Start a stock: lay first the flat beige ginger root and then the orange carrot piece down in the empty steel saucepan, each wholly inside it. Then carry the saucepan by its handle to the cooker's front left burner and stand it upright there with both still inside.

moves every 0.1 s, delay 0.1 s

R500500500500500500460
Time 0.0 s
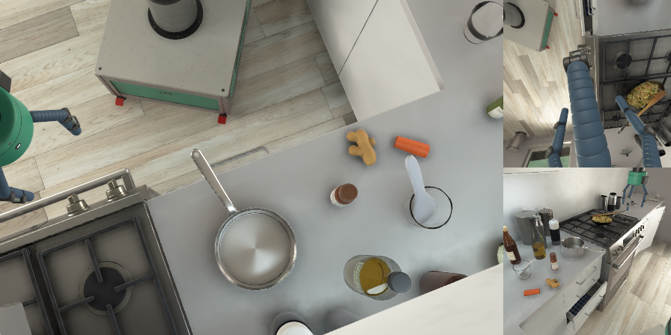C581 R415701287496600499585503447128e428585408

R506502501500501499460
R515505502499504498460
R528509504499508496500
R540513506498511494460
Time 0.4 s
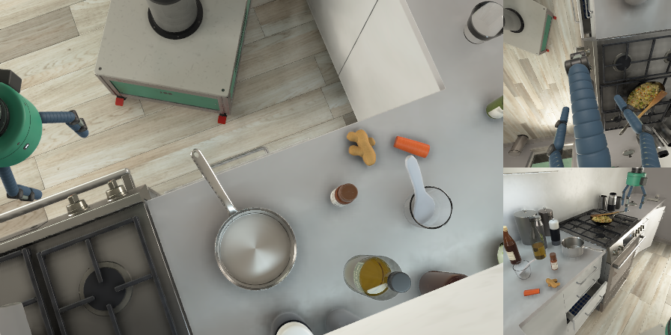C581 R421703288499600498581500442101e429585409

R547516507498512493460
R551517508498513492467
R553517507497514492500
R553518507497514492500
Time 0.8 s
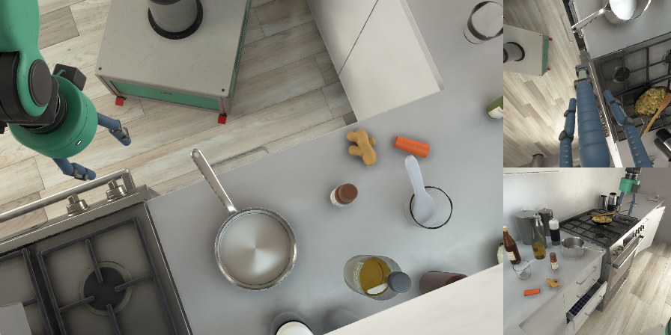C581 R443711291508599494568490427054e433585412

R553518507498514491500
R552519507498514491500
R552519507497514491500
R553518507497515491500
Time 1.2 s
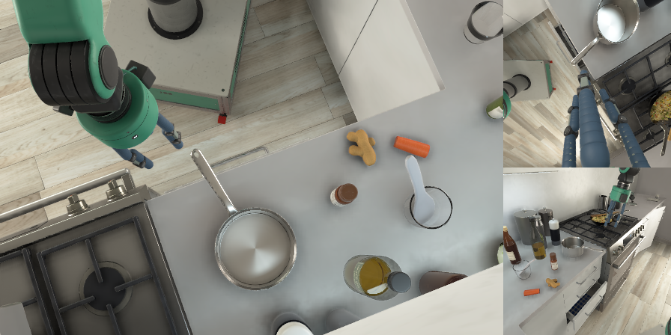C581 R466719295518598488549481415055e437586415

R553519506498515491500
R553519506497514491500
R552519507497514491500
R551519507497514491500
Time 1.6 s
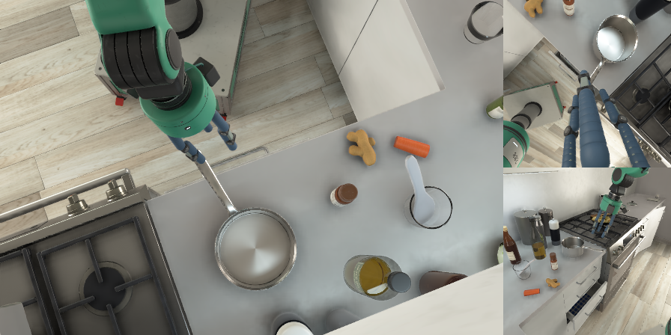C581 R488727298525595480527473407055e442587415

R552520505497514491500
R552521506498514491500
R552520506498514491500
R552521505497514492500
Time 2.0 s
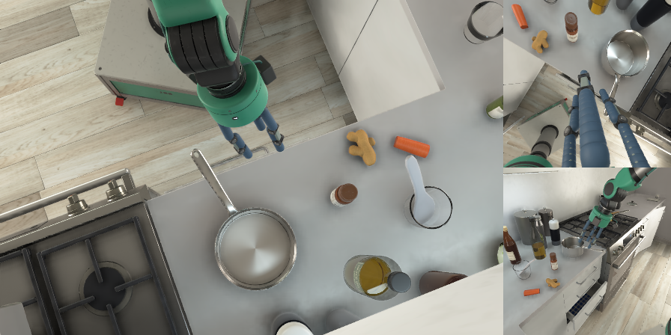C581 R511736300531591471503468405055e448589413

R552521506497514492500
R551522505497514491500
R543519504497511492500
R532514503498508494500
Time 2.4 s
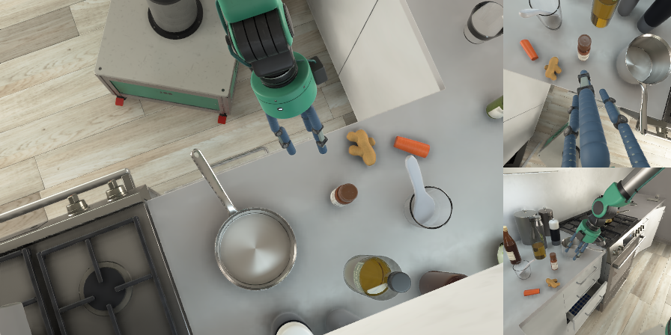C581 R532746302533586461480465408055e459593408

R525510502499507495500
R523509502499506496500
R522508501499506497500
R517506501499504497500
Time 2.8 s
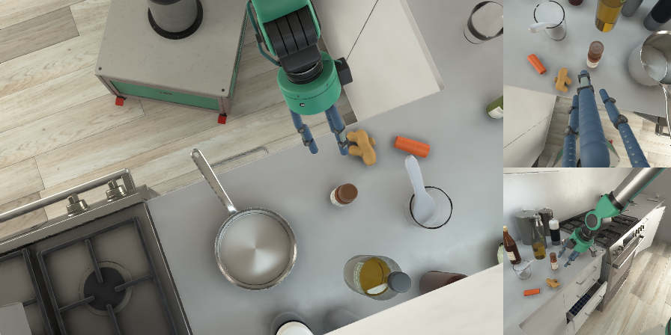C581 R541750303534583456469466411055e467593404

R513504501499503498500
R509503502499502499500
R509505501499503499500
R509505501500503499500
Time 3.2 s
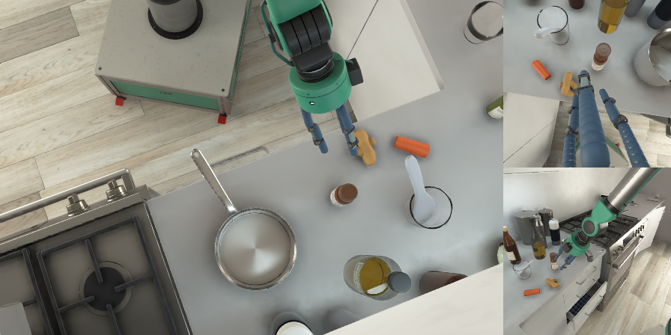C581 R546753303535582454465466413055e471592400

R509503501500503499500
R509504500499502499500
R509504500499502499500
R508504501500503499500
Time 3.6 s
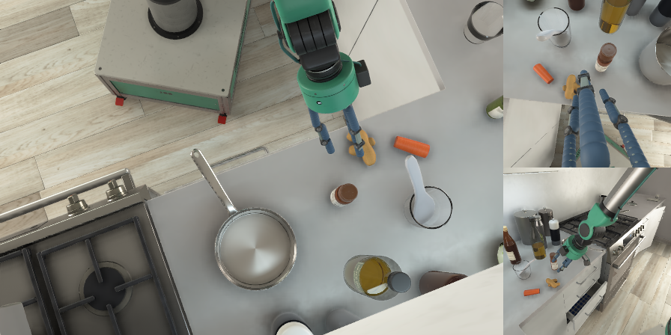C581 R550755304534581452461466414055e475593398

R508503500500503499500
R508504501499502499500
R513507501499504498500
R524518500499508496500
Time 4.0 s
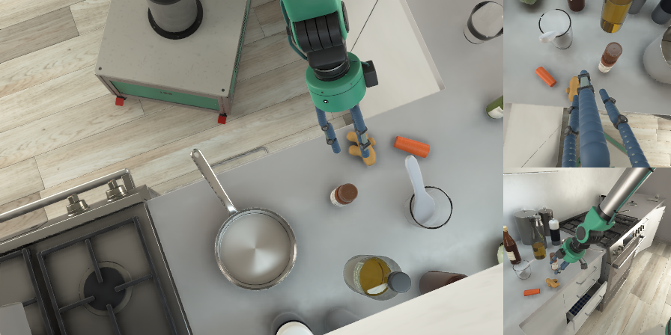C581 R554757304533580450456466417055e479594397

R531526498498510495500
R524522498498508495500
R513513499499505496500
R505505499
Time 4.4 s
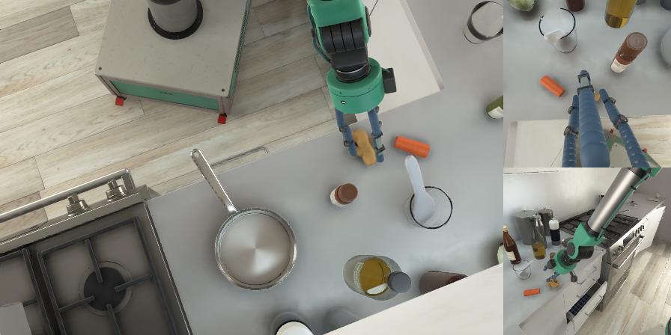C581 R564767303532577445444468423055e490602393

R502501500
hold
hold
R503506498500497500500
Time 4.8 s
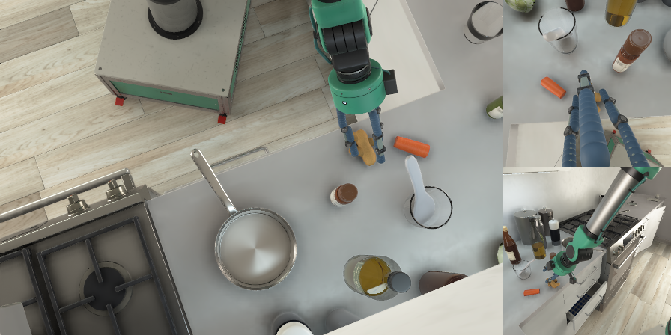C581 R564767303532577445445468423055e491602393

R505512496500495500500
R505517494500496500500
R503517495
R503514496
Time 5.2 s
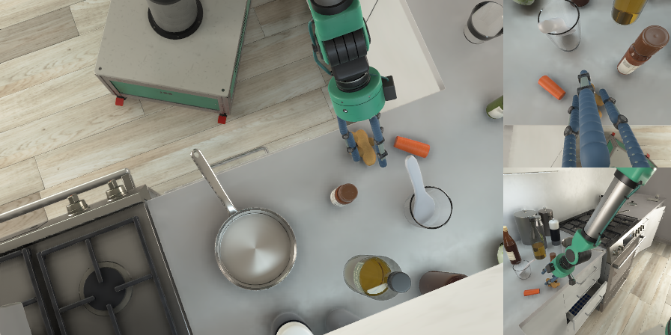C581 R566773301535577446448468421055e493607388

R502511497
R501506498
R501504498
R501503499
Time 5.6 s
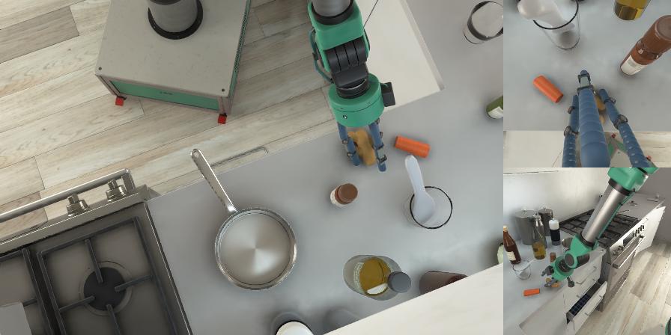C581 R566776300535577446448468421055e495609386

hold
R501503499500500500497
hold
hold
hold
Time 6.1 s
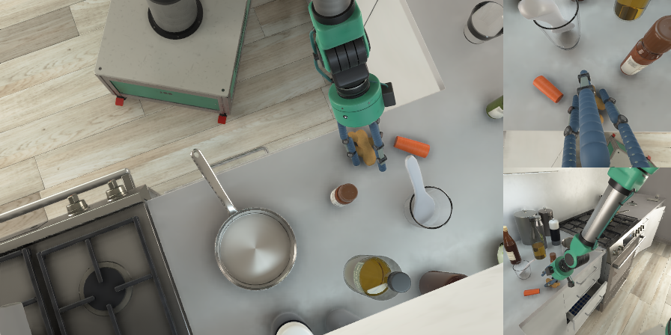C581 R566776300535577446448468421055e495609386

hold
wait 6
R500502499
hold
hold
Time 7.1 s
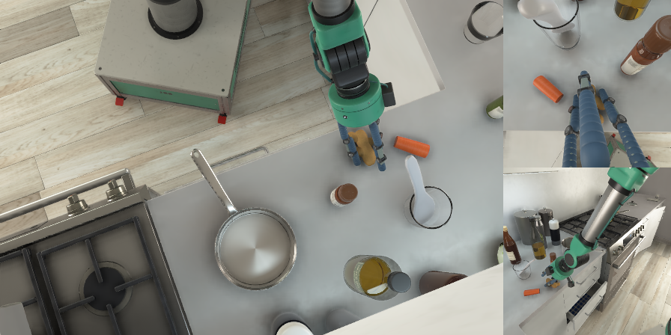C581 R566776300535577446448468421052e495609386

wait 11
R500501499499500500490
R500500499499500500490
R500500499500500500490
hold
R501500500
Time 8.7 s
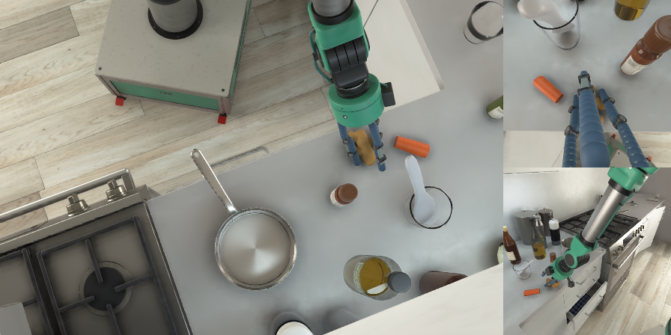C581 R566776300535577446448468421052e495609386

hold
hold
R500499500500500500486
hold
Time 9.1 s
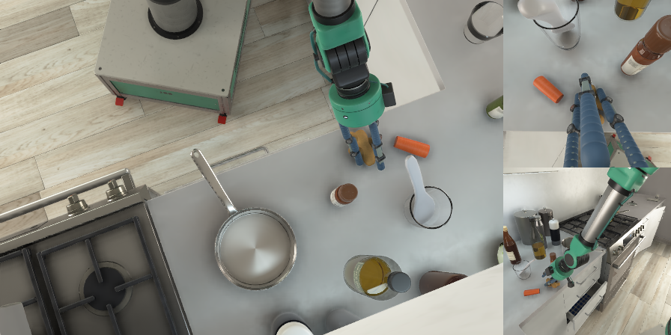C581 R567776300535577446448468421039e495609386

R499498500
R498493502
R496486504
R493477506500499500490
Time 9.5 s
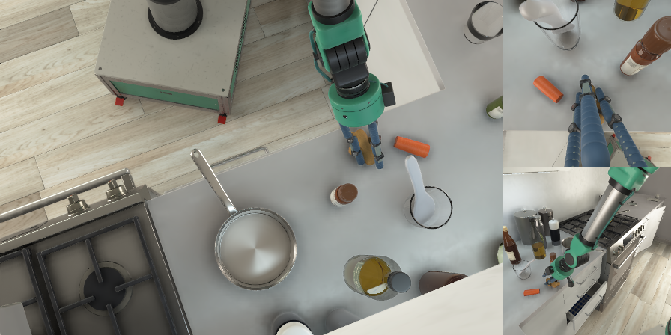C581 R566774300535577446448468421035e494607388

R487471505500498500500
R475468501501497500500
R464468495502496501500
R456472488502497501500
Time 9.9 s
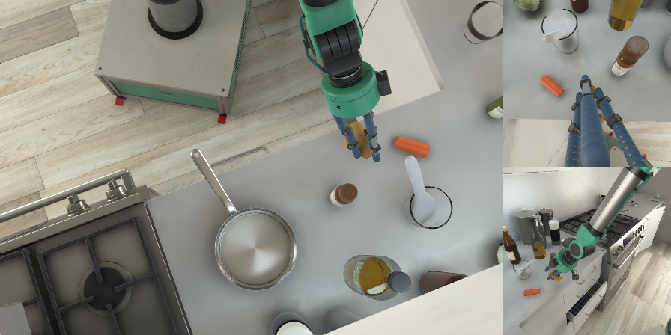C581 R558762302537577448451468419034e481598394

R453476483501498501500
R453480478501499501500
R453482473501500501500e473491500
R453485468502502502500e475493495
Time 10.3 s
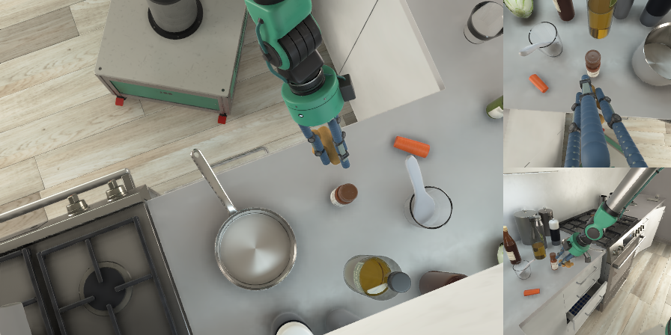C581 R540752294538578450454470417034e468592395

R449483461501504502500
R446483454501507502500e478496488
R448489450502509502500e481501485
R451490446501512502500e485505483
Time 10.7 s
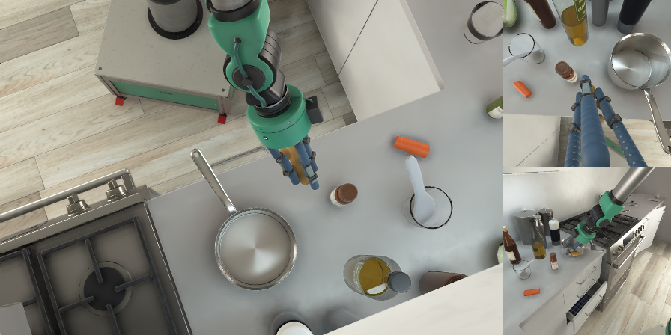C581 R524748282535579451451471418034e461591391

R451490439501515502500e487508478
R450495433501517502500e489512472
R450498428501519502500e491517467
R448504423501522502500e492522461
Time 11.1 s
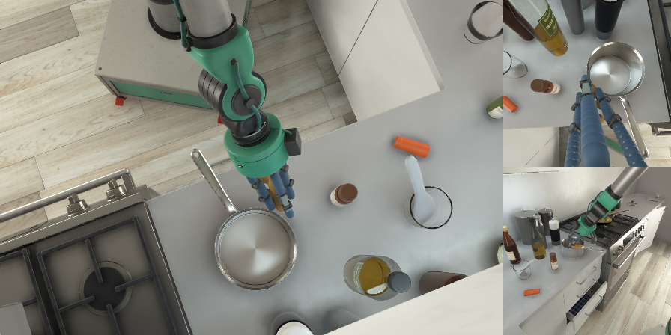C581 R514746269529581449443472423034e458593386

R448509419501524502500
R455516429500523502500e493556482
R468522447500519503500e496560493
R483523472e498557509
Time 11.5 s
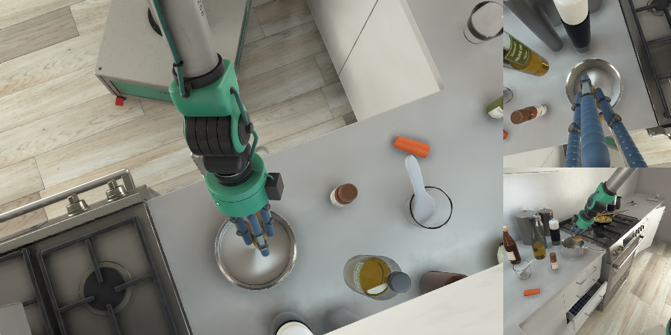C581 R501748249521582447430475433034e457598373

R490513490499510505500e499547520
Re501539520
Re504529517
Re505522515
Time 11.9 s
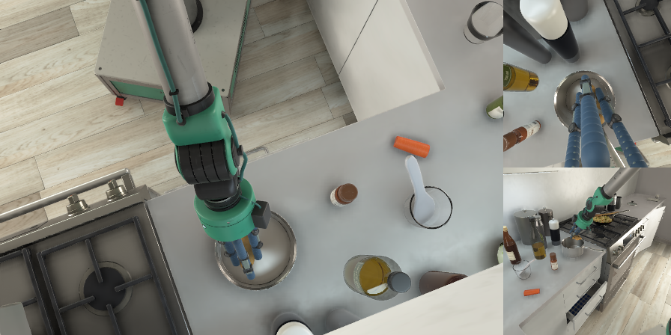C581 R499750244521581444426475437034e456604375

Re505522514
Re505523513
Re516487485
Re516482480
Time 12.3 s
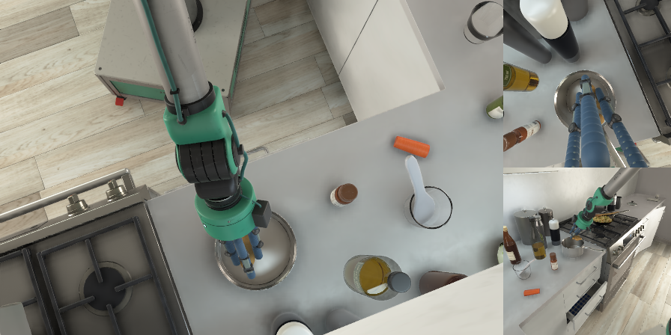C581 R499750244520581445426475437034e456602373

R500502500500500500500
R501506501500495502500
R501505499500491503500
R501522497501491503500
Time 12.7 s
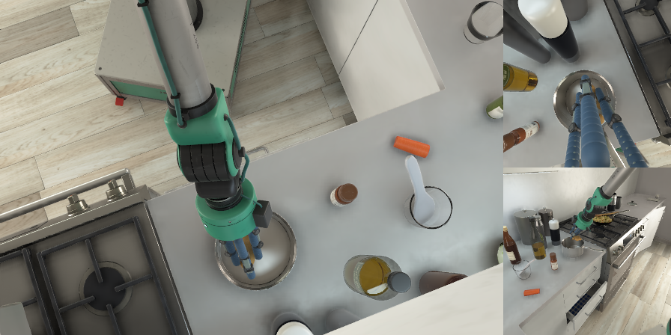C581 R499751244520581445429473434034e457602370

R503526496500493503500
R503526498499496502500
R502530497
R501527497
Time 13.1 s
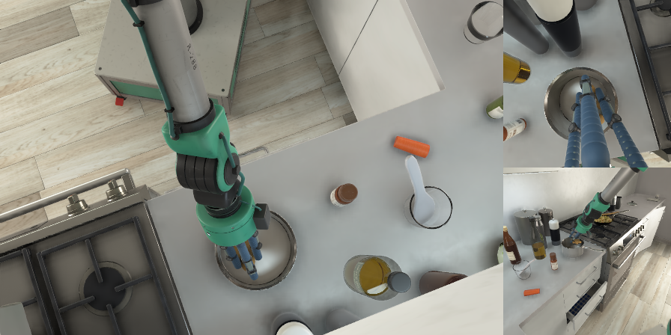C581 R500763243522582448436471428034e458612366

R501519498
R501515499
R501513499
R500509499
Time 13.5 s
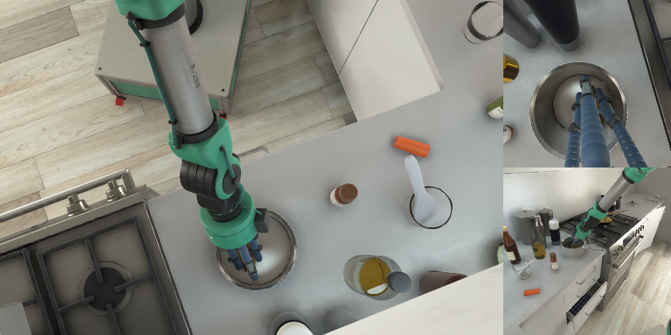C581 R500772242522582447436471428034e458619364

R500508499
R500505500
R500501500
R500499500
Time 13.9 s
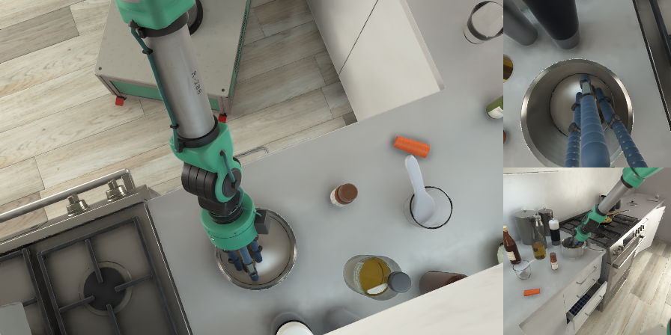C581 R500775241522582447436471429034e458621364

hold
R500500500500500500511
hold
hold
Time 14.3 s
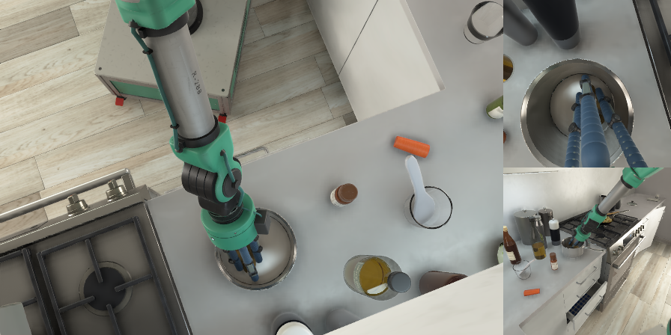C581 R500775241522582447436471429034e458621364

hold
hold
hold
hold
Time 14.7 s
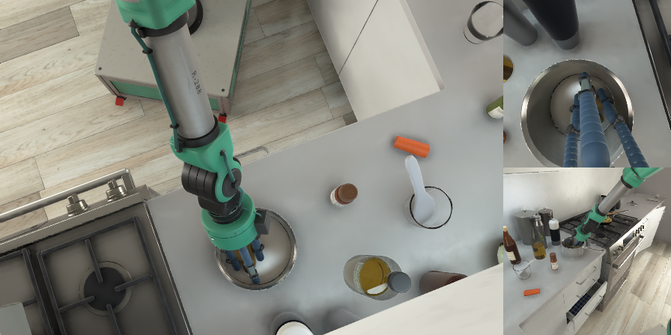C581 R500775241522582447436471429046e458621364

hold
R499491503
R498482506
R497471508
R496467510
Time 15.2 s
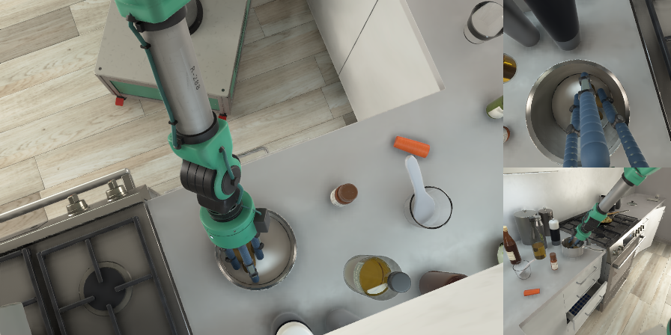C581 R500770243522582447436471429046e458615366

R497460515500498500500
R499457523500496500507
R505465534500493500500
R513477544500491499500e493481539
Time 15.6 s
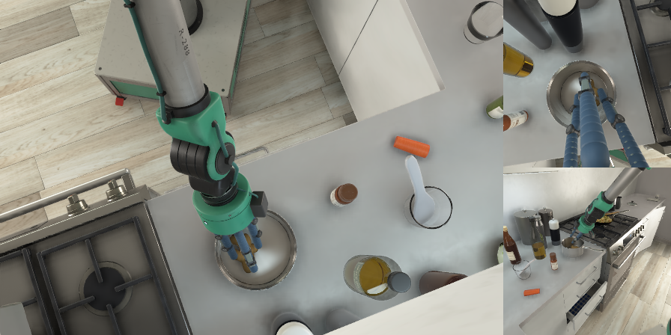C581 R499752251525581447439471426046e454601379

R519487549500490499500
R522492549500489499500
R526495548500489499500
R529498547500489499500
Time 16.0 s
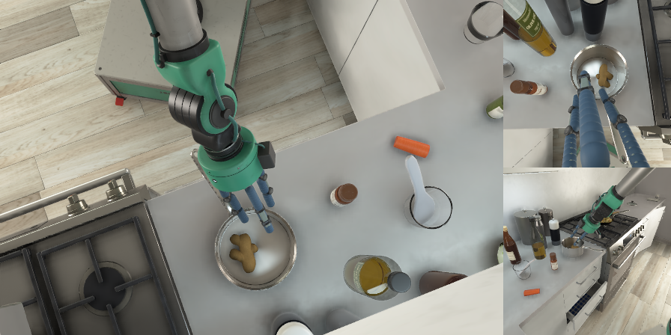C581 R508747272533581451451471418053e452598396

R533500544500489499500
R536502541500489499500
R540503538500488499500
R543505534500488499500
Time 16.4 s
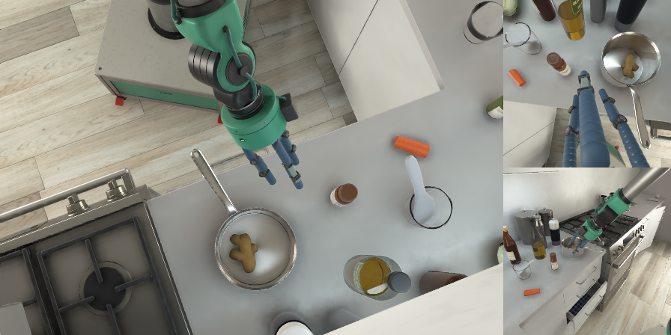C581 R522747291541580456464470412053e454599406

R546506529500489498500
R548507526500489498500
R550509520500489499500
R552509516500489499500
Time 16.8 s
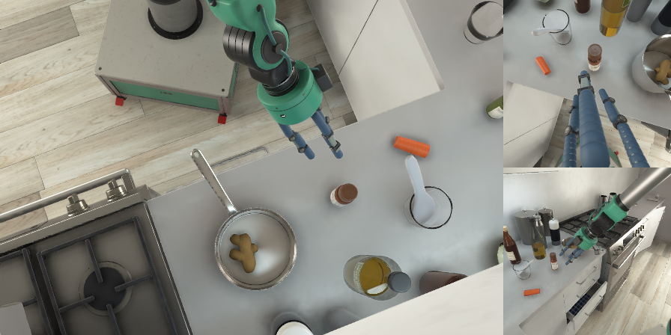C581 R542750303549579463478470407053e460602407

R553512512500489498500
R552513508499489498500
R552515505499489498500
R552516502499489498500
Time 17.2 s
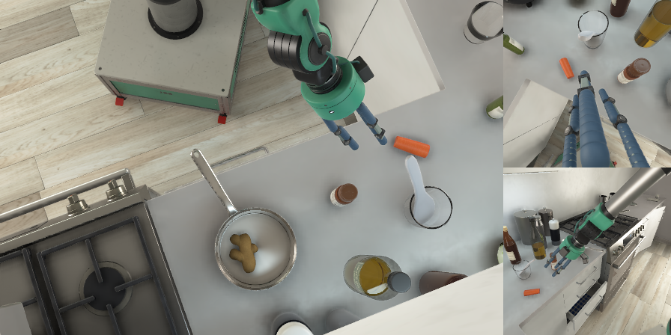C581 R564755308555578470493469405053e470609402

R548519500500489498500
R542521498500490499500
R529519497499493499500
R518515498499496499500
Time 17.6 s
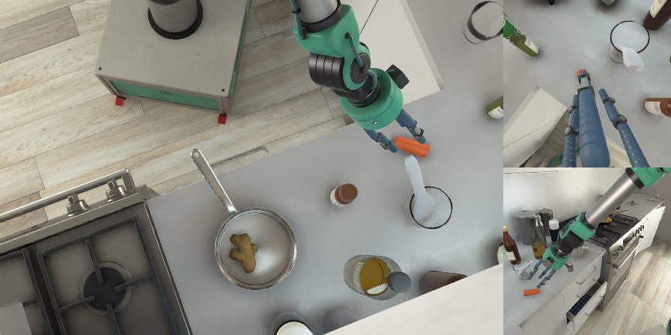C581 R584764308559578478507469405053e481618393

R508507499
R503503499500499499500
hold
hold
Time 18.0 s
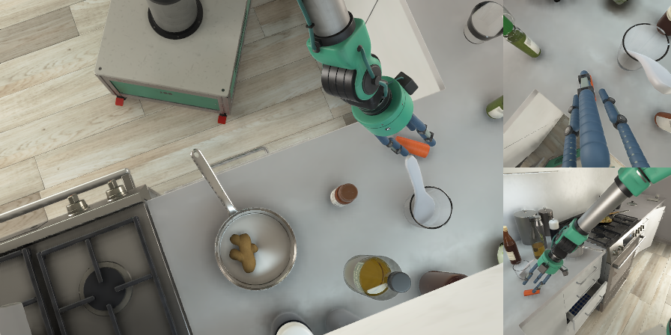C581 R587767308561577480509468406053e483621392

hold
hold
R502506499
R504513497
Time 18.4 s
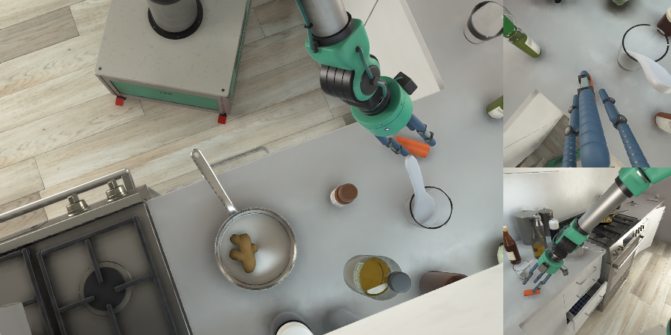C581 R587767308561577480509468406053e483621392

R505517497
R505515498
R505513499
R504511499
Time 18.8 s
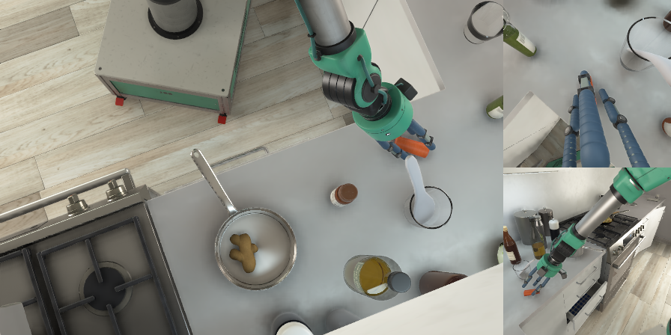C581 R589774307561577480509468406053e486626389

R502506499
hold
hold
hold
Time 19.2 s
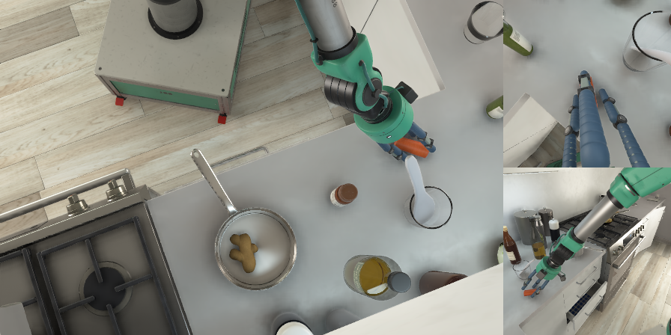C581 R590776306561577480509468406053e486628389

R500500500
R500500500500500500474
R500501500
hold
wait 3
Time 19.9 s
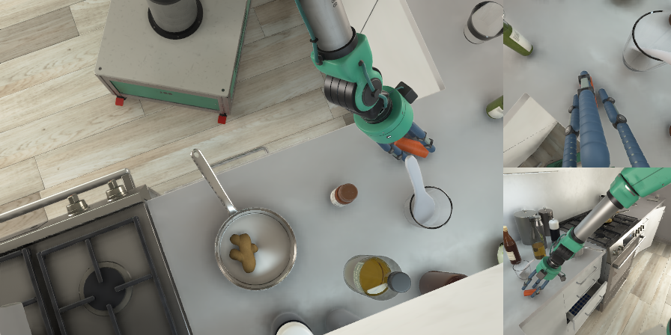C581 R590776306561577480509468406035e487628388

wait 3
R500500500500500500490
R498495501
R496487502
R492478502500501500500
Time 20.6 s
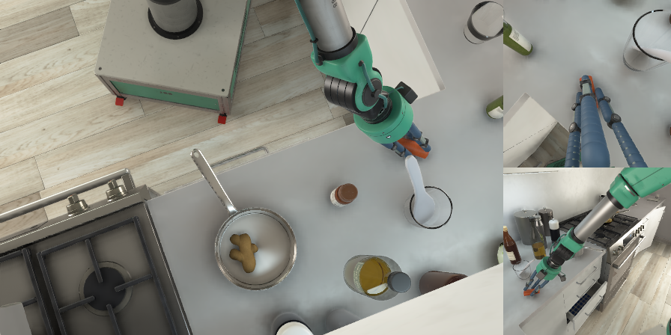C581 R590775307561577480509468406033e485626389

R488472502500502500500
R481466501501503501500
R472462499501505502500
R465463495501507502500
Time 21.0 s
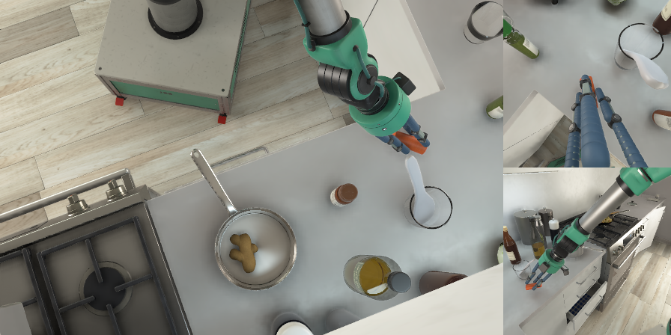C581 R581760307559577477504468405035e479614394

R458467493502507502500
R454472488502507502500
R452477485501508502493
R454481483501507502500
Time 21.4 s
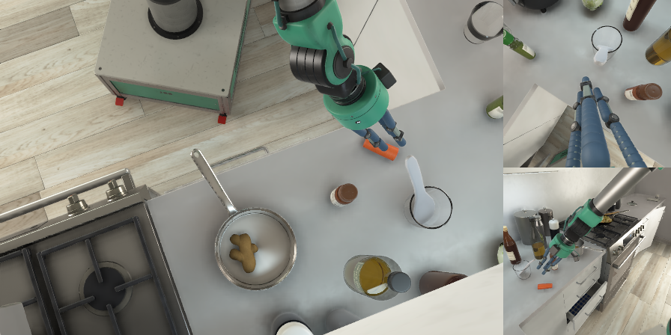C581 R565748303556578473496470405023e468601399

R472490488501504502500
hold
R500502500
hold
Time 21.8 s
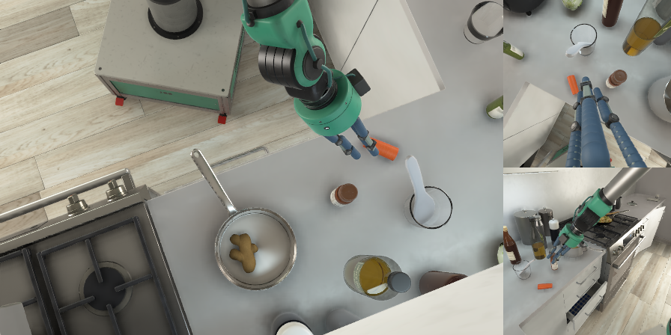C581 R555745299553579471491471405026e465598399

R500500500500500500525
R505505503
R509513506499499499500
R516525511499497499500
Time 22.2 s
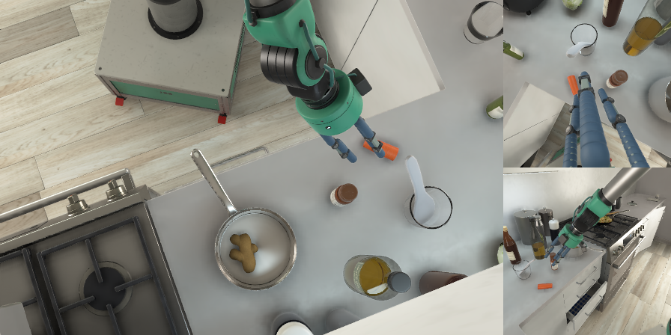C581 R556746300553579471491470405051e467600399

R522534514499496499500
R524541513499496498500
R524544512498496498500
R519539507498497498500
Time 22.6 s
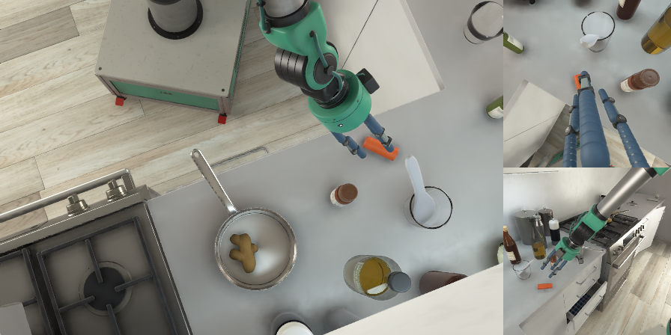C581 R566762305556578473496469405051e473613396

R515531502499498498500
R509521499
R505514498
R502507499
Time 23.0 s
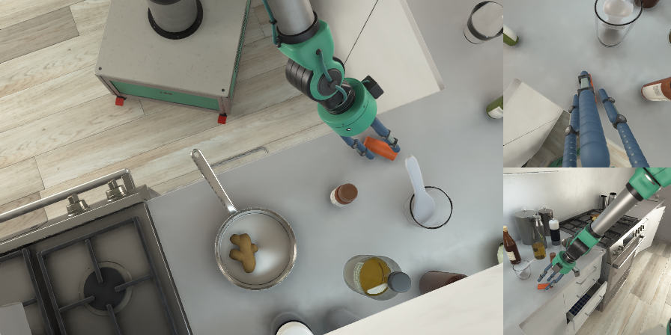C581 R571775306558577473498468405051e477623393

R501502499
hold
hold
R499501500500500500475
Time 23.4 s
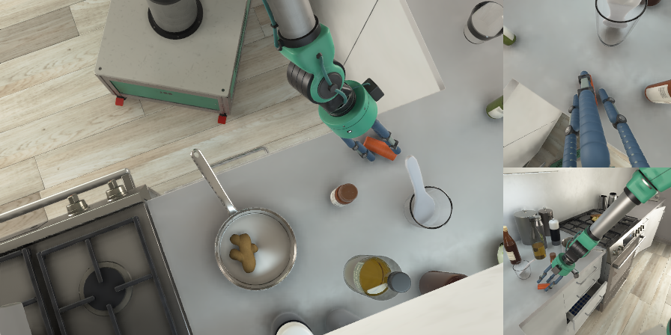C581 R572776306558577473498468405051e477624393

hold
R500501500
hold
hold
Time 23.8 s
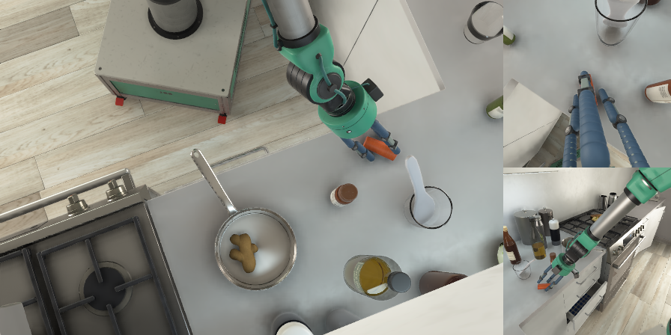C581 R572776306558577473498468405047e477624393

hold
hold
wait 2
R500498500500500500490
R497491501
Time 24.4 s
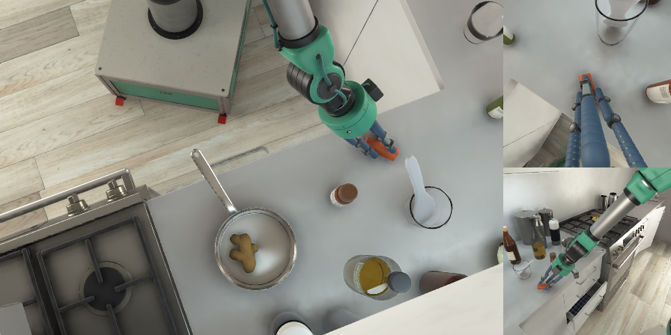C581 R572776306558577473498468405032e477624393

R494483502
R490475503500501500500e489482511
R486470502500502501500
R477467500501504502500
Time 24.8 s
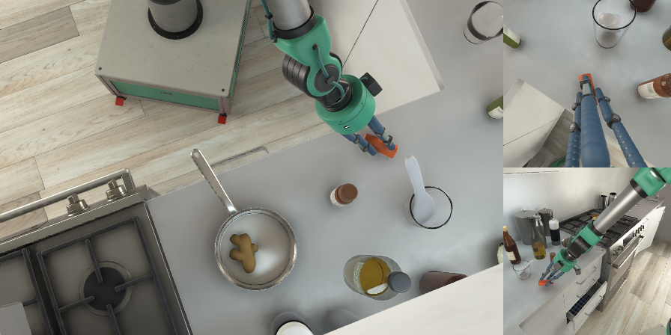C581 R568767307558577472497468405032e472616397

R468465495502505502500
R461468490502506503500
R457471485502507503500e481471504
R456477480502506503500
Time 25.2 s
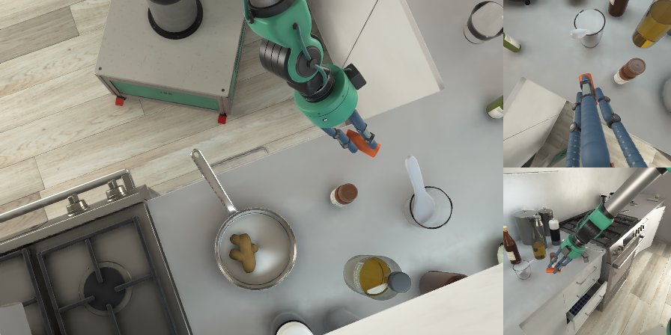C581 R552753303553579469489470405032e464602401

R456479476502506503500
R457484472502507503500
R459487468502507503500
R461489463502507503500
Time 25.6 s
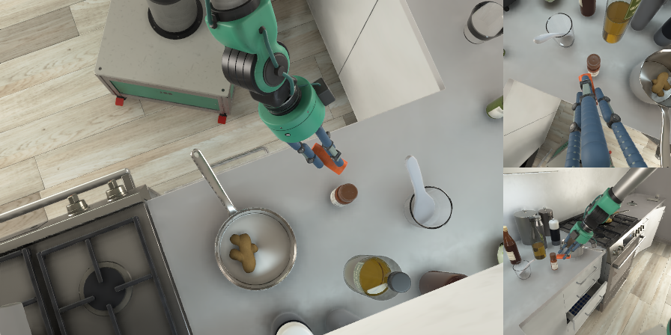C581 R533745291547581467482472406032e458595397

R464493459502507503500
R468496456501507503500
R470498454501507503500e496506475
R474501452501506503500
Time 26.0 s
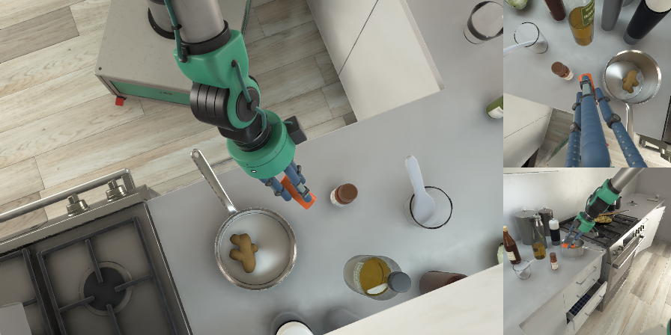C581 R519743273541584465474474407032e456594387

R477505452501506503500
R482511458501506502500
R488515466500506502500
R493515478500504501500
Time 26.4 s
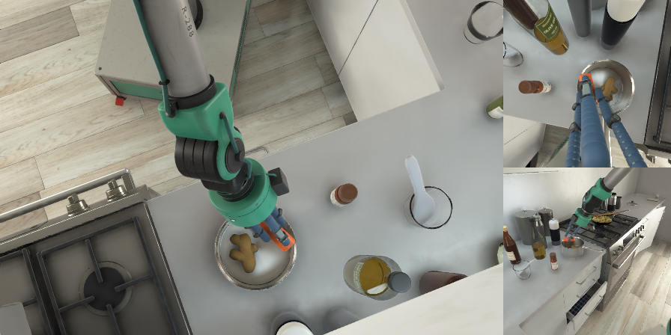C581 R511747255535586464467475409032e456600374

R497513487500503501500
R499508496
hold
hold
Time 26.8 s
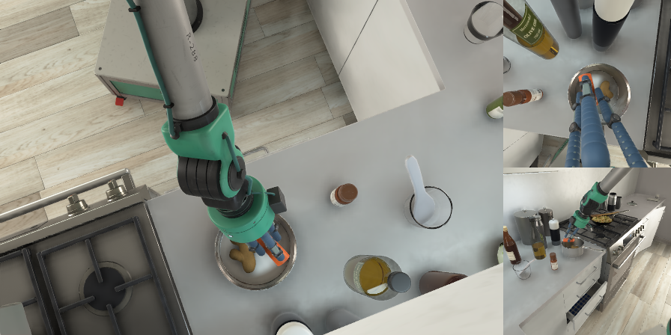C581 R511750251533587463465475410032e457603371

R499500500
R500502500
R500509499
R501518499
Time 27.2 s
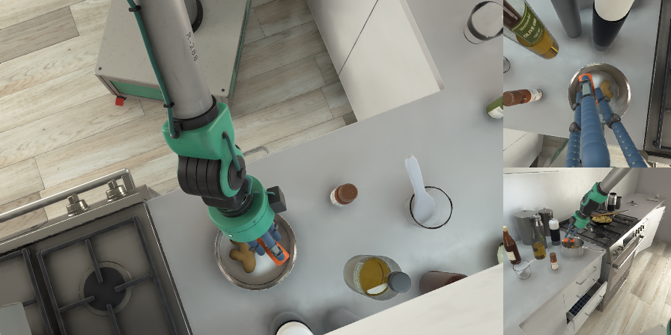C581 R510752251533587463465475410032e457604370

R502529498
R502533497
R502530497
R501524499
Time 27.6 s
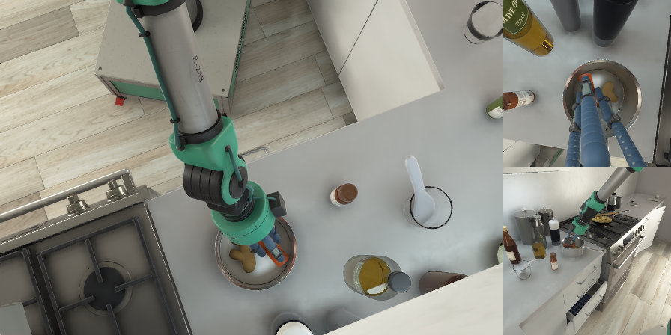C581 R511766250533587463465475410032e459611363

R501516499
R501514499
R501512499
R500509500
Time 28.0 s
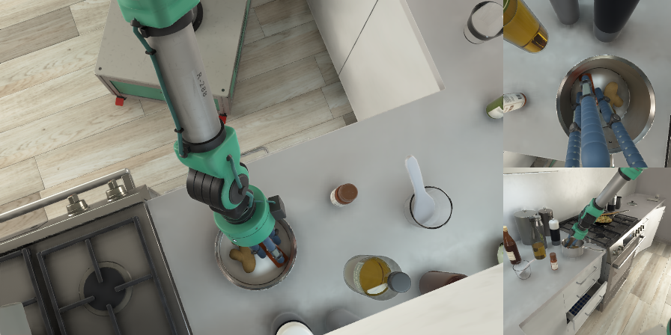C581 R512772249533587463465475410032e460615361

R500505500
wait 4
R500499500500500500512
hold
hold
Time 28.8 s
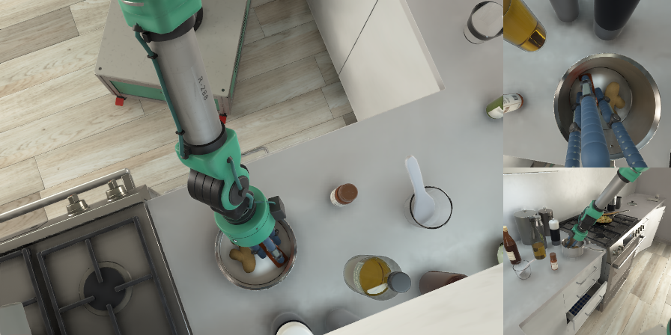C581 R512773249533587463465475410032e461616360

hold
hold
hold
hold
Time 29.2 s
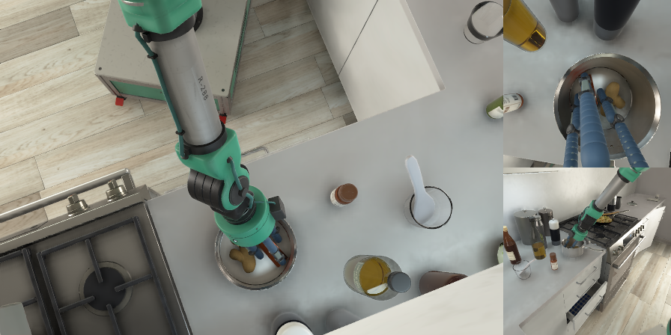C581 R512773249533587463465475410044e461616360

hold
R498492502
R496482504
R495471506
R494467507
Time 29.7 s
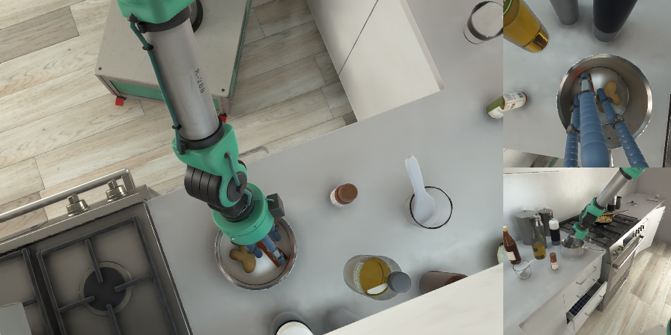C581 R510767251533587463465475410044e459611364

R494464507501501498500
R493467508502503496506
R494475507503507493500e489489517
R495485508505510489500
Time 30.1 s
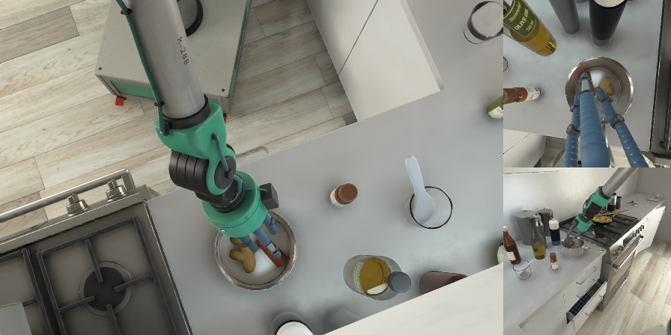C581 R508753254537585463458479412047e455603372

R494491508506512487500
R493492507506512487500
R493495509506511487500
R493497509505511487500
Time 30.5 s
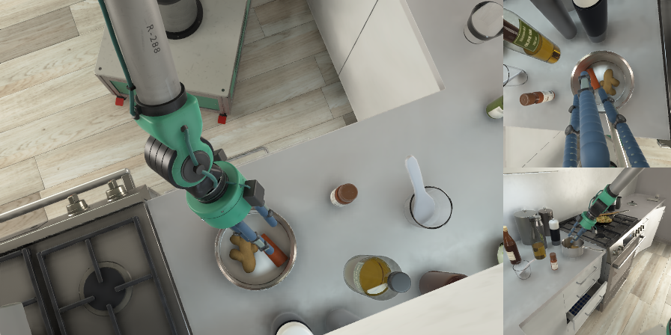C581 R505750258546581463441497420050e450602375

R493497509505512487500
R493497509505512487500
R491498509506512486500
R492498510506512486500
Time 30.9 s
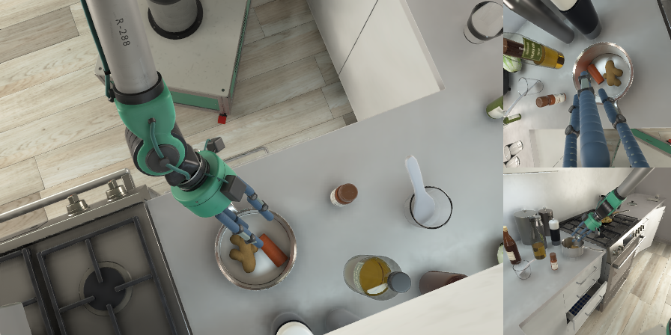C581 R502748262555574460428516432050e445602378

R492499509505512487500
R492499509505511487500
R492499510505511487500
R492500509506512487500
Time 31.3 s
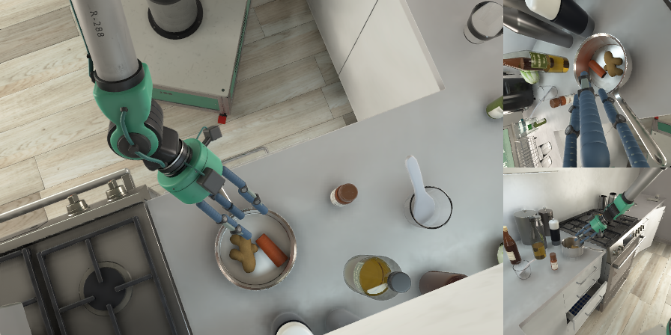C581 R498748265561565455423536448050e442602381

R492501509506512487500
R492500509505512487500
R492501510505512487500
R492501509505512487500
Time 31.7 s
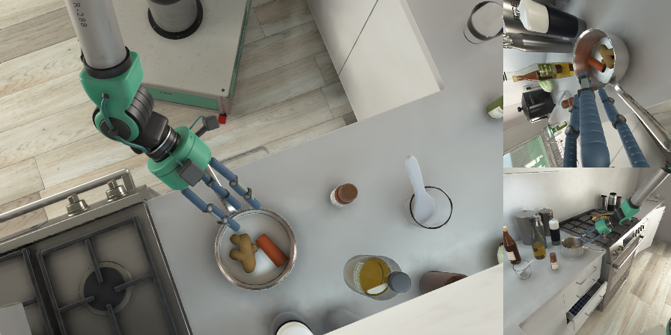C581 R495748270564557449424555466050e439603383

R492502508505511487500
R492502509506511487500
R492501508505512487500
R491503509505512487500
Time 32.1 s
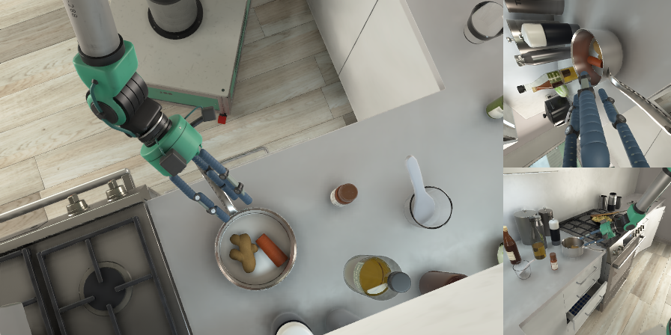C581 R491749273565549442432572485050e437604383

R491504509505512487500
R492504508505512487500
R493505508505512487500
R492504507505512487500
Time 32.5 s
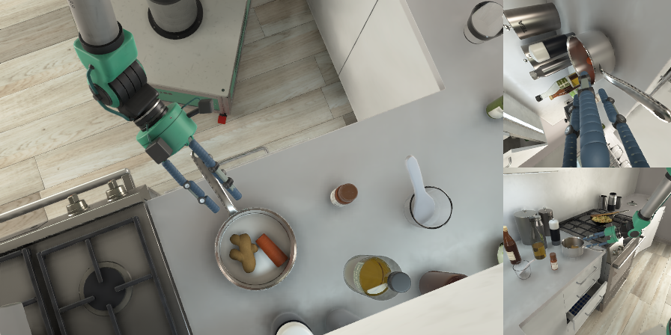C581 R487751277562541433448586504050e437606383

R492506507506512487500
R493507506505512487500
R495510504505512487500
R496511503505511487500
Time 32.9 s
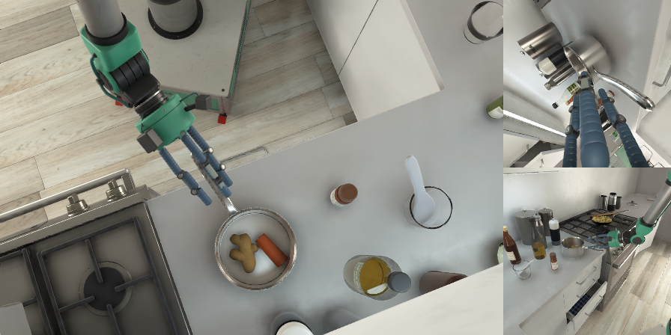C581 R484754279557536426466592518050e438609381

R498510500505510488500
R499509498504509490500
R500505498502506494500
hold
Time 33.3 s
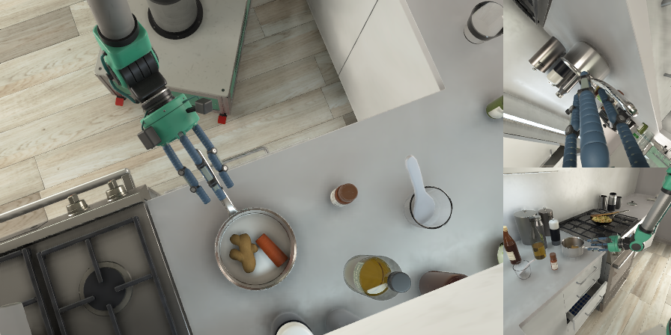C581 R484758279553532421483595527050e440613378

hold
hold
R504505497500501501500
R507511494
R508516491500501500500
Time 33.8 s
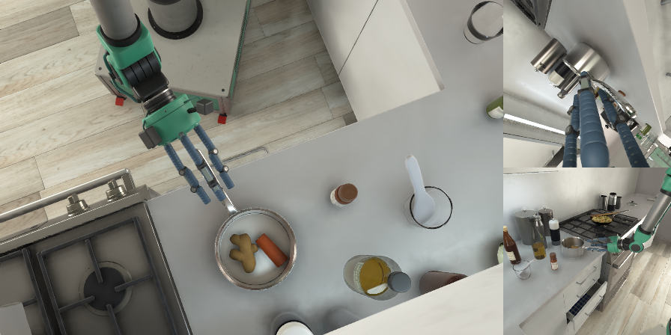C581 R485760277552533421482595527050e442615376

R506515491
R506514492
R504512493
R502507496
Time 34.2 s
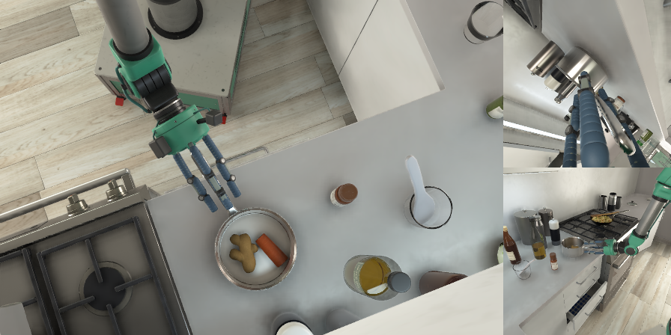C581 R488766274551532420482595527050e444621371

hold
R500499500
hold
hold
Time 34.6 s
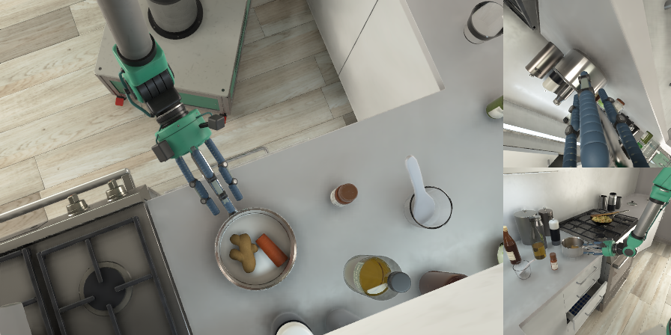C581 R488767273551532420482595527050e444621370

hold
hold
R500499500
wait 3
R499500500500500500460
R499500500500500500460
R500499500500500500460
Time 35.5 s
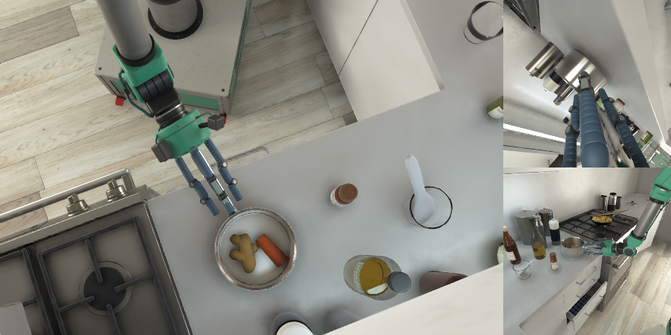C581 R488767273551532420482595527034e444621370

R500499500500500500460
R500501501501500500476
hold
hold
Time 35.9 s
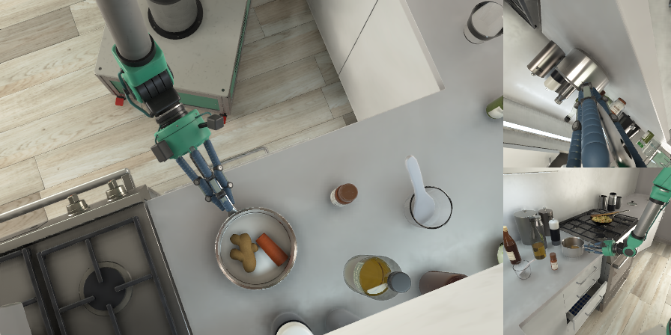C581 R488766273551531420483595526019e444622370

hold
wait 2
R500498501
R499494501
R499489500
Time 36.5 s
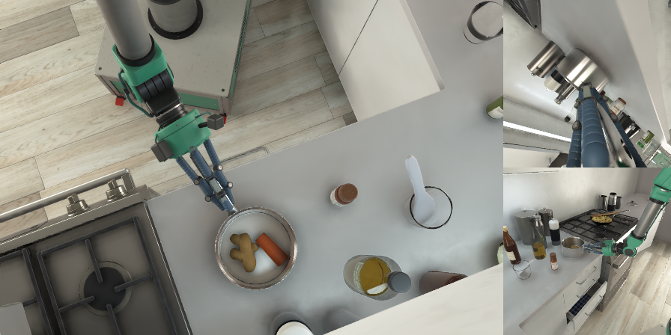C581 R488765273551532420483595527019e444620371

R499486500
R500481499498500499500
R500476499497500498500
R500478500
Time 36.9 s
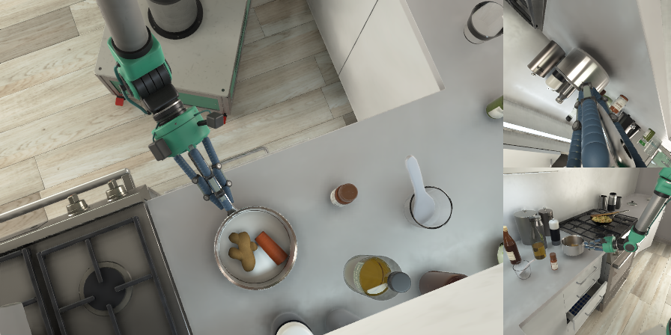C581 R487758273551534421482594528019e443614377

R500484500
R500490500
R500495500498500499500
hold
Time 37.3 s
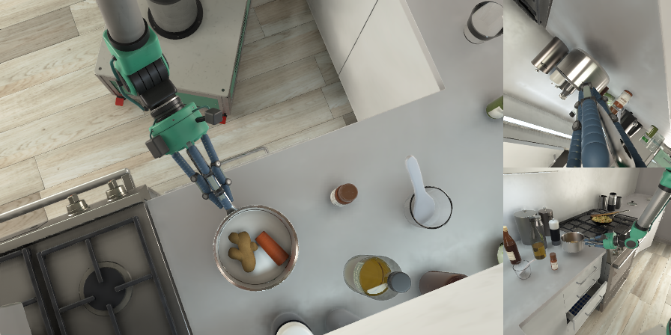C581 R487754273551533421482594528019e443611379

R500499500498500499500
hold
R499498500
R494496498
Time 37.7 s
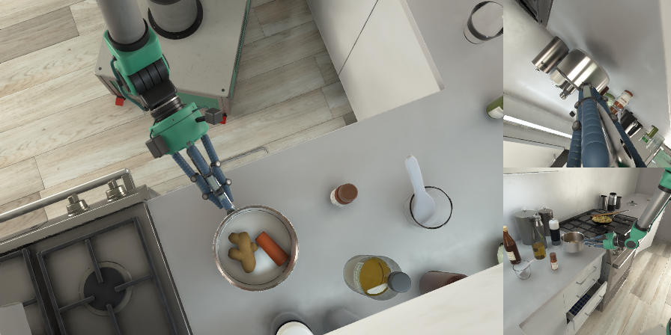C581 R487754273551533421482594528019e442611379

R487494497498501499500
R479492495
R473491494499502499500
R465492491499503499500
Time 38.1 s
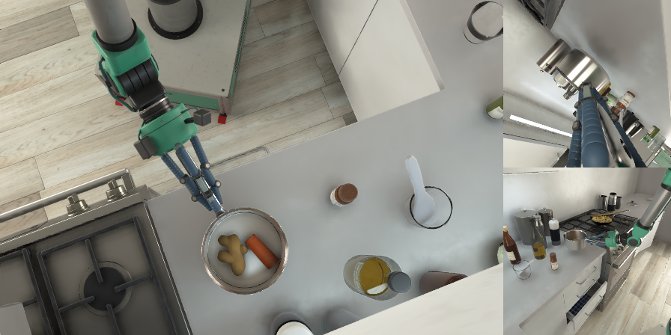C581 R479752271550533420483595528019e438610380

R462495491498504499500
R460497490
R460498490499503499500
R459499490499504500500
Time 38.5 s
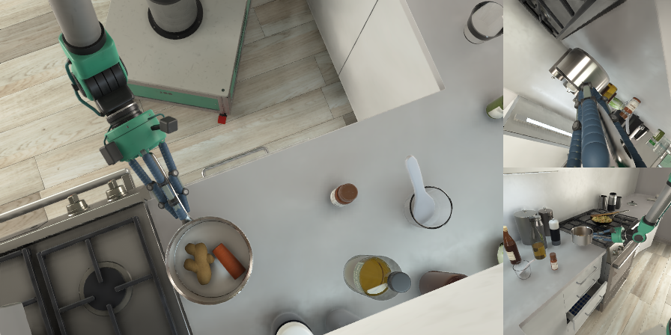C581 R462750267547532418484595528019e429610379

R460499491498504500500
R461499491498503499500
R460499490499503499500
R460498490499504500500
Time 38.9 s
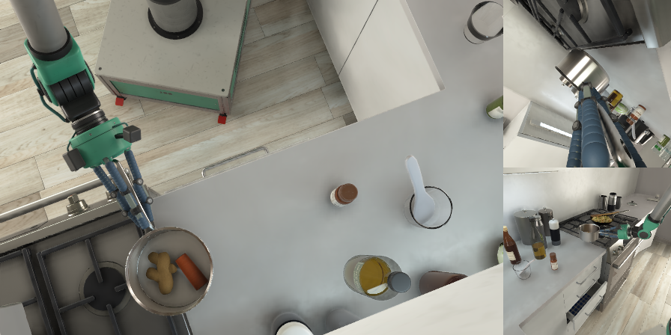C581 R444751262544532416486595529019e420611377

R460498491499504500500
R460499491498503499500
R461499490498503499500
R461499490498504499500
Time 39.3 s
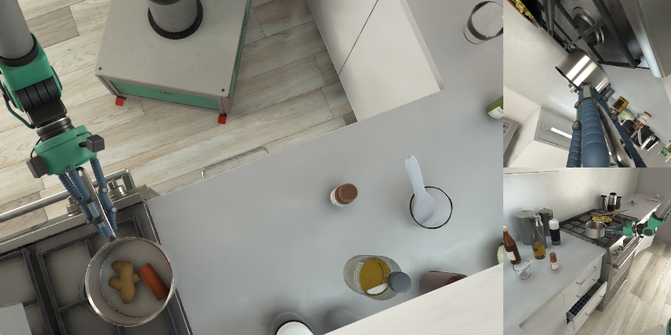C581 R427751258540532414487595529019e412612376

R464500492499504500500
R471507494
R480512495
R488515497498501499500
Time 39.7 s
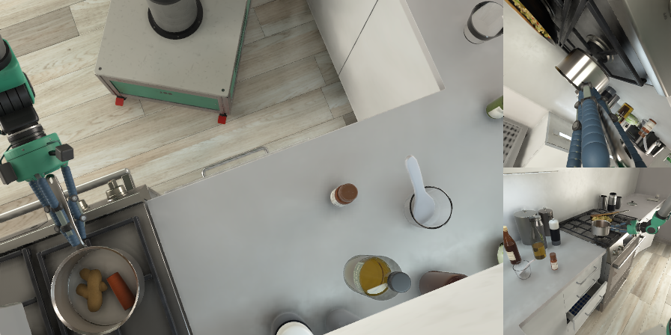C581 R414754255537533413487594530019e405616373

R493512498
R497509500
R499506500
R500504501
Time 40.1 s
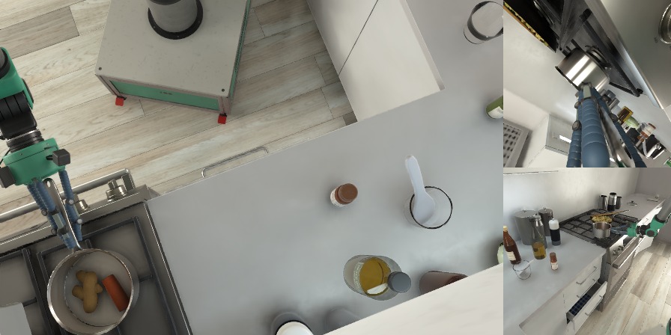C581 R412759254537532413488595530019e403619370

R500503501
R500503500
Re503502508
R500500500
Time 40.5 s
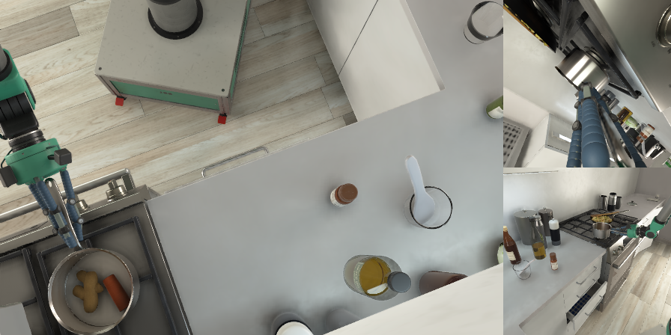C581 R412760254537531412488595528019e403621369

Re503501508
hold
hold
R500499500499500499500
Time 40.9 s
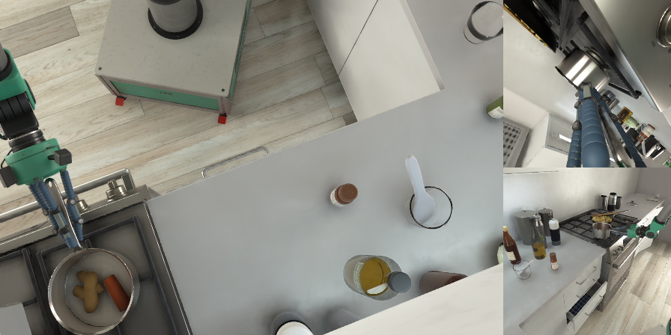C581 R412760254537531412488595528019e403621370

hold
hold
R500499500499500500500
R500500500500500500529
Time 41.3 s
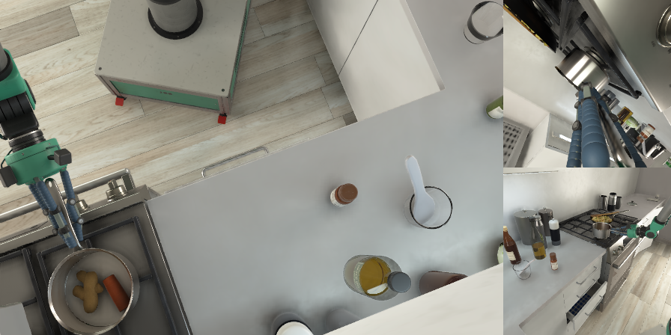C581 R412760254537530412488595528019e403621370

hold
R500500500
hold
hold
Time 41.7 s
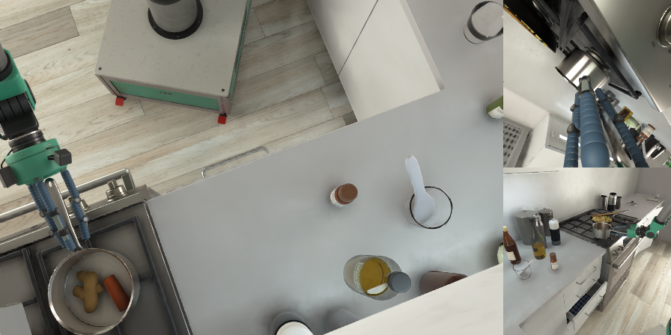C581 R412760254537531412488595528049e403622370

hold
hold
R499495504502500501500
R497489508
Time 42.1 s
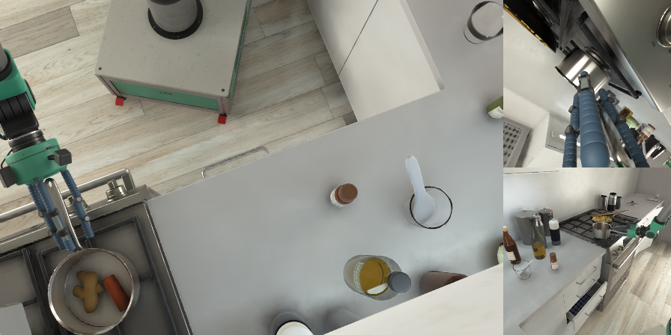C581 R412759255536532412488595529050e403620371

R494479513
R492474517
R492468520
R492467522
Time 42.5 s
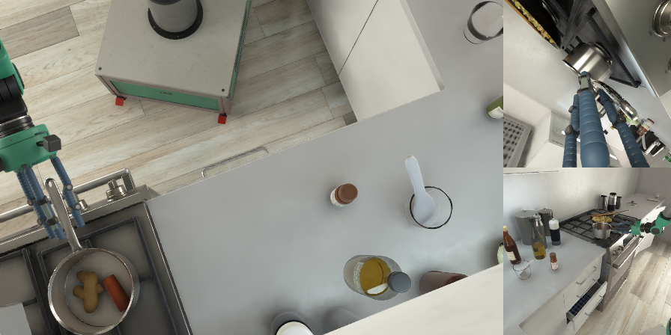C581 R409748262536532413488595530050e404611381

R491469520
R492470520
R494476516
R495483511
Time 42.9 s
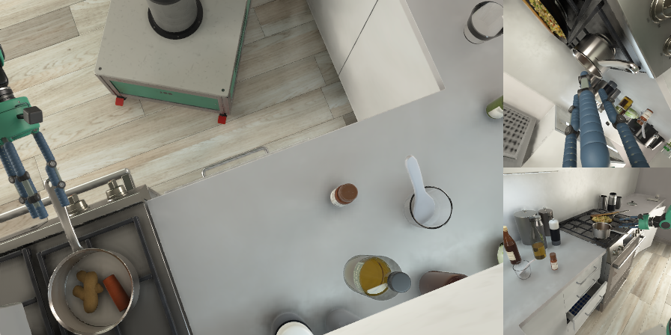C581 R405736270536532413488595530050e405602393

R498491504
R500497501
hold
hold
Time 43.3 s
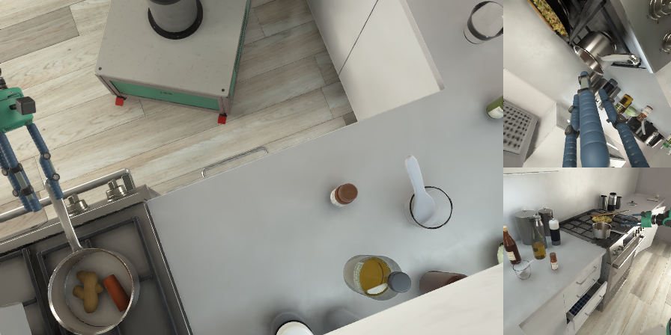C581 R405734271536532413488595530050e406600395

hold
hold
hold
hold
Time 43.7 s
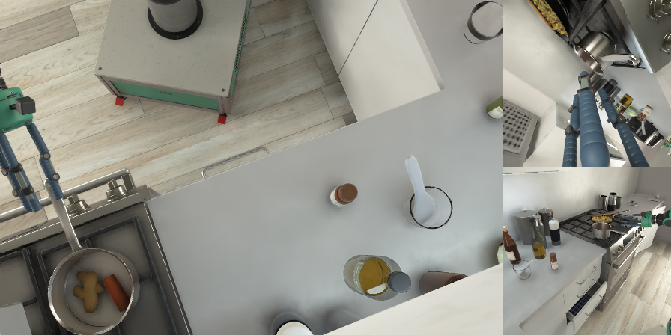C581 R405734272536532413488595530050e406600395

hold
hold
hold
hold
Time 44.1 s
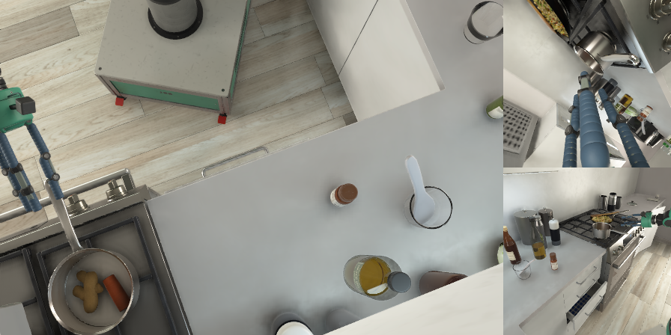C581 R405734271536532413488595530050e406600395

done
